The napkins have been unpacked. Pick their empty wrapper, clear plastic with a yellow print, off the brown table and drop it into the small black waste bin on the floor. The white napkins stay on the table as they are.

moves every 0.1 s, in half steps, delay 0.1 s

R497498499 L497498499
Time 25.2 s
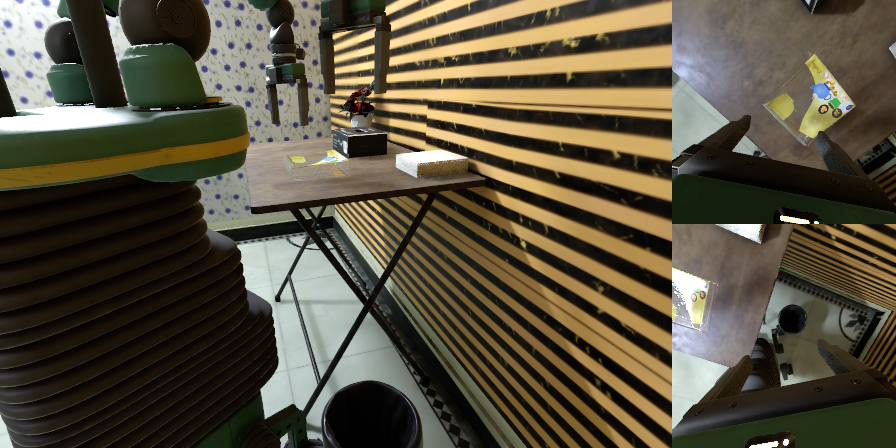C522 R505507429500600500574500433110e447403390 L464529510500600500574500433110e408418477

R495502510500502500500 L486496509
R489508525500506500500 L468494523
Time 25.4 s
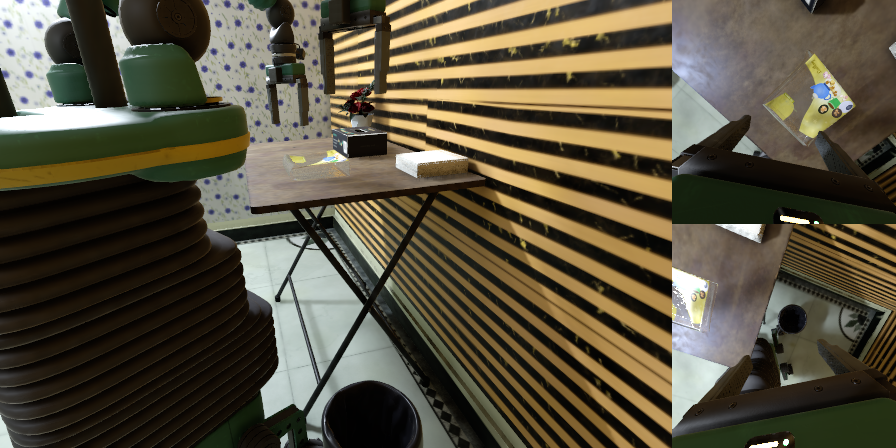C522 R505507429500600500574500433110e447403390 L464529510500600500574500433110e408418477

R483516544500510500500 L450492540
R478524560500512500500 L435492551
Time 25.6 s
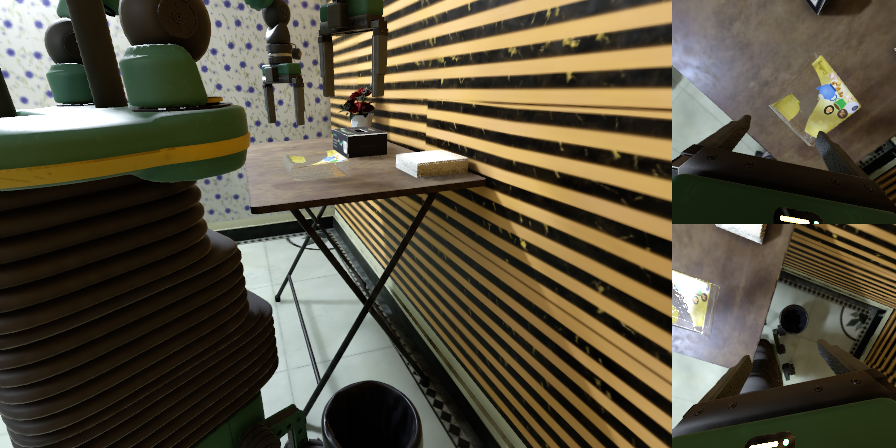C522 R504509432500600500572500431110e448403391 L460528514500600500574500433110e406417477

R474532576500516500500 L426492556
R473536585502518499500 L426490558
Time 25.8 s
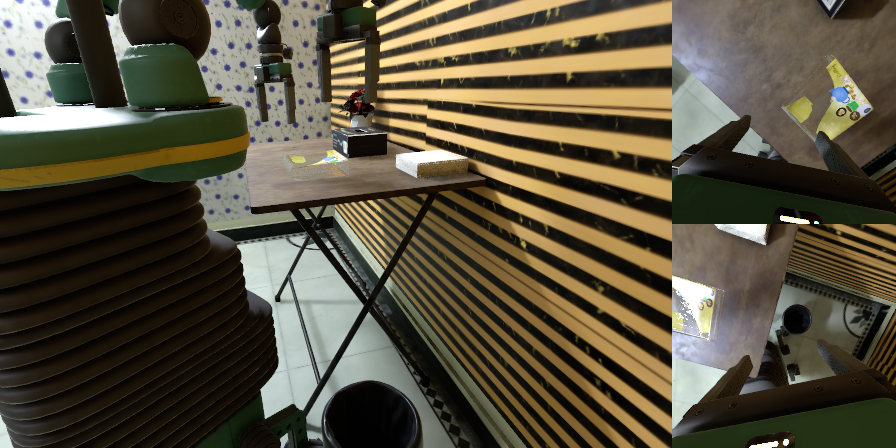C522 R503511437500600500570500428110e450404394 L455528518500600500574500433110e403416479

R472538587502518499500 L428490557
R470538588502518499500 L428490555
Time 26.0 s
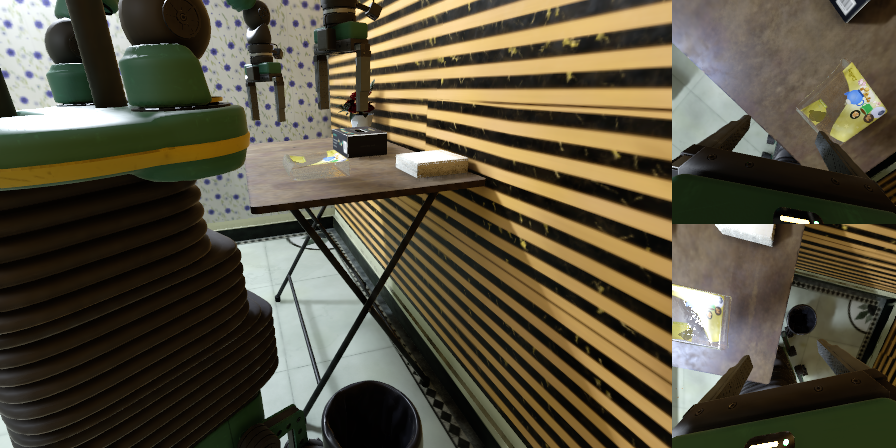C522 R499517449499600499563500422110e454405400 L445527526500600500574500433110e399415480

R470538588502520499500 L435490551
R472538587502520499500 L445492543
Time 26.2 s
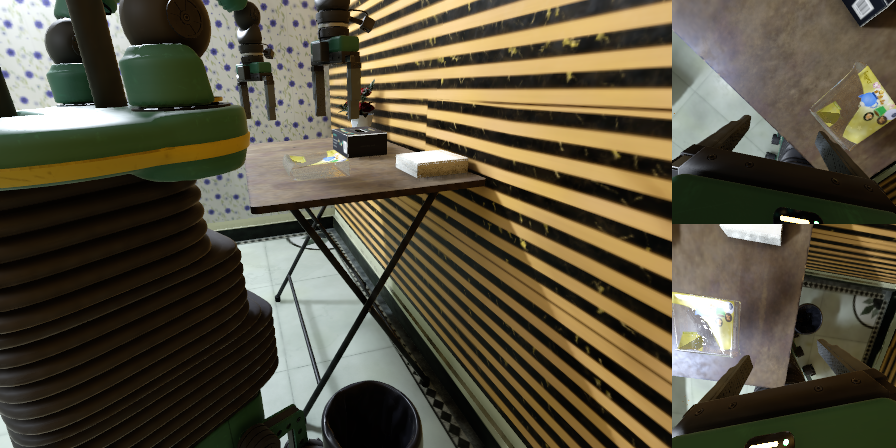C522 R496521459500600499557500418110e458407406 L438526532500600500574500433110e396414482

R472538587502520499500 L456494533
R472538587502518499500 L468494523
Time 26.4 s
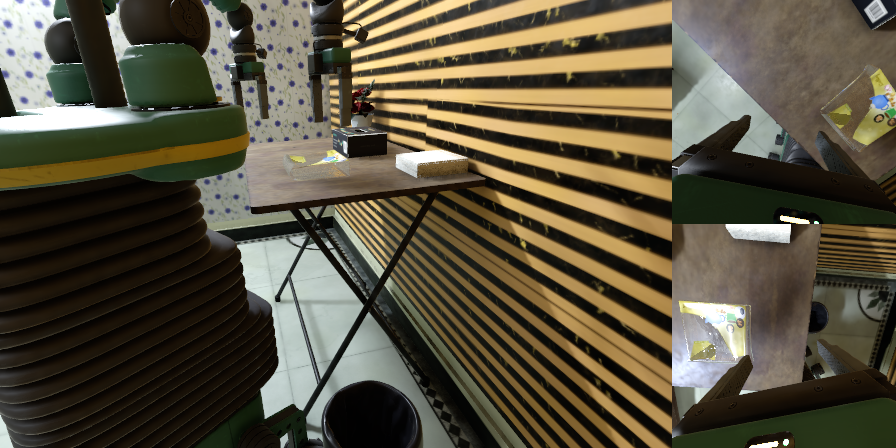C522 R493526468499600499551500414110e460410413 L432526537500600500574500433110e394414484

R474538587502518499500 L481496513
R474538587502520499500
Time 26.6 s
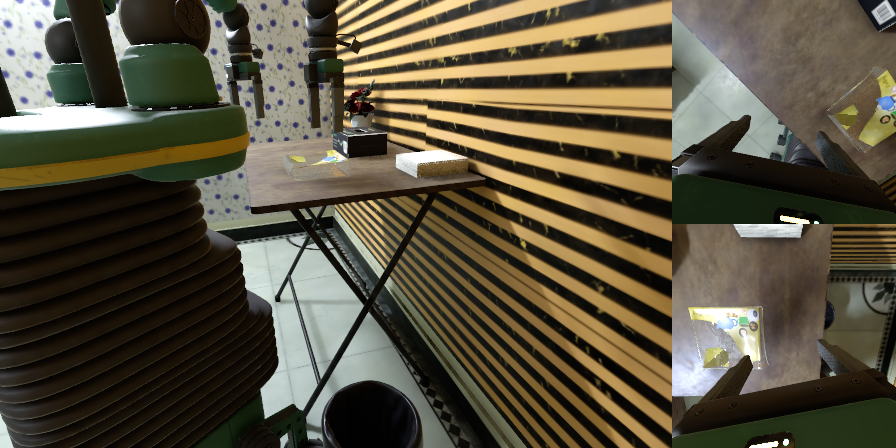C522 R490530478499600499545499411110e462414420 L429525539500600500574500433110e392414485

R474538588502520499500
R474538587502518499500
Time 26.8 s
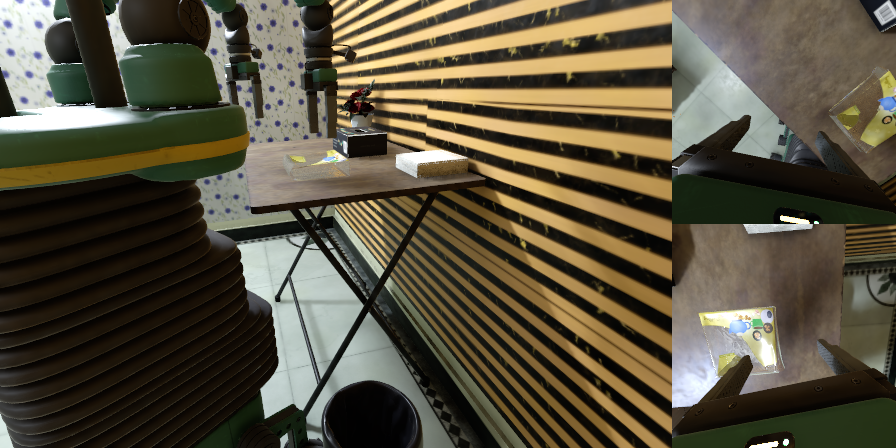C522 R487535488499600499538499407110e463418428 L429526539500600500574500433110e392414485

R477534577502516499500
R481528565504514499500
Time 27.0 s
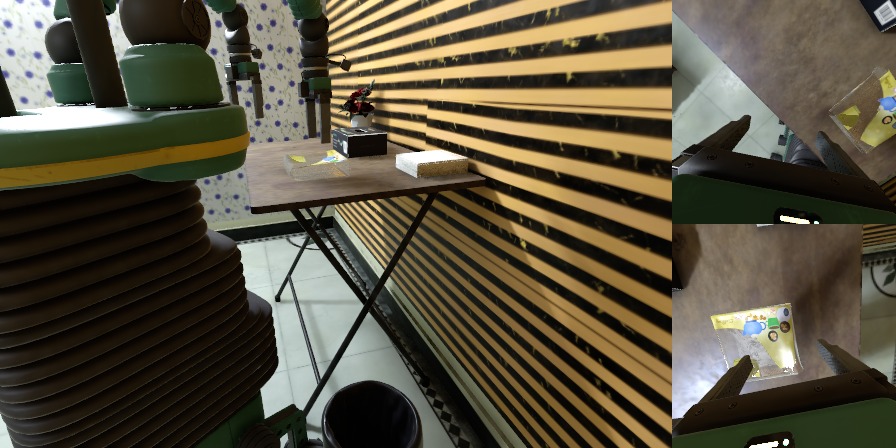C522 R484539497499600499532499405110e463424436 L429526539500600500574500433110e392414485

R487520551504512499500 L499496496
R489514537502508499500
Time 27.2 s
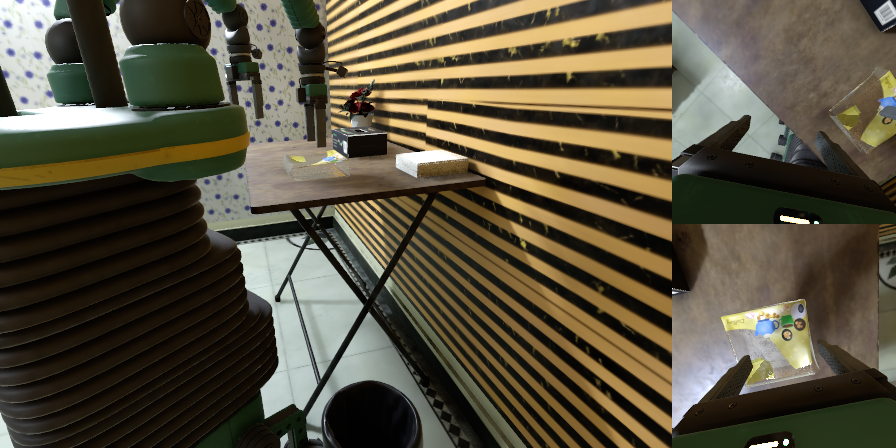C522 R482542504500600499527499404110e462429441 L429526539500600500574500433110e392414485

R492506521502504499500
hold
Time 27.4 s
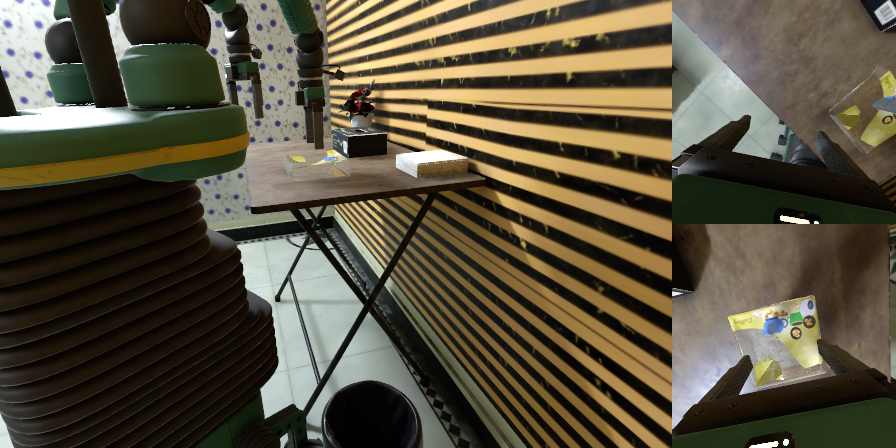C522 R481544508500600499524499403110e462433444 L429526539500600500574500433110e392414485

R501498497
hold
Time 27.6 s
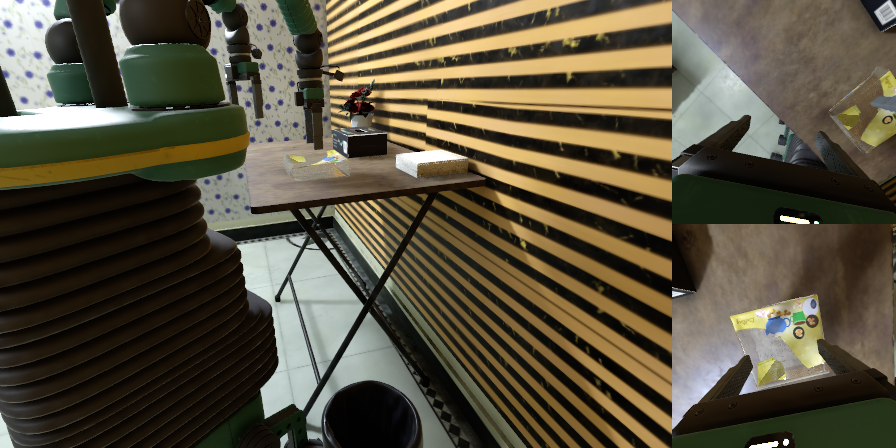C522 R481544508500600500524500403110e461433445 L429526539500600500574500433110e392414485

hold
hold
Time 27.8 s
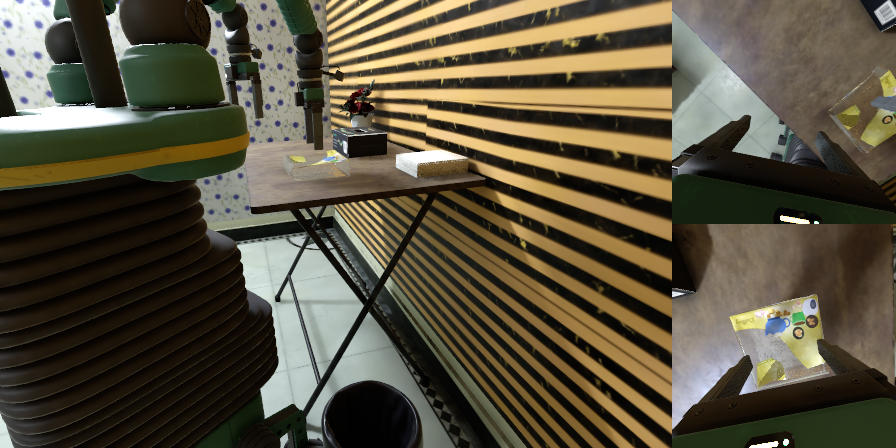C522 R481544508500600500524500403110e461433445 L429525539500600500574500433110e392414485

R501496497
R501494496 L501494496
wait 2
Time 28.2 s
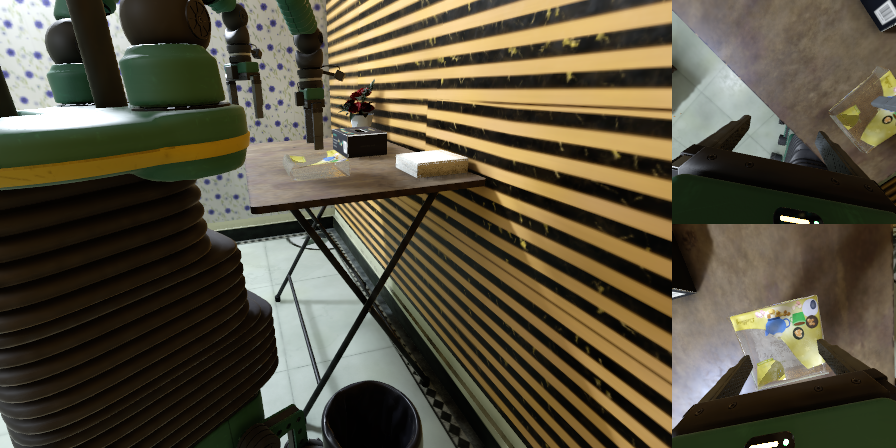C522 R481544508500600500524500403110e461433445 L429525539500600500574500433110e392414484

hold
hold
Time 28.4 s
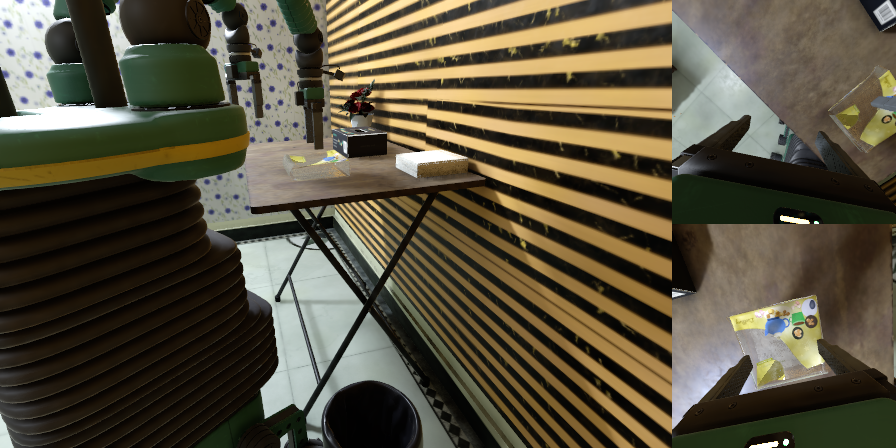C522 R481544508500600500524500403110e461433445 L429525539500600500574500433110e392414484

R501508497
R501528497
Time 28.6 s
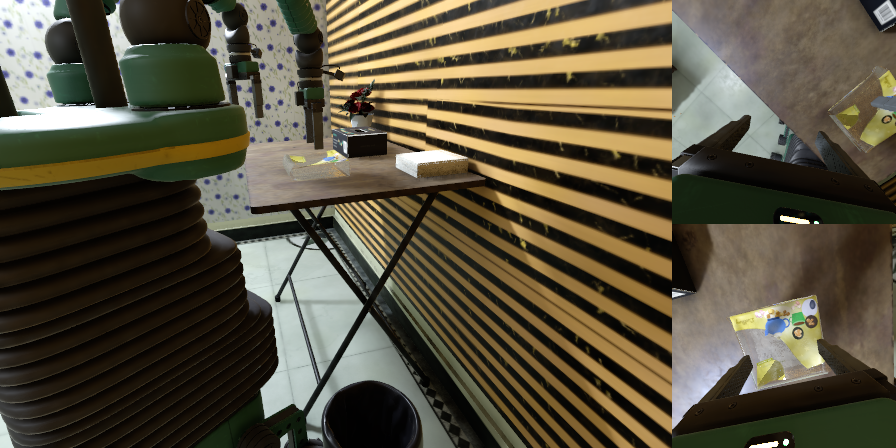C522 R481544508500600500524500403110e461433445 L429525539500600500574500433110e392414484

R501546497
R501556497
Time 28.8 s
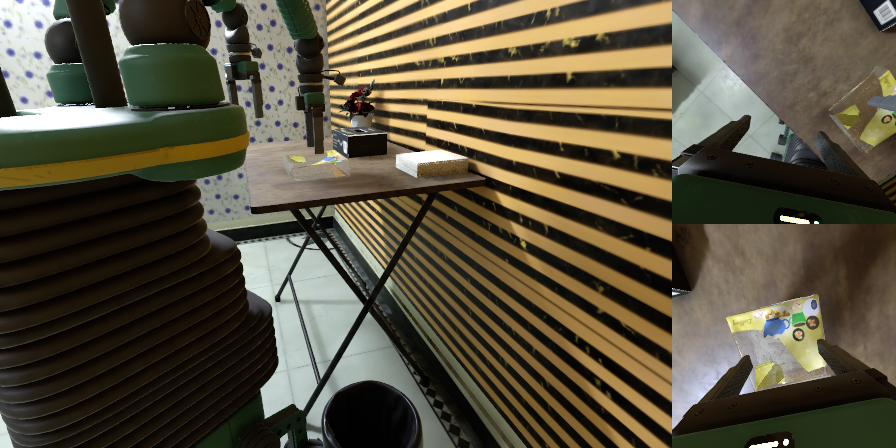C522 R481548508500600500524500403110e462434446 L429525539500600500574500433110e392414484

R501556497
R501548497
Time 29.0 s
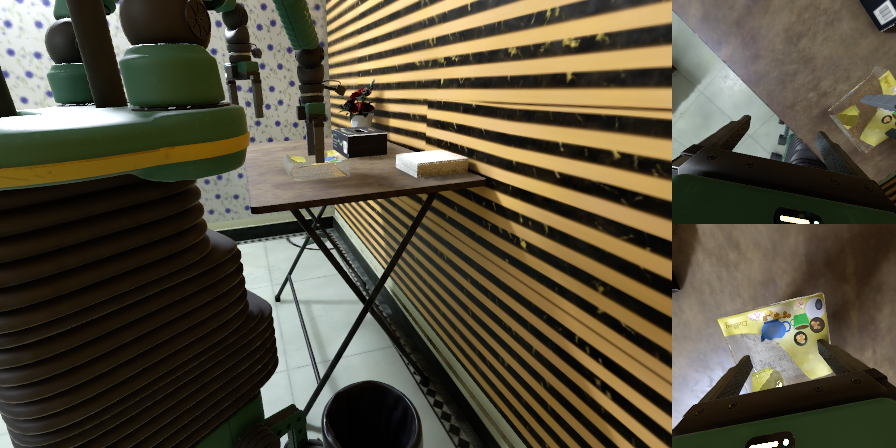C522 R482555508500600500524500403110e463438448 L429525539500600500574500433110e392414484

R501538497
R499528496
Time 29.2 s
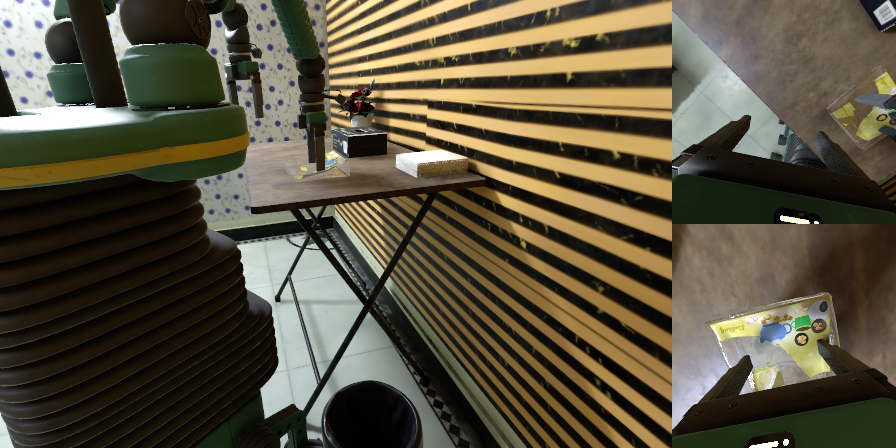C522 R482560508500600500524500403110e463441450 L429525539500600500574500433110e392414484

R499518496
R499510498
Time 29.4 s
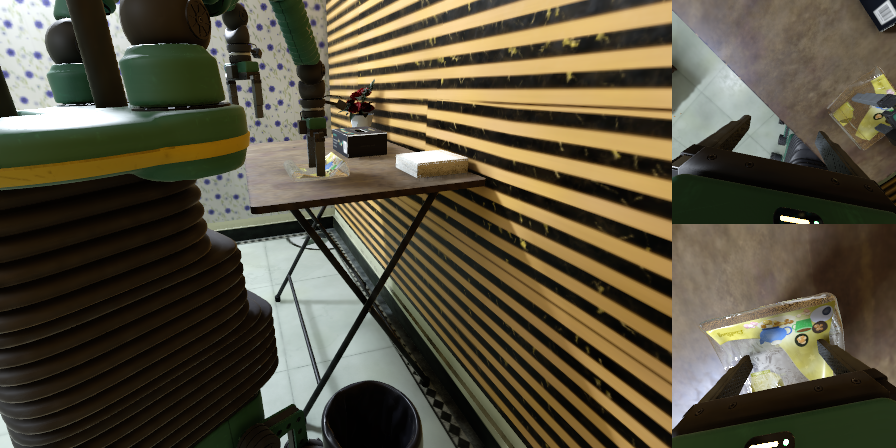C522 R482563508500600500524500403110e464443451 L429525539500600500574500433110e392414484

R501506497
hold
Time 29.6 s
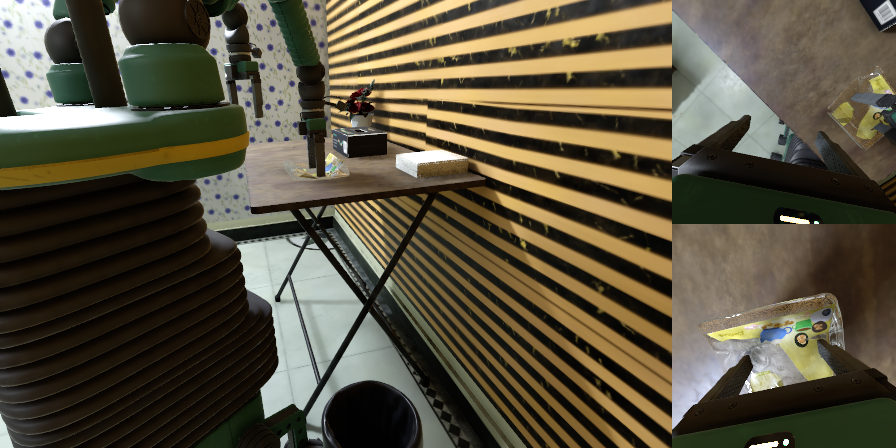C522 R482563508500600500524500403110e464443451 L429525539500600500574500433110e392414484

hold
R501504497
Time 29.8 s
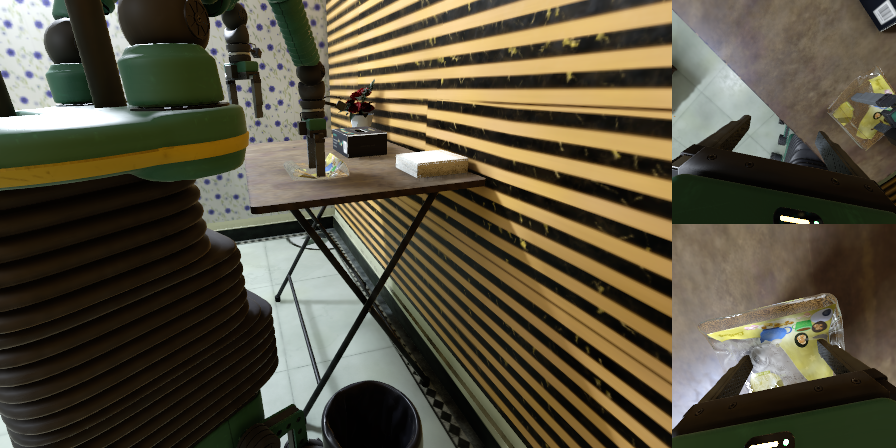C522 R482563508500600500524500403110e464444451 L429525539500600500574500433110e392414484

hold
hold
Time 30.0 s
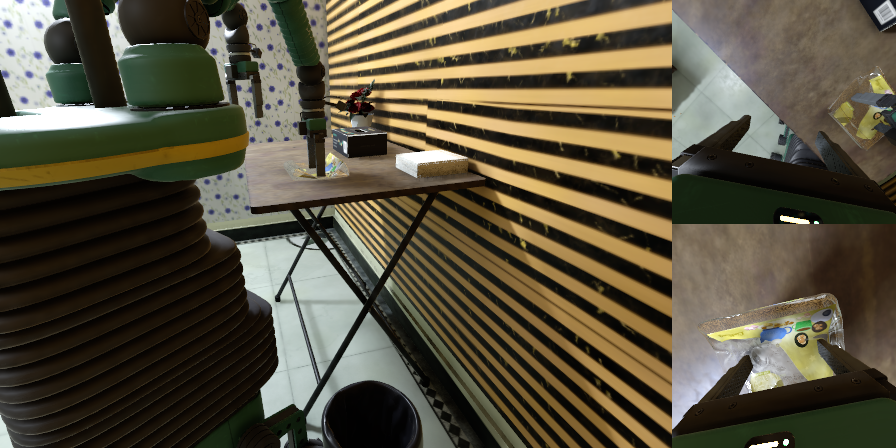C522 R482563508500600500524500403110e464444451 L429525539500600500574500433110e392414485

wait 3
R499502498
hold
R501504497500500500460
R501504496500500500490
R499504496500500500490
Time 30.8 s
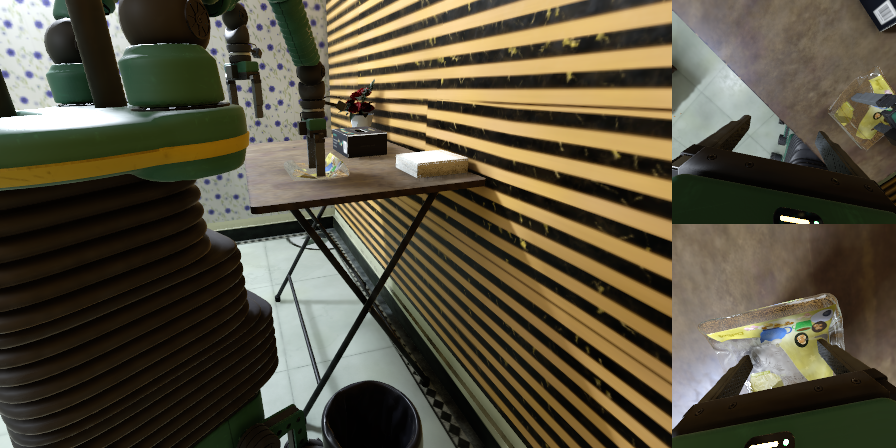C522 R482563508500600500524500403105e464444451 L429525539500600500574500433110e392414484

R499502496500500500490
R499504498500500500490
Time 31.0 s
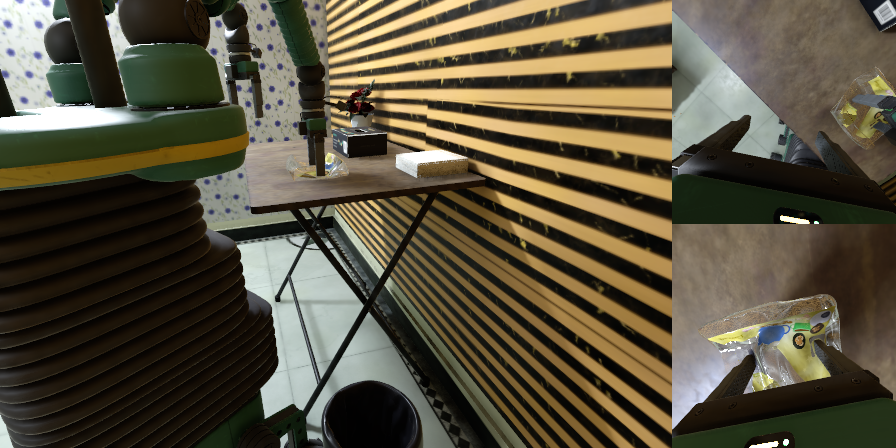C522 R482563508500600500524500403098e464444451 L429525539500600500574500433110e392414484

R501504497500500500490
R501504496500500500490
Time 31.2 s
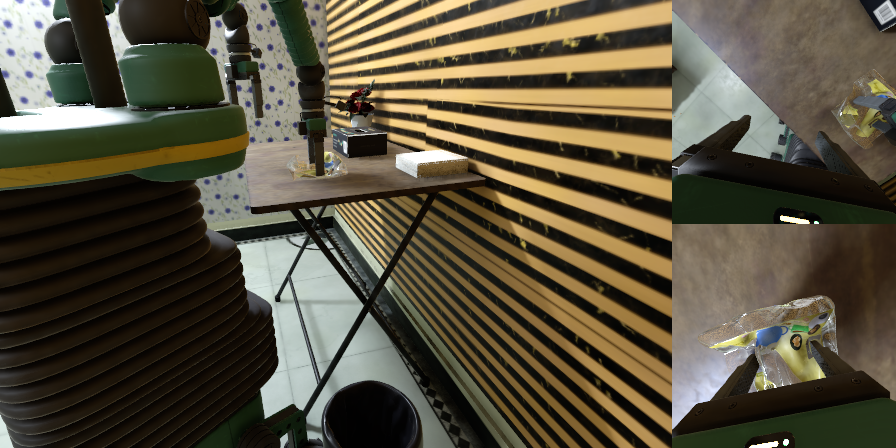C522 R482563508500600500524500403088e463444451 L429525539500600500574500433110e392414484

R499504496500500500490
R499504496500500500490
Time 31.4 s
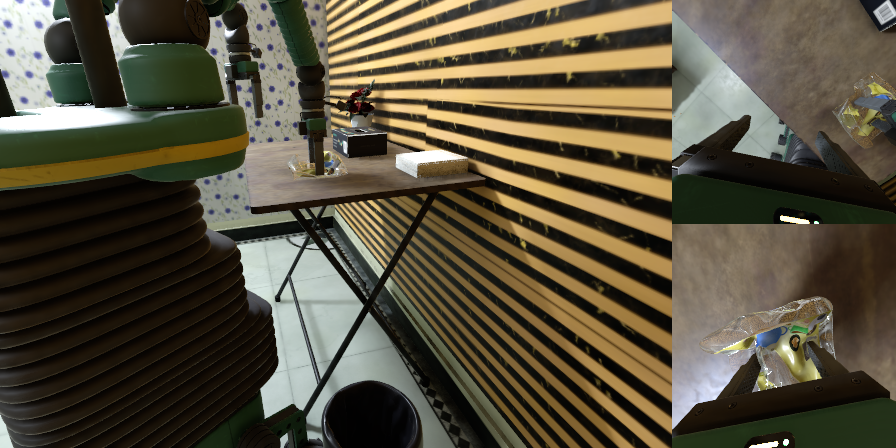C522 R482563508500600500524500403078e463444451 L429525539500600500574500433110e392414484

R499504496500500500490
R499504498500500500490
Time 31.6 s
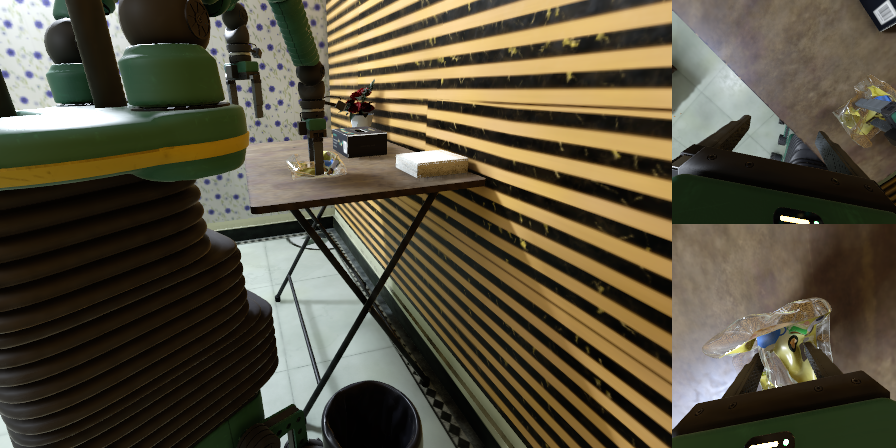C522 R482563508500600500524500403069e463443451 L429525539500600500574500433110e392414484

R499504498500500500490
R499502496500500500490
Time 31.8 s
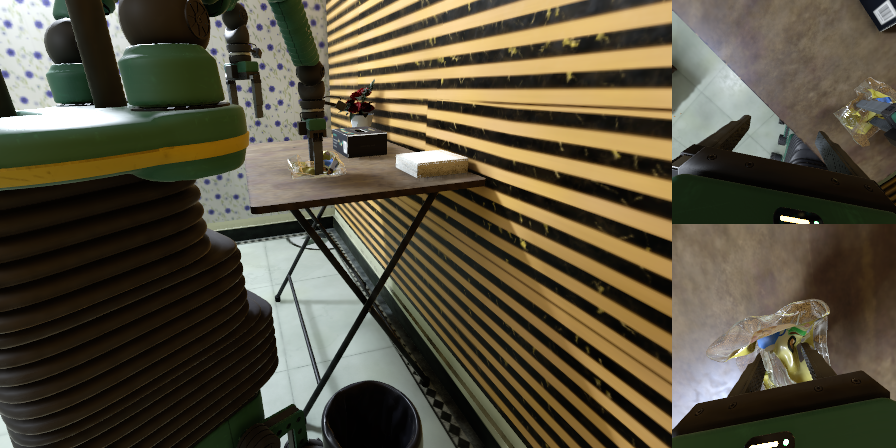C522 R482563508501600500524500403059e463443451 L429525539500600500574500433110e392414484

R499504496501500502490
R499504496501500502490
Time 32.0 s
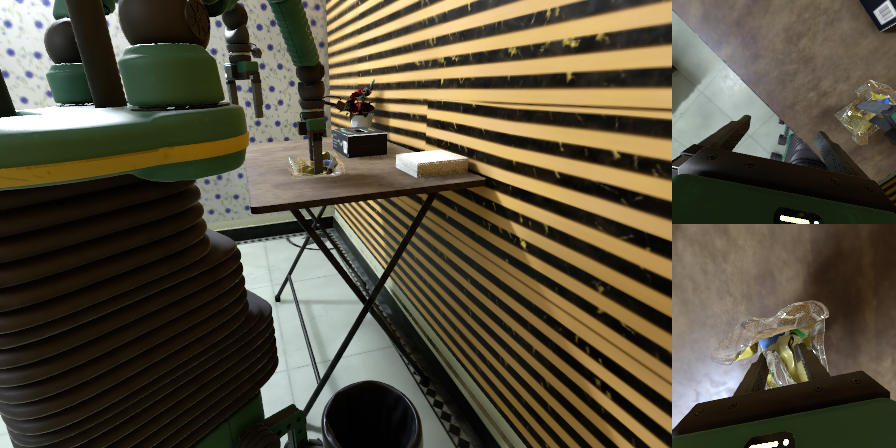C522 R482563508501600500524500403049e463443451 L429525539500600500574500433110e392414484

R499504498500500500490
R499504498500500500490
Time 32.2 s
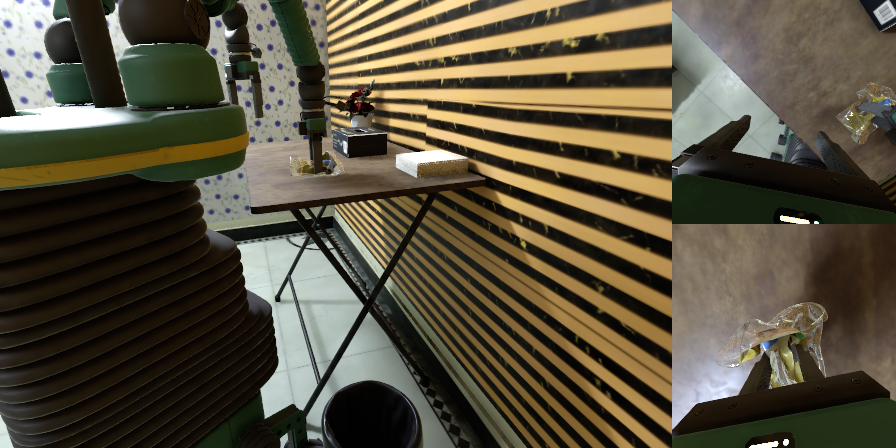C522 R482563508500600500524500403040e464443451 L429525539500600500574500433110e392414484

R499504498500500500490
R501504496500500500490
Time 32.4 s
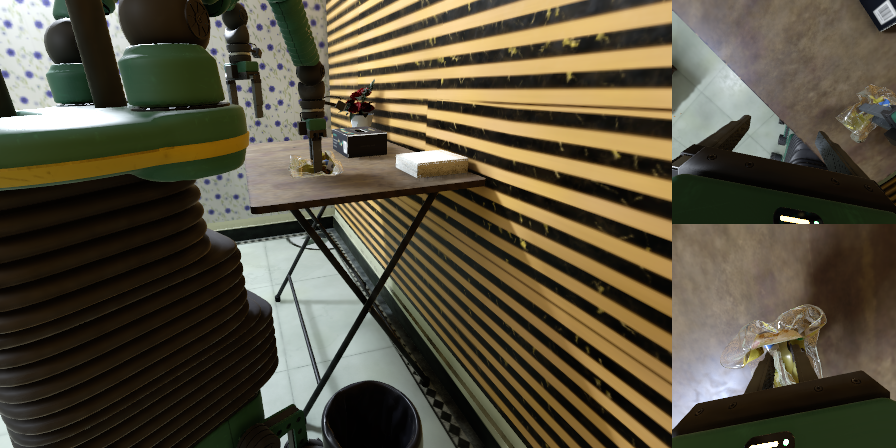C522 R482563508500600500524500403030e463444451 L429525539500600500574500433110e392414484

R501504496500500500490
R499504496500500500490
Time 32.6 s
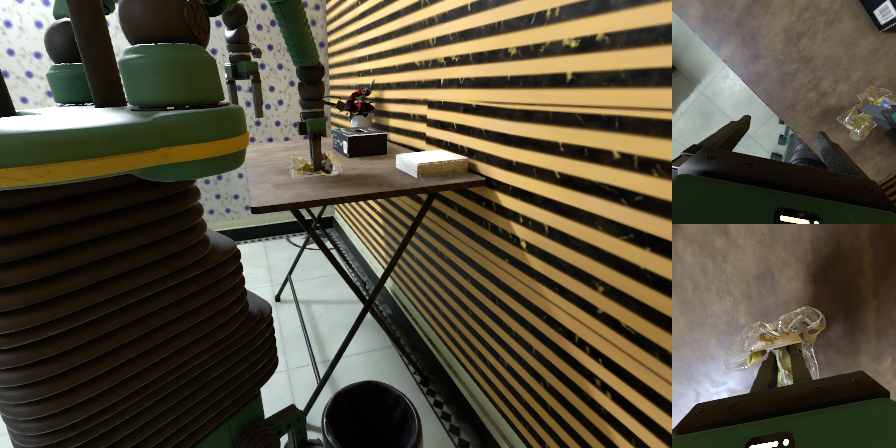C522 R482563508500600500524500403020e463443451 L429525539500600500574500433110e392414484

R499502498500500500493
R499504498500500500495
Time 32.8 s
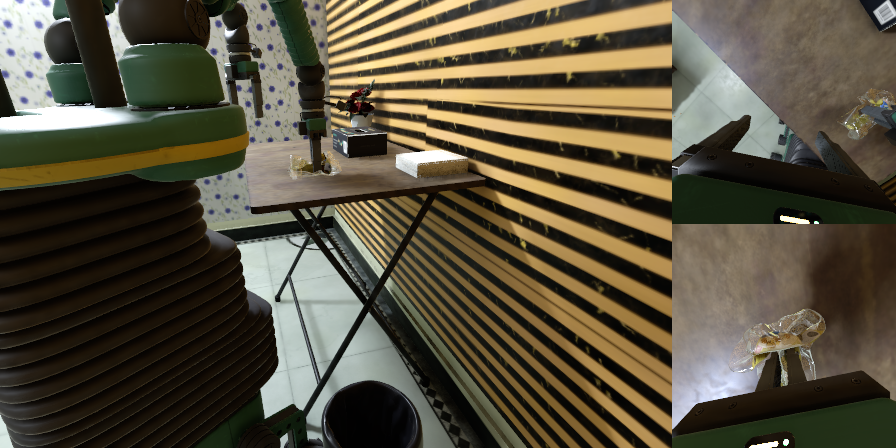C522 R482563508500600500524500403011e463443451 L429525539500600500574500433110e392414484

hold
hold
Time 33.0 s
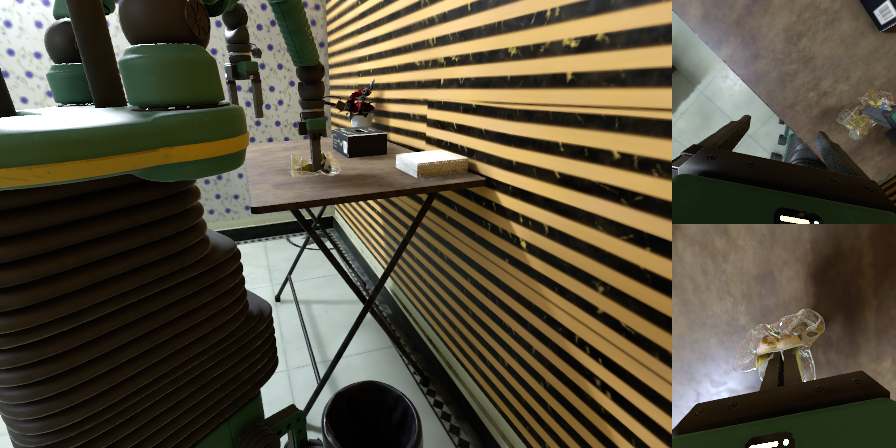C522 R482563508501600500524500403004e463443451 L429525539500600500574500433110e392414484

hold
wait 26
R501482496
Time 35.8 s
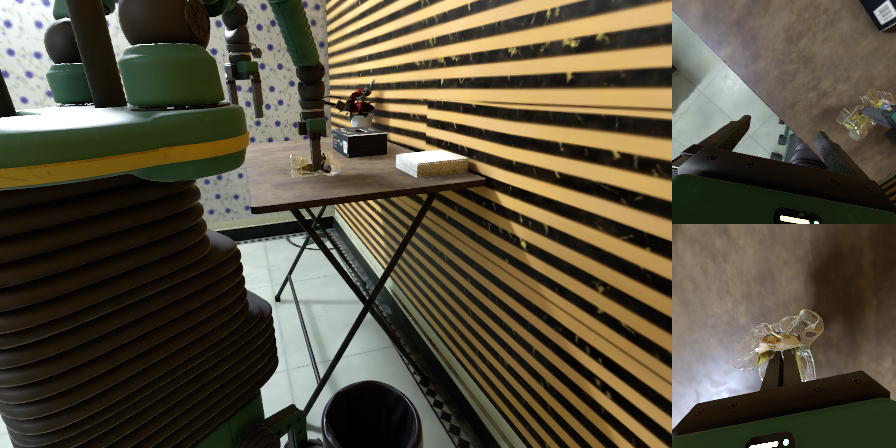C522 R482563508500600500524500403003e463443451 L429525539500600500574500433110e392414484

R501458491
R505430482500500500495
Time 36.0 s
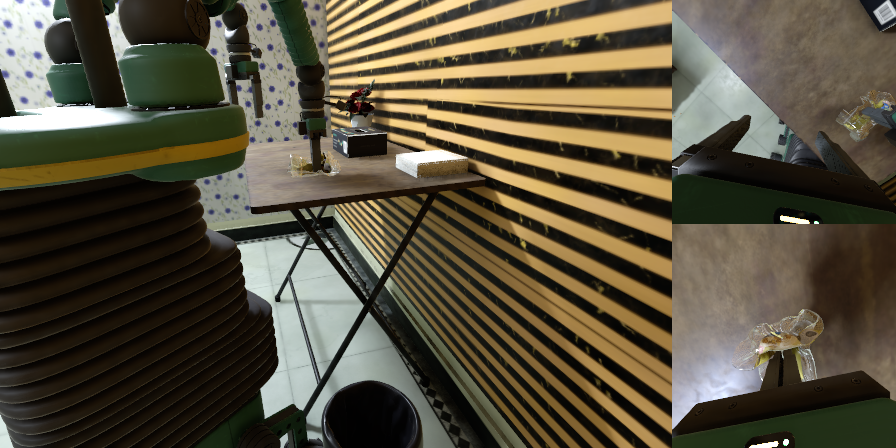C522 R482562508500600500524500403003e463443451 L429525539500600500574500433110e392414484

R508416468
R515420449
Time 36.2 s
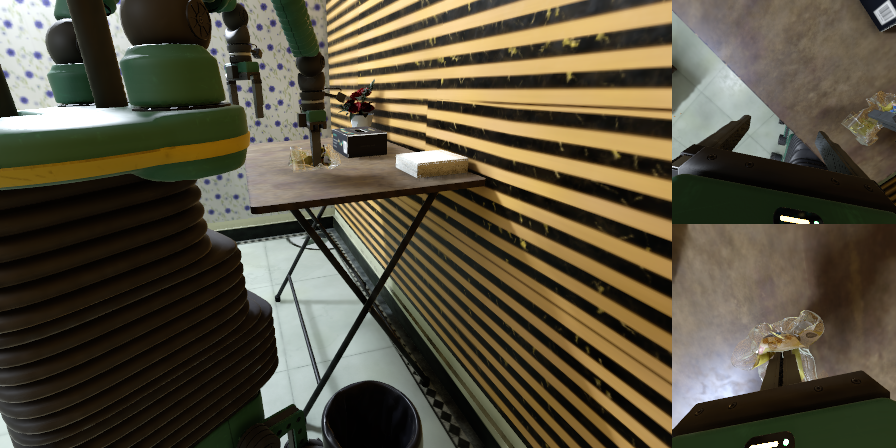C522 R482556506500600500524500403002e463438448 L429525539500600500574500433110e392414484

R520434432
R519456437
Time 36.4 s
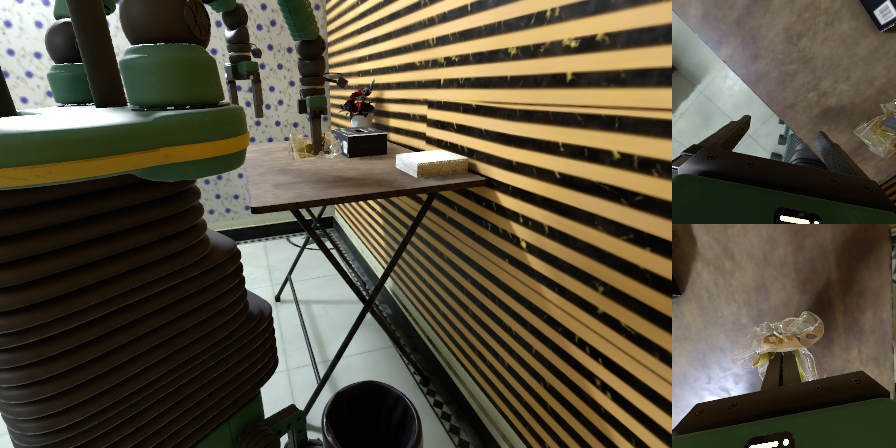C522 R484547501501600501524500403002e462431442 L429525539500600500574500433110e392414484

R517474448
R509488470
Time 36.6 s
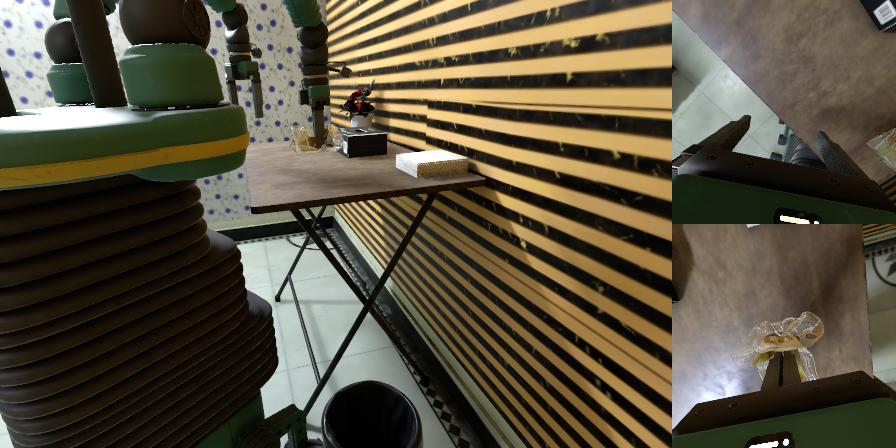C522 R486542495501600501524501403002e462425437 L429525539500600500574500433110e392414484

hold
hold
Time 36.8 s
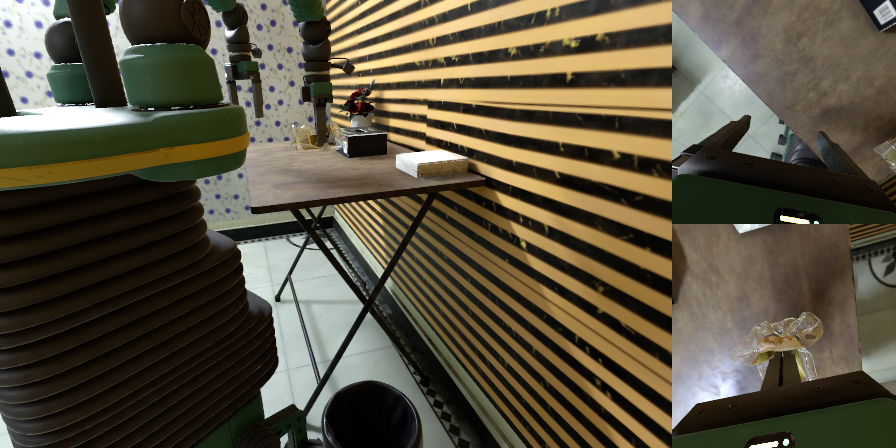C522 R487541491500600500524500403002e463423434 L429525539500600500574500433110e392414484

hold
hold
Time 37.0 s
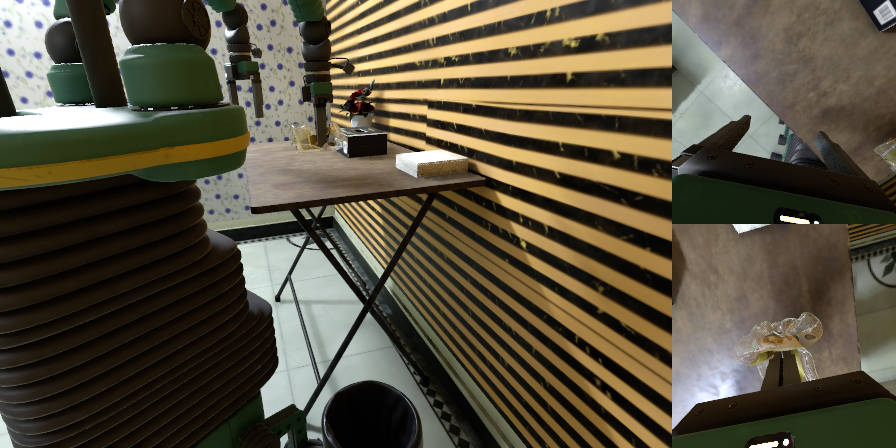C522 R487541491500600500524500403002e462423435 L429525539500600500574500433110e392414484

hold
hold
Re516502497
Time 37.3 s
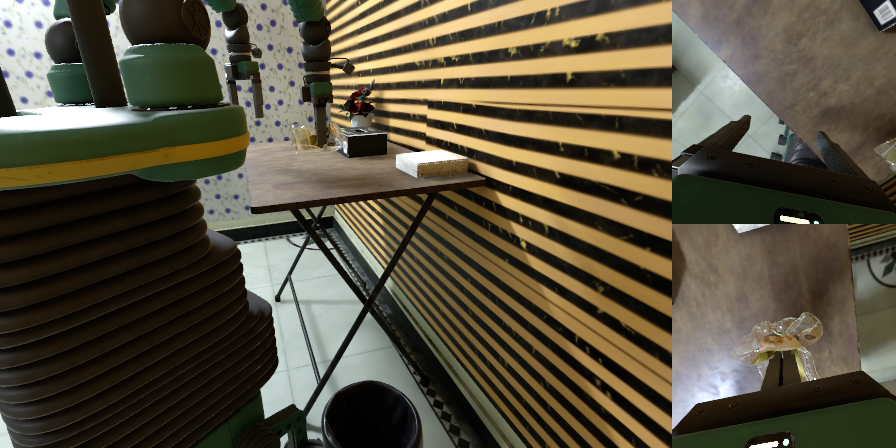C522 R487541491500600500524500403002e462423435 L429525539500600500574500433110e392414484

Re534504489
Re547508483
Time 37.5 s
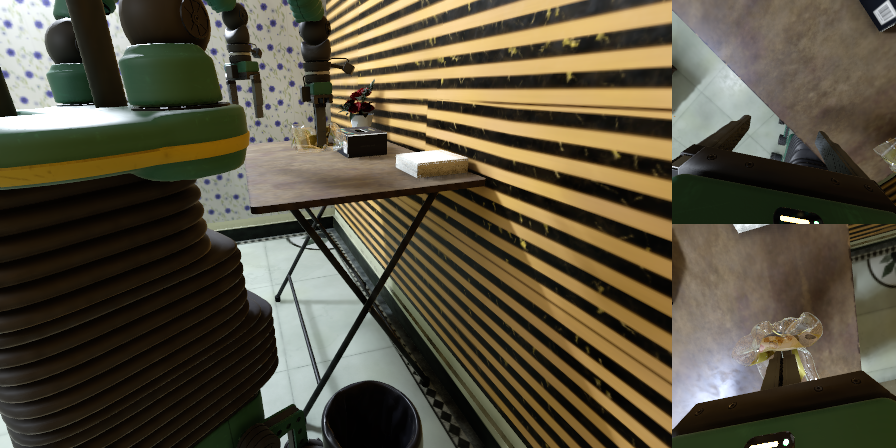C522 R487541491501600500524500403002e464423434 L429525539500600500574500433110e392414484

R501496497501500502500e551510481
Re553512481
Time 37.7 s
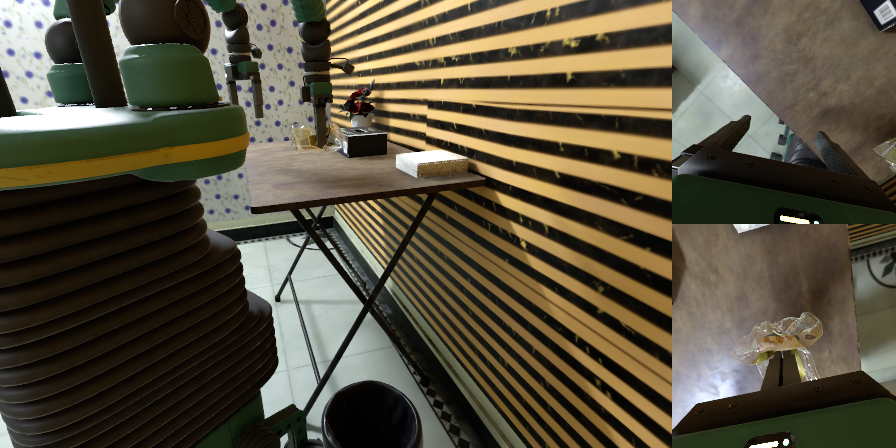C522 R487541491500600500524500403002e468424432 L429525539500600500574500433110e392414484

R499498498e553516481
Re553520481
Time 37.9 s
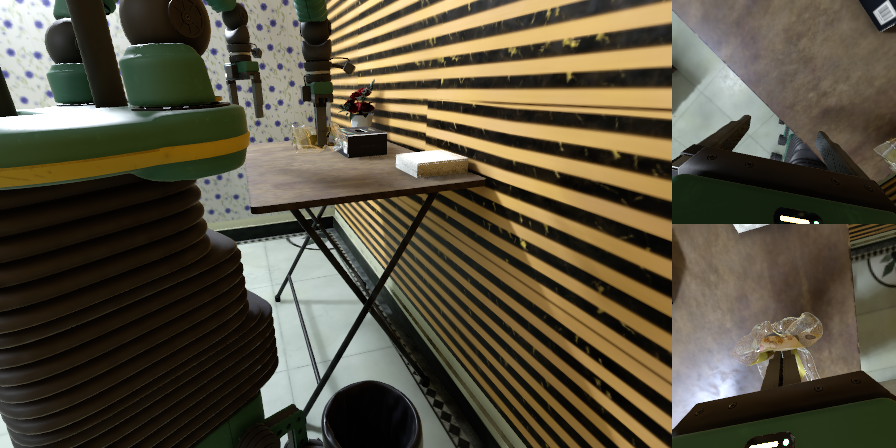C522 R487541491500600500524500403002e474425430 L429525539500600500574500433110e392414484

Re554524480
Re556530479
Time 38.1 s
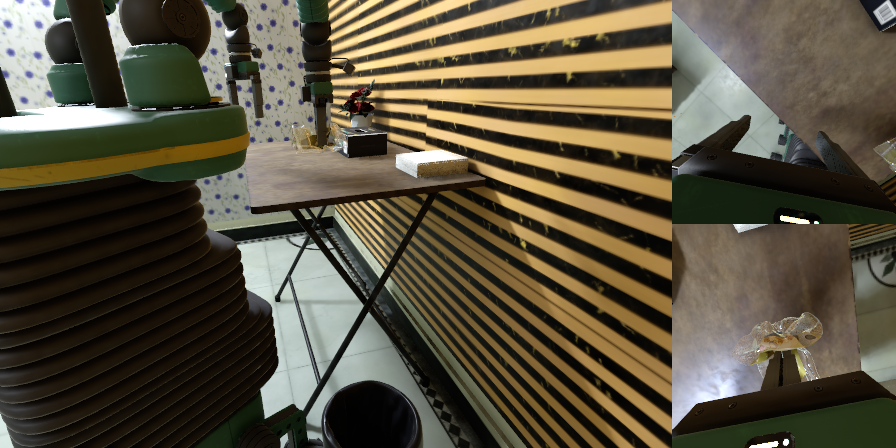C522 R487541491500600500524500403002e479427428 L429525539500600500574500433110e392414484

Re557534481
Re559540481
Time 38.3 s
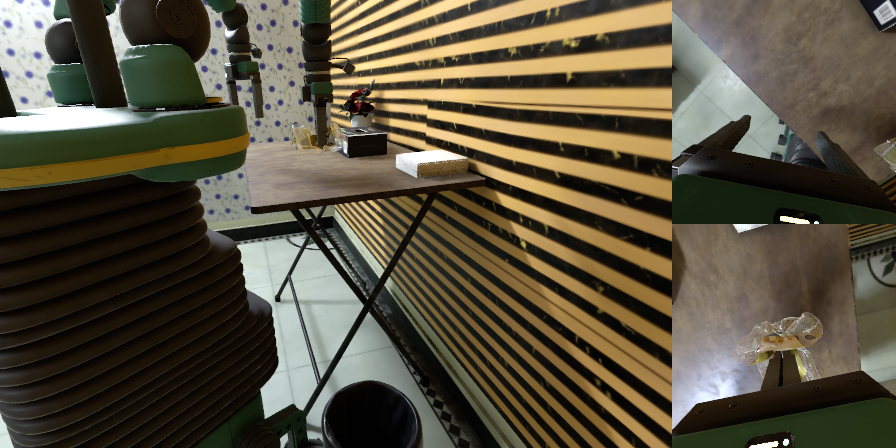C522 R487541491500600500524500403002e485429425 L429525539500600500574500433110e392414484

Re559548481
R500498494e553548481
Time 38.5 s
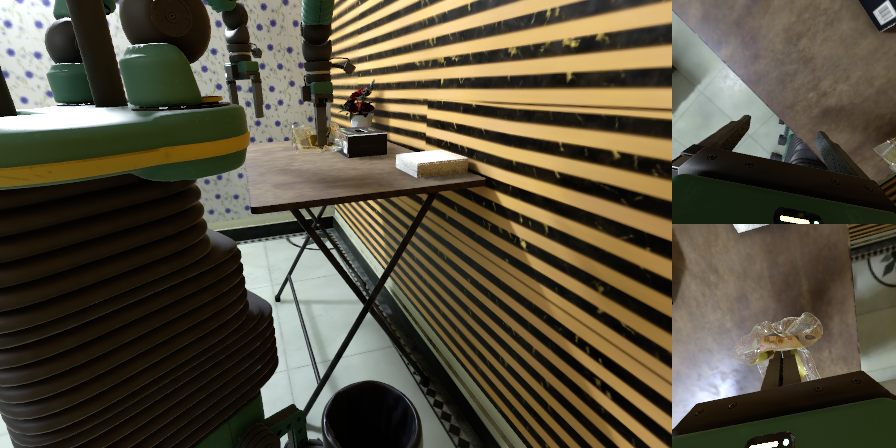C522 R487541491500600500524500403002e491433423 L429525539500600500574500433110e392414484

R506496479e534524476
R512496460e517498467
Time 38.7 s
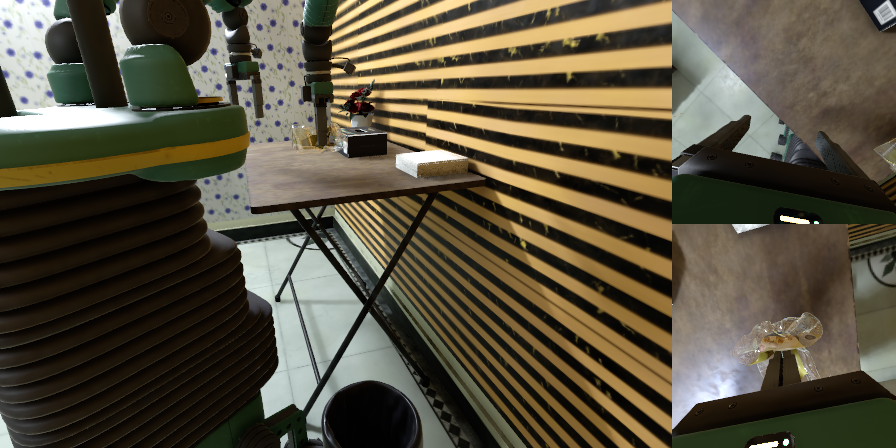C522 R487541490500600500524500403002e497438421 L429525539500600500574500433110e392414484

R517496437e510482453
R522496419e509474438
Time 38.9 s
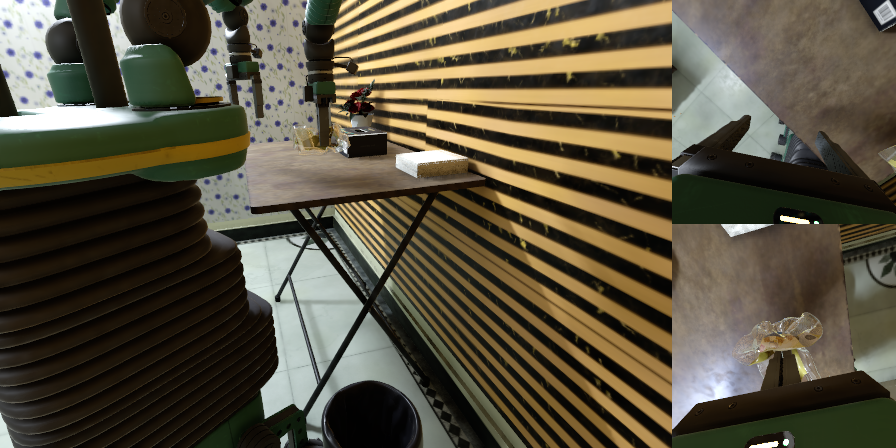C522 R489540485500600500524500403002e499438417 L429525539500600500574500433110e392414484

R528498407e507472426
R530500400e504474421
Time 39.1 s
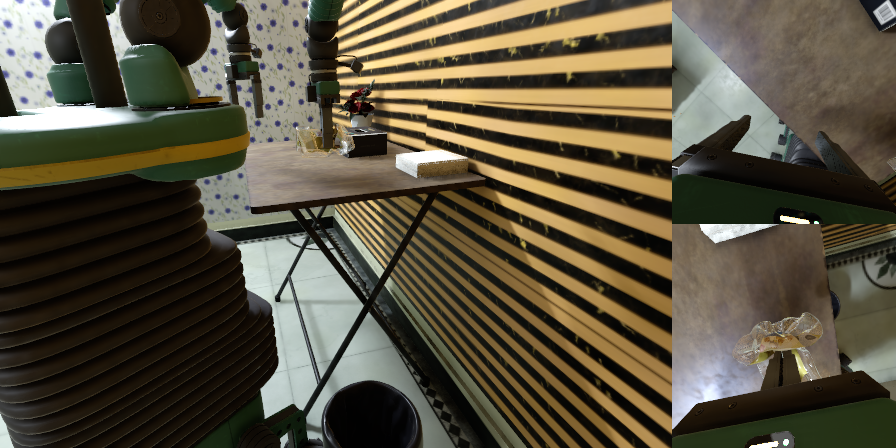C522 R492540476500600501524501403002e500435410 L429525539500600500574500433110e392414484

R532504397e499478420
R532508397e498482423
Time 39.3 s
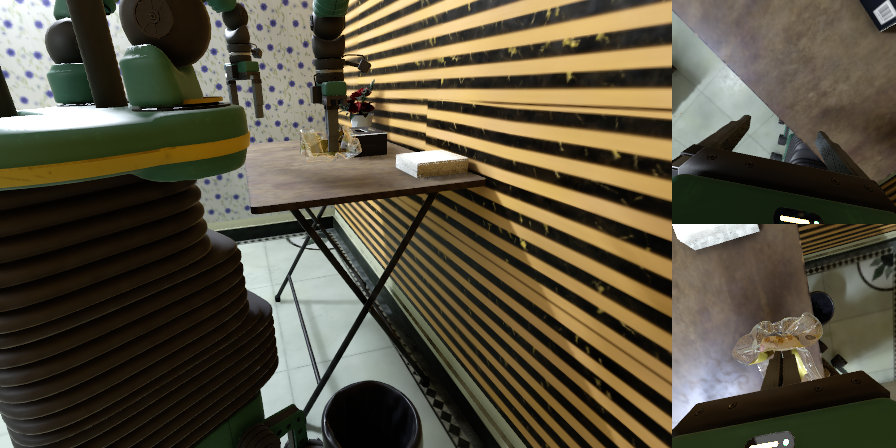C522 R495541465500600501524501403002e500431401 L429525539500600500574500433110e392414484

R530512398e495486426
R530518400e492490429
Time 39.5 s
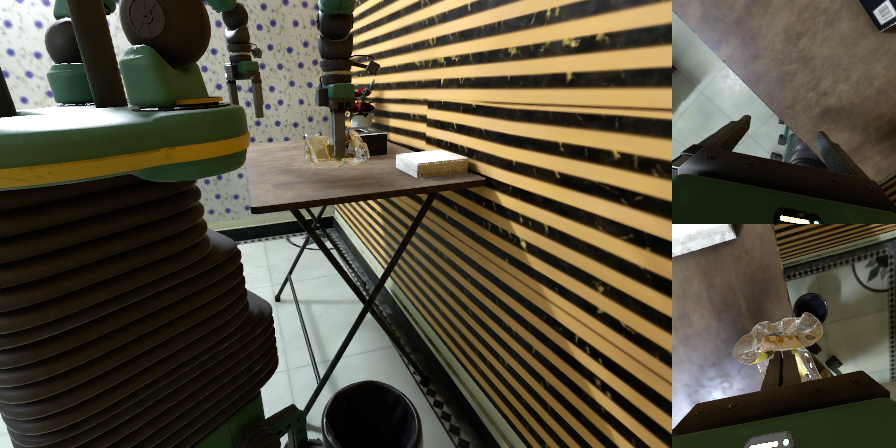C522 R499542454500600501524501403002e499429392 L429525539500600500574500433110e392414484

R531524401e493496435
R530532404e497502440
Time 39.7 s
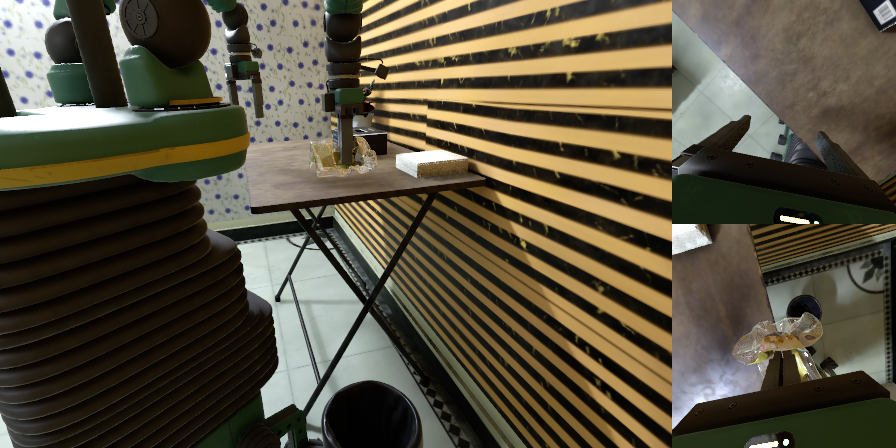C522 R502545443500600501524501403002e498428384 L429525539500600500574500433110e392414484

R527542409e500510449
R525552416e507518458
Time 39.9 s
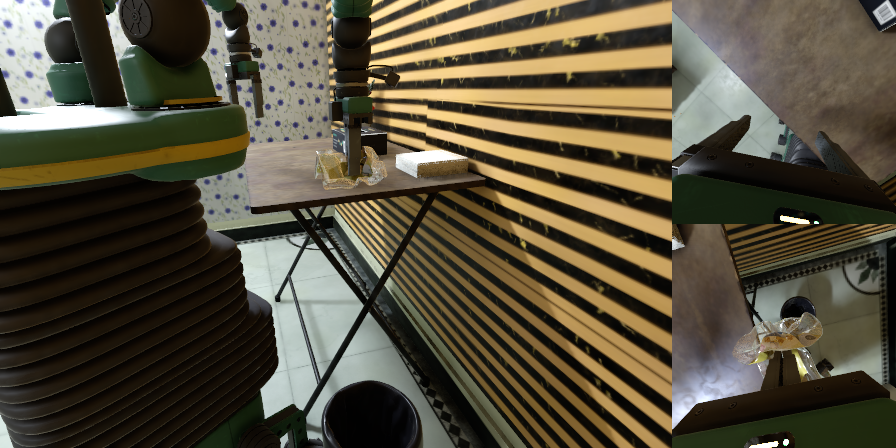C522 R505549433499600500524501403002e497428377 L429525539500600500574500433110e392414485

R523562423e517528467
R522572432e524538477
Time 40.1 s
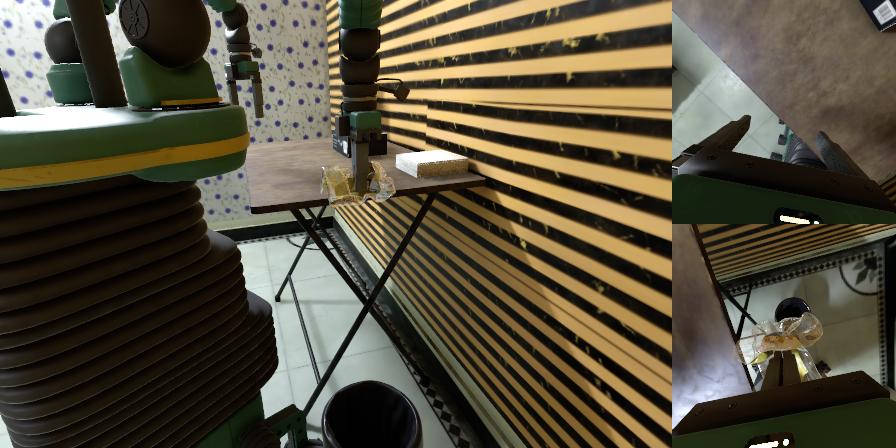C522 R508555424499600500524501403002e498430371 L429525539500600500574500433110e392414485

R517582444e534548489
R514590453e541558497
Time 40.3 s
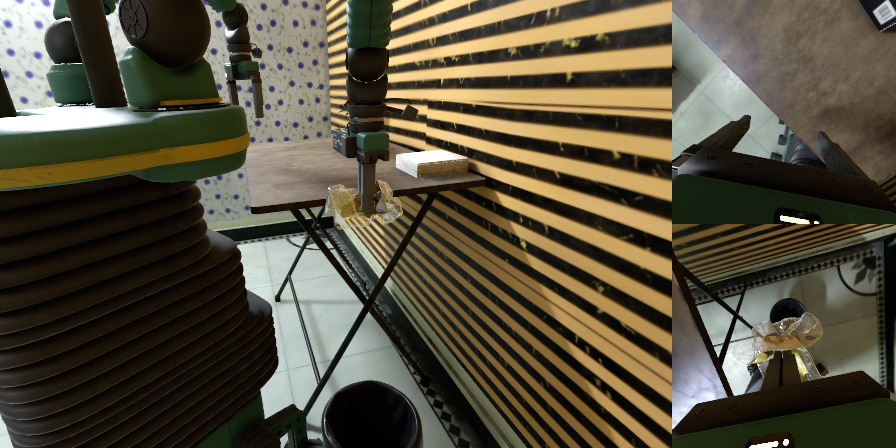C522 R510564417499600500524501403002e501434368 L429525539500600500574500433110e392414485

R510594465e543570503
R508596474e542580507 L497498499
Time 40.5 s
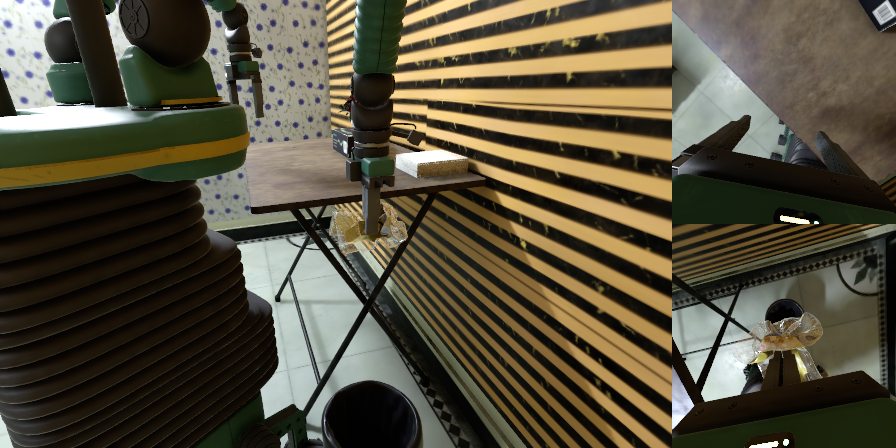C522 R512575412499600500524500403002e505440367 L429525539500600500574500433110e392414485

R505598482e541588503
R503600489e537596503
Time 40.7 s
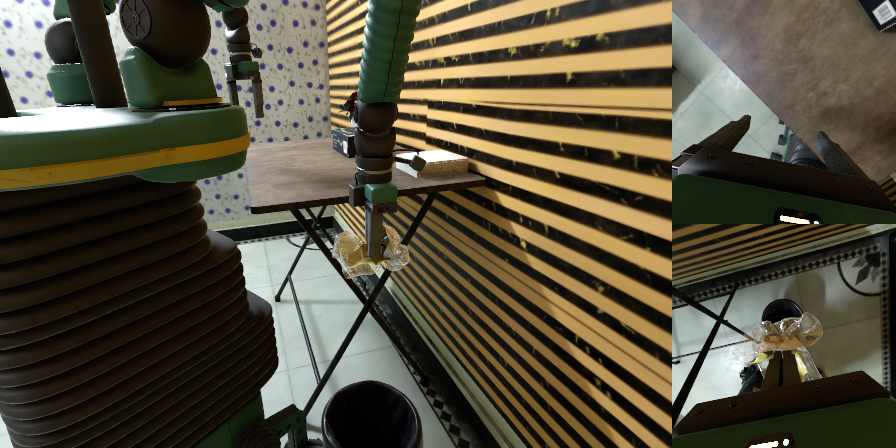C522 R513586410499600500524500403002e510449368 L429525539500600500574500433110e392414484

R503602495e530602507
R501602497e522600503
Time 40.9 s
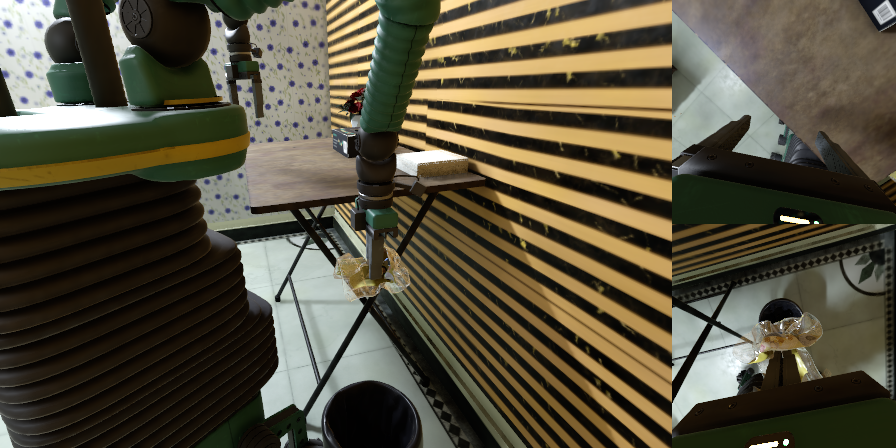C522 R513597409499600500524500403002e514459368 L429525539500600500574500433110e392414484

R500600500
R499600503
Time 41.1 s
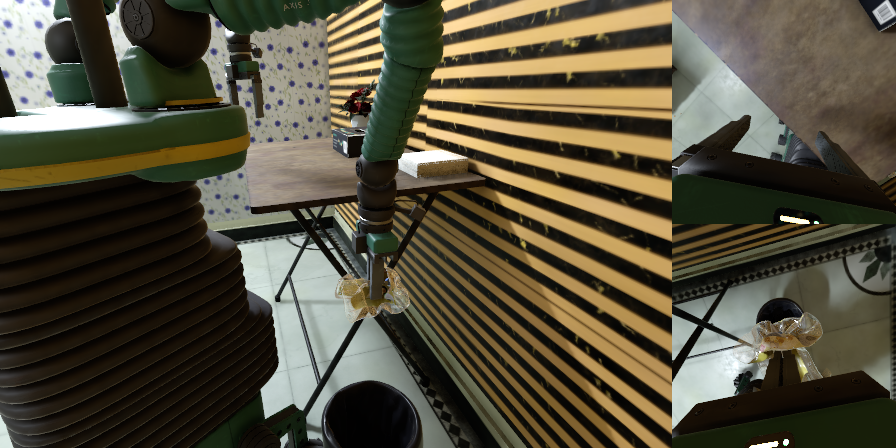C522 R513606408499600500524500403002e516470368 L429525539500600500574500433110e392414484

R497602505
R498600507
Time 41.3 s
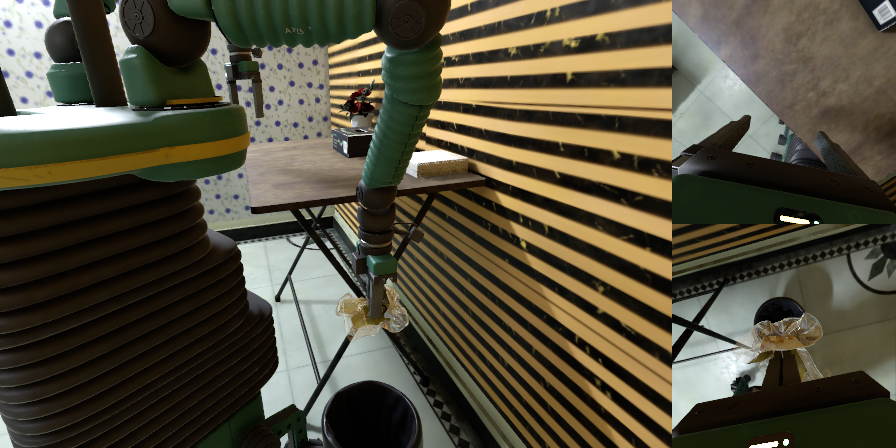C522 R513620409499600500524500403002e517481370 L429525539500600500574500433110e392414485

R498600507
R498600507
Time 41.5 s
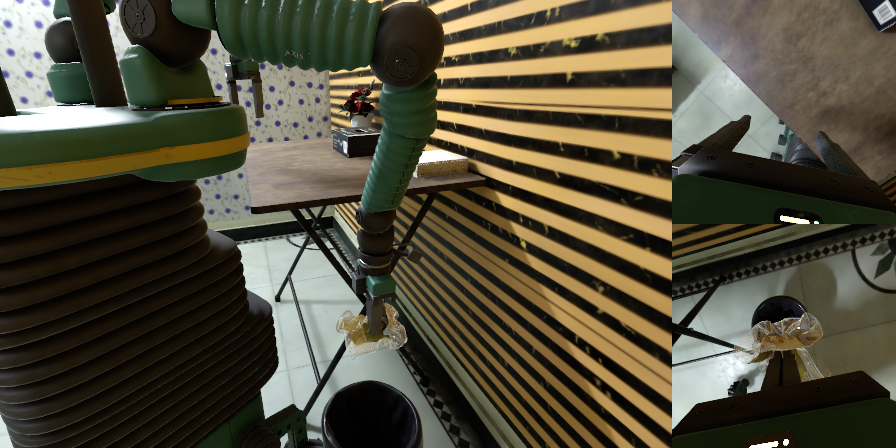C522 R513632409499600500524500403002e517492372 L429525539500600500574500433110e392414484

R498600507
R497600509
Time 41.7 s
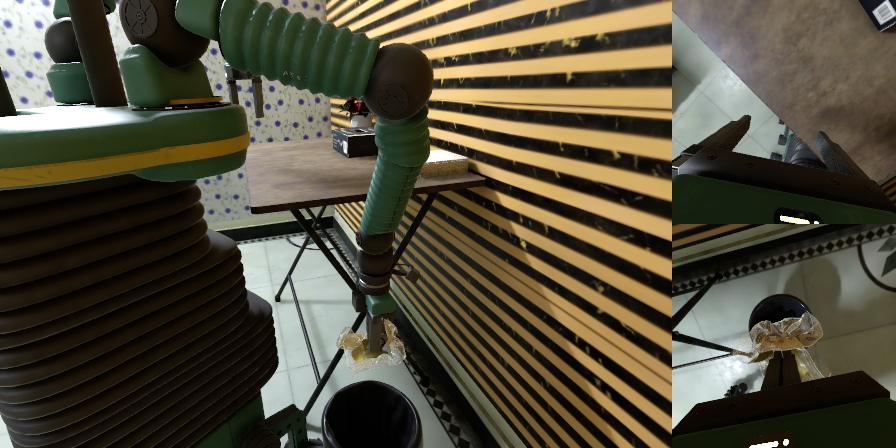C522 R513641410499600500524500403002e515502375 L429525539500600500574500433110e392414484

R497600509
R499596509
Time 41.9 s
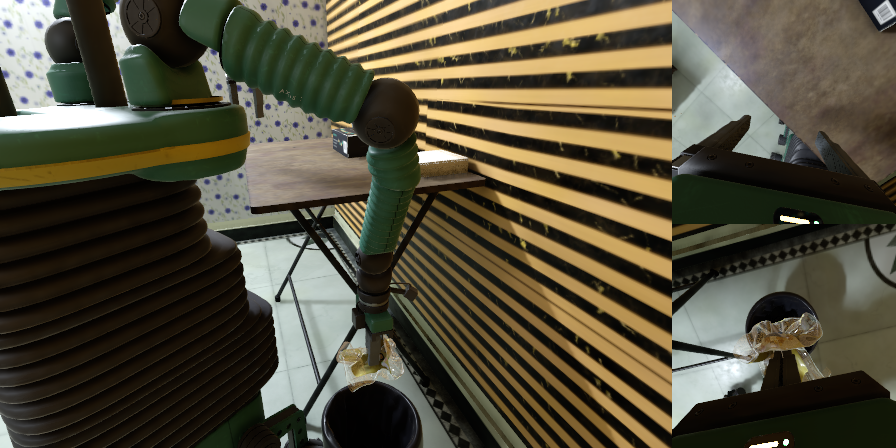C522 R512655411499600500524500403002e512512380 L429525539500600500574500433110e392414484

R500582506e453580530
R500566506
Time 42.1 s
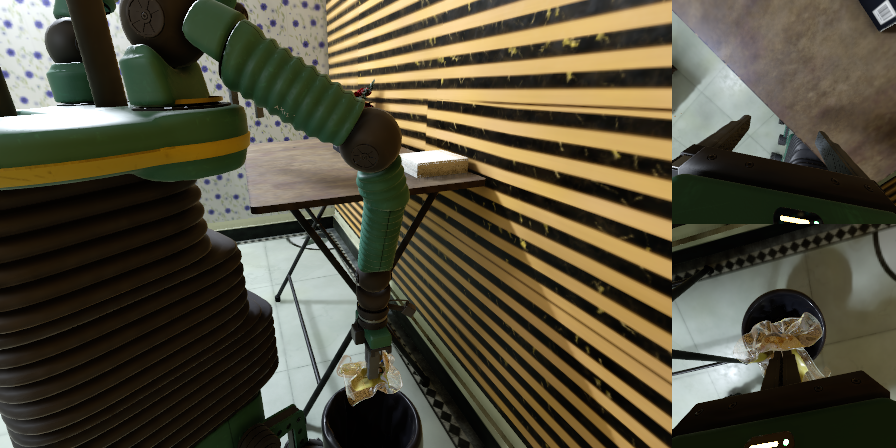C522 R512666412499600500524500403002e508522385 L429525539500600500574500433110e392414484

R499548504
R501532504
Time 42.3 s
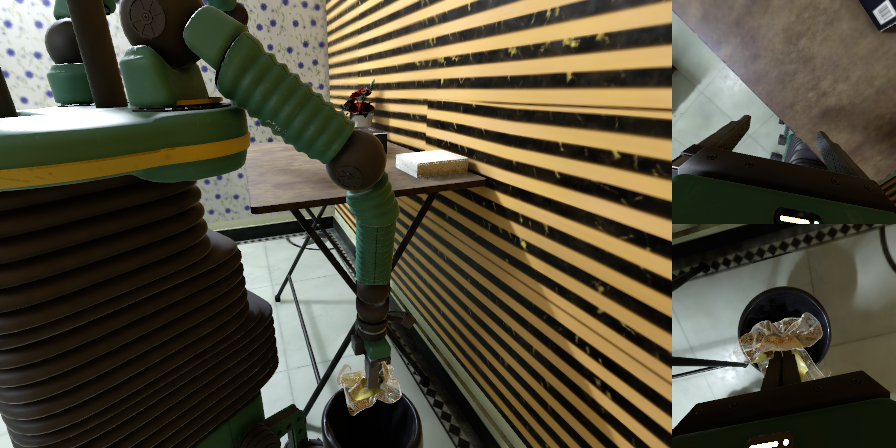C522 R512672412499600500524500403002e503529387 L429525539500600500574500433110e392414484

R501516502
hold
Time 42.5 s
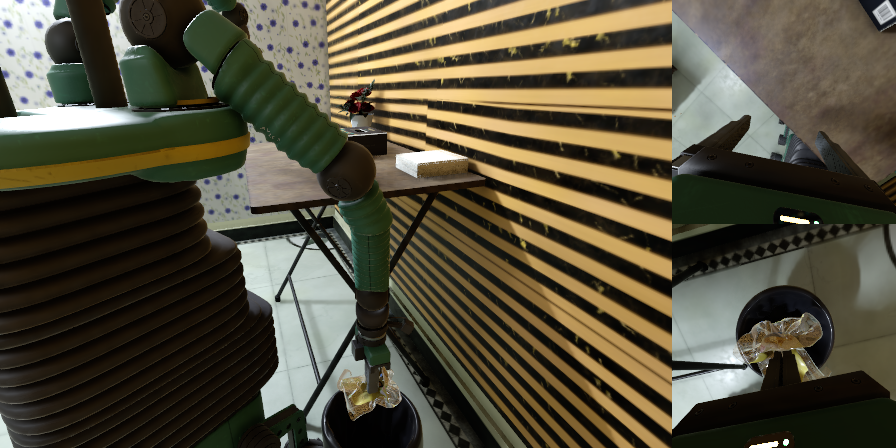C522 R512676413499600500524500403002e499534388 L429525539500600500574500433110e392414484

hold
hold
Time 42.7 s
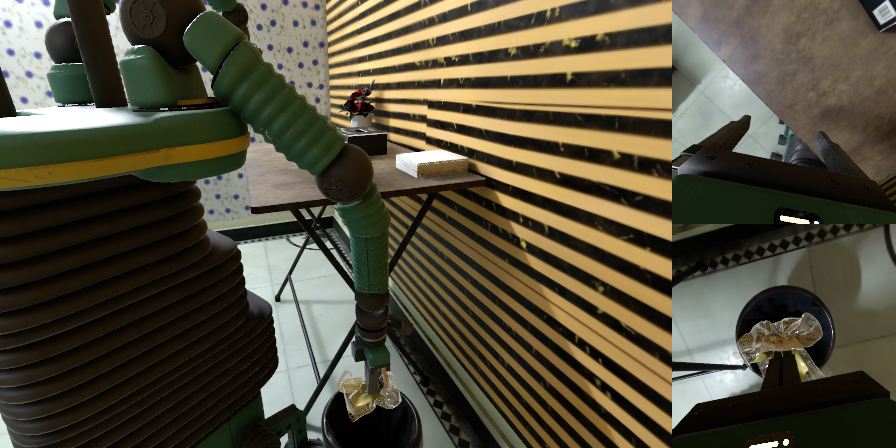C522 R512676413500600500524500403002e498535389 L429525539500600500574500433110e392414484

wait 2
R499496503
hold
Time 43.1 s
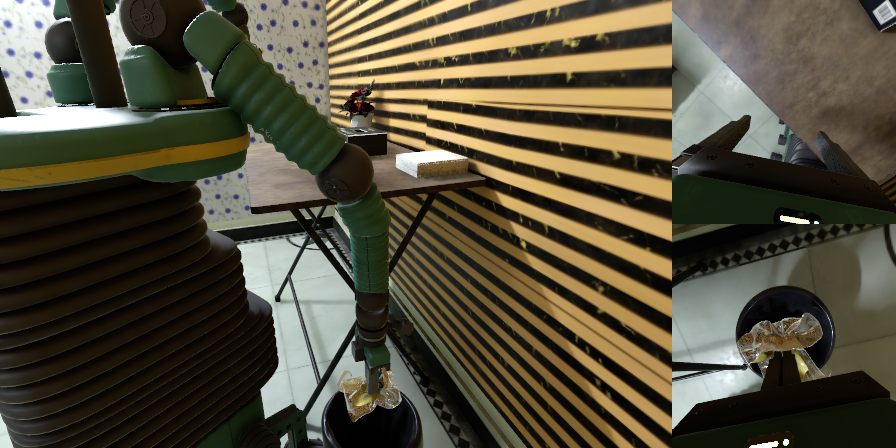C522 R512676413500600500524500403002e498534389 L429525539500600500574500433110e392414484

R498496501
hold
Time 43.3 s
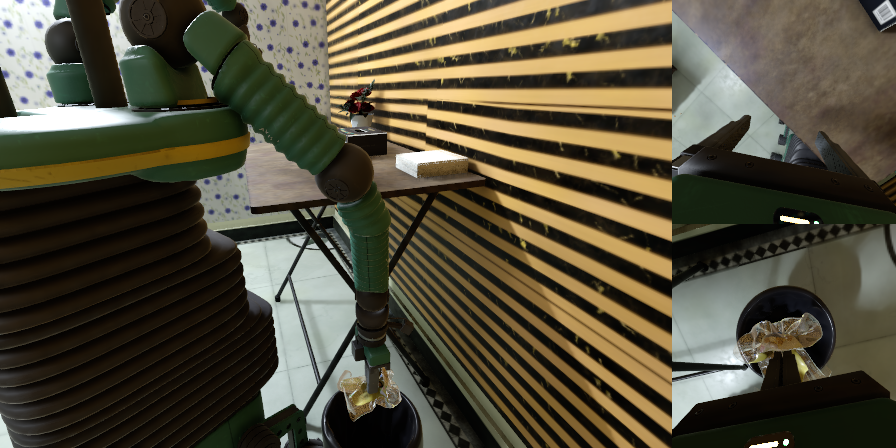C522 R512676413500600500524500403002e498534389 L429525539500600500574500433110e392414484

hold
R498496501500500500540
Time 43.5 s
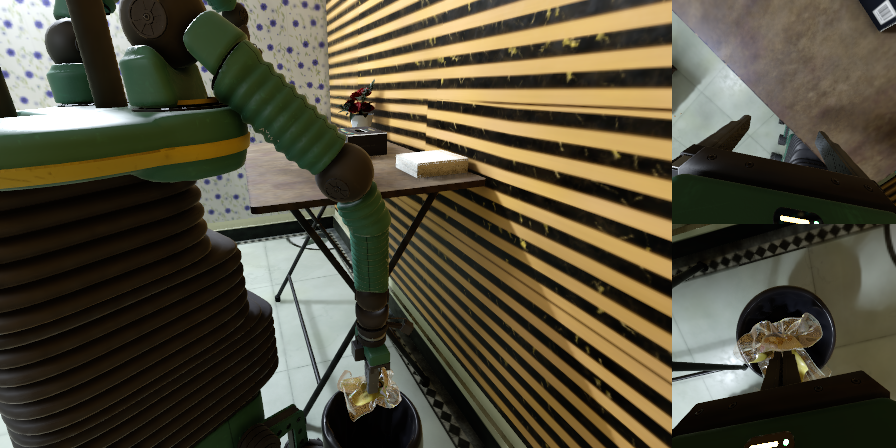C522 R512676413500600500524500403002e498534389 L429525539500600500574500433110e392414484

R498496501500500500540
R498496501500500500540
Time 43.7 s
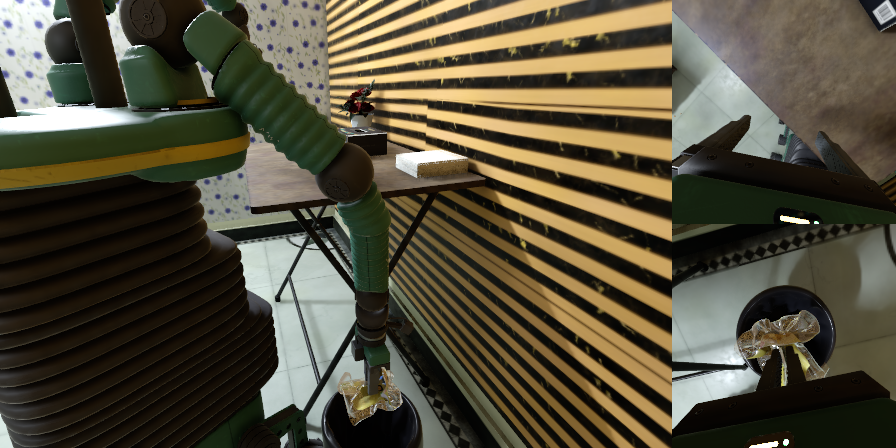C522 R512676413500600500524500403018e498534389 L429525539500600500574500433110e392414484

R497496499500500500540
R499496498499500498540
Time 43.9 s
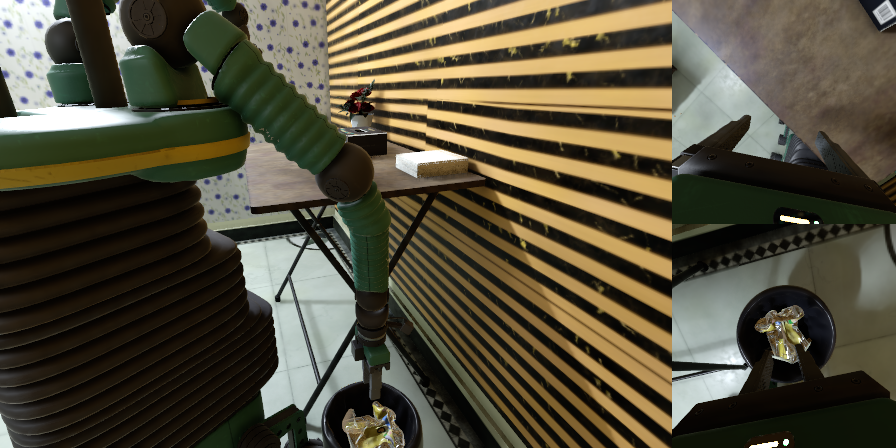C522 R512676413500600500524500403039e498534389 L429525539500600500574500433110e392414484

R500496500499500498534
hold
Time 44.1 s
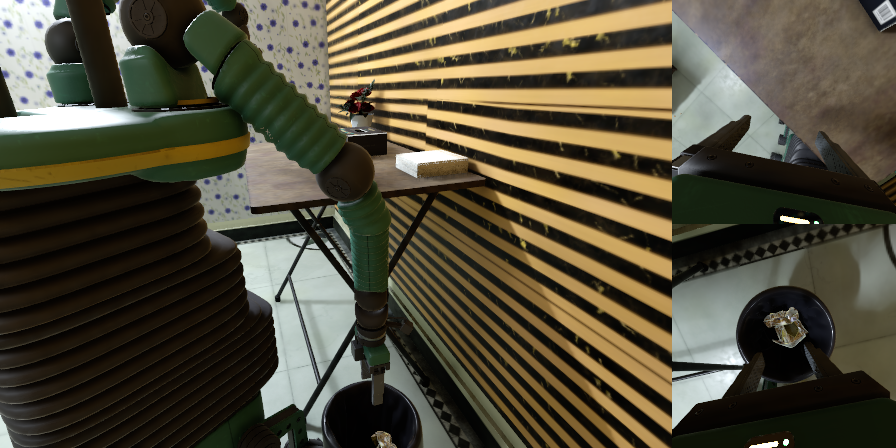C522 R512676413500600500524500403075e498534389 L429525539500600500574500433110e392414484

hold
R497494499
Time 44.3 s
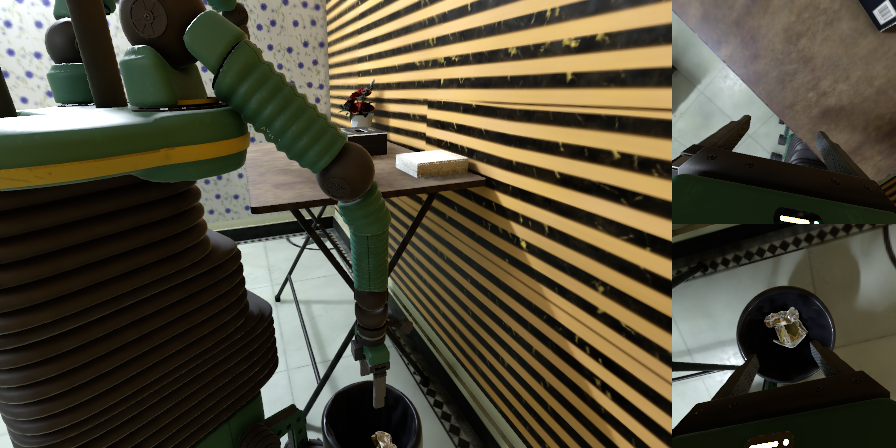C522 R512676413500600500524500403088e498534389 L429525539500600500574500433110e392414484

R496476499
R495454497
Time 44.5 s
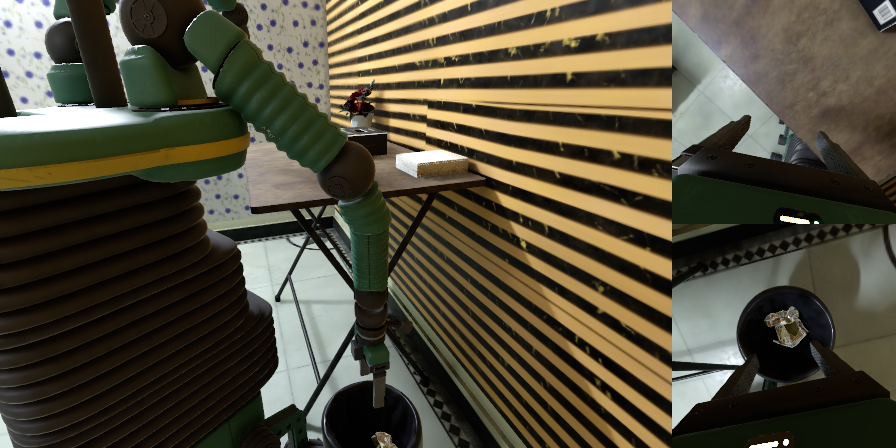C522 R512675413500600500524500403088e499534389 L429525539500600500574500433110e392414484

R492428496e549434476
R487412494
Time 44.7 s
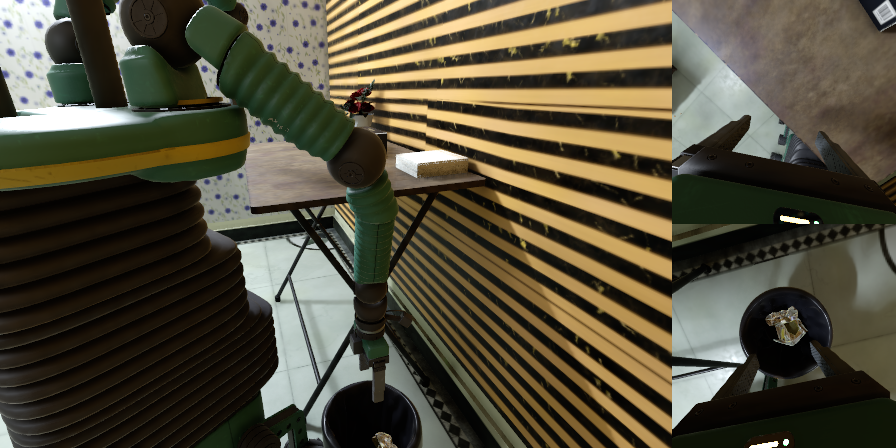C522 R511669413500600500524500403088e503529389 L429525539500600500574500433110e392414484

R485408494
R485416494501500502500
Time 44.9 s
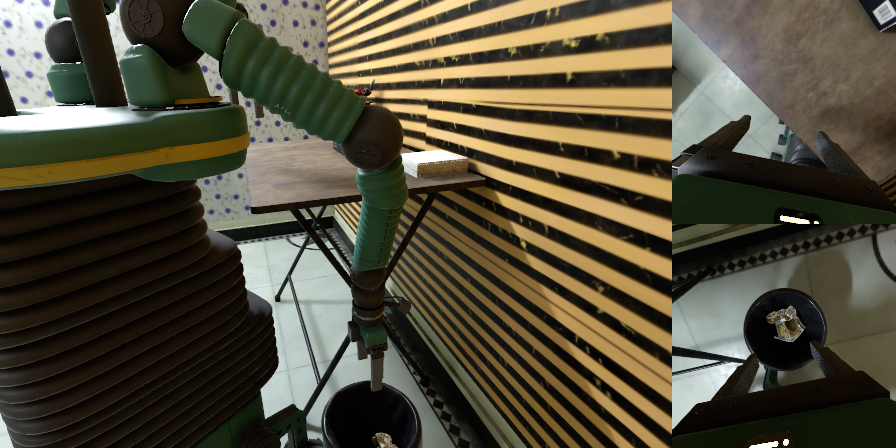C522 R510660412501600500524500403088e508521384 L429525539500600500574500433110e392414484

R491434497
R493452498
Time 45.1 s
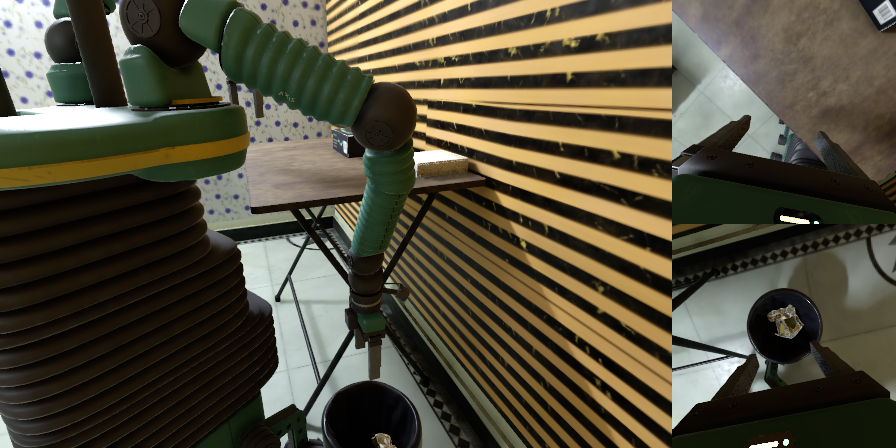C522 R509651412500600500524500403088e512513380 L429525539500600500574500433110e392414484

R495474497
hold
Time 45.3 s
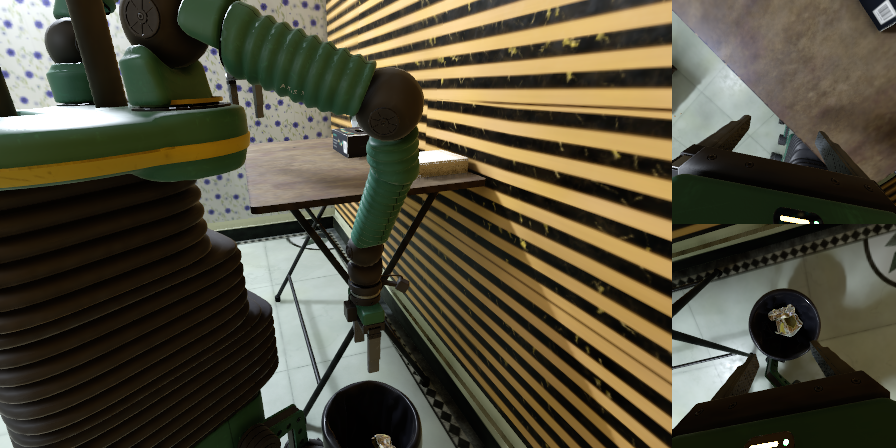C522 R508647412500600500524500403088e513509378 L429525539500600500574500433110e392414484

hold
hold
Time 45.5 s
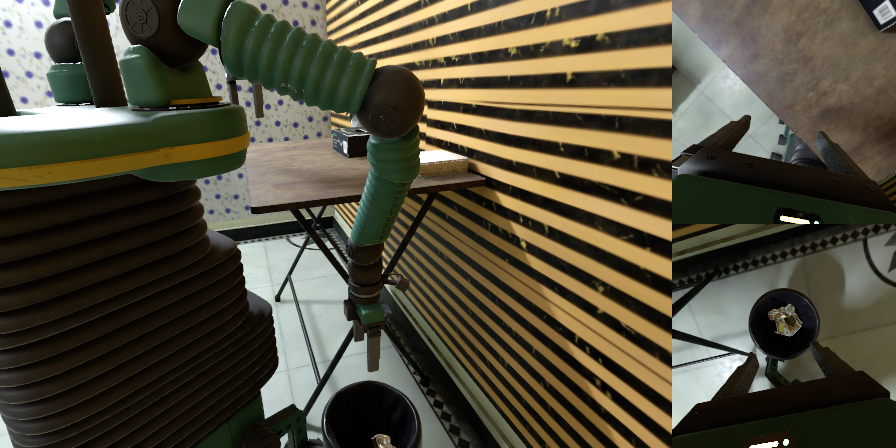C522 R508647412500600500524500403088e514508378 L429525539500600500574500433110e392414484

hold
hold
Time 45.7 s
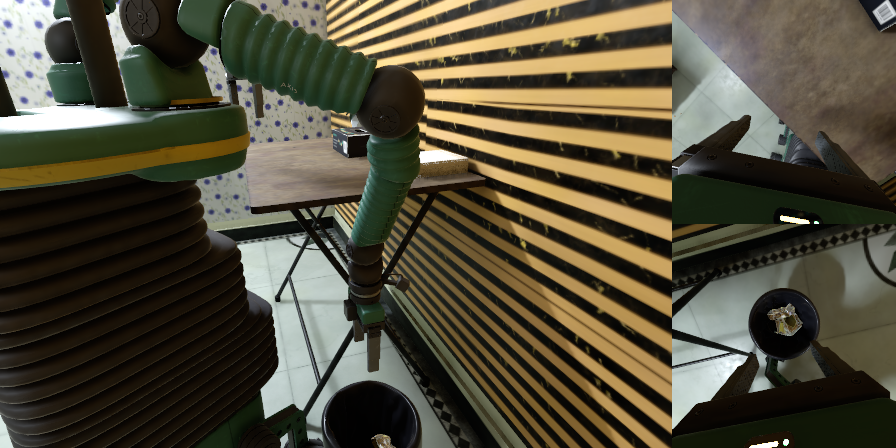C522 R508647412500600500524500403088e514508378 L429525539500600500574500433110e392414484

hold
hold
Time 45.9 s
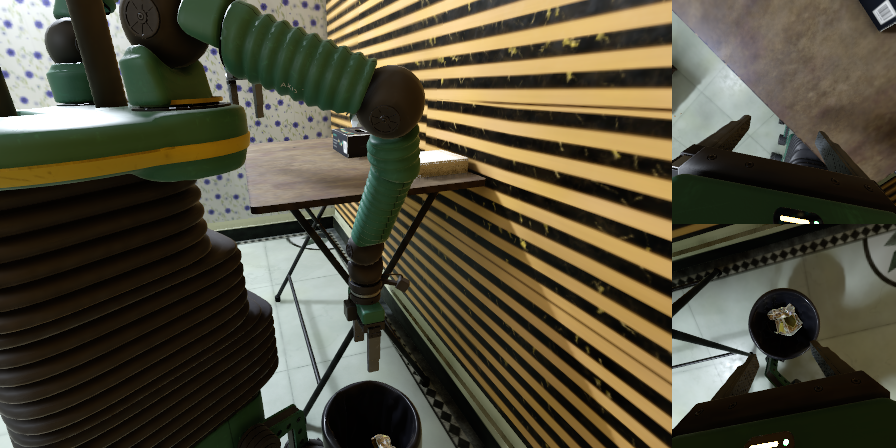C522 R508647412500600500524500403088e514508378 L429525539500600500574500433110e392414484

hold
hold
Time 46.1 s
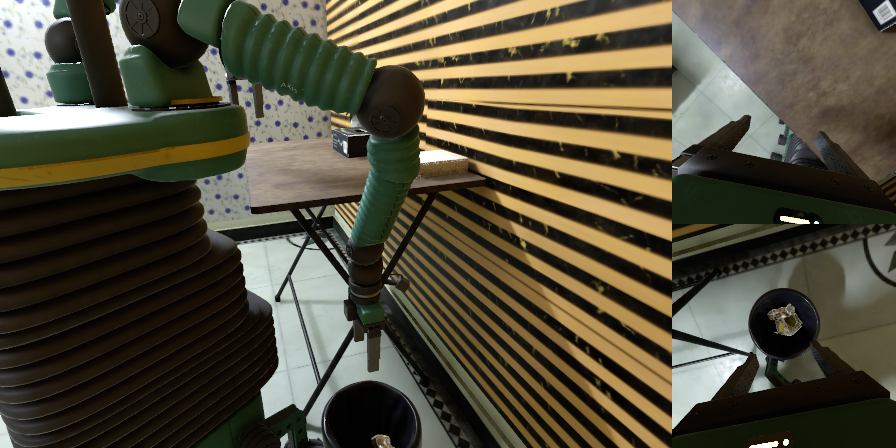C522 R508647412500600500524500403088e514508378 L429525539500600500574500433110e392414484

R498496501
done
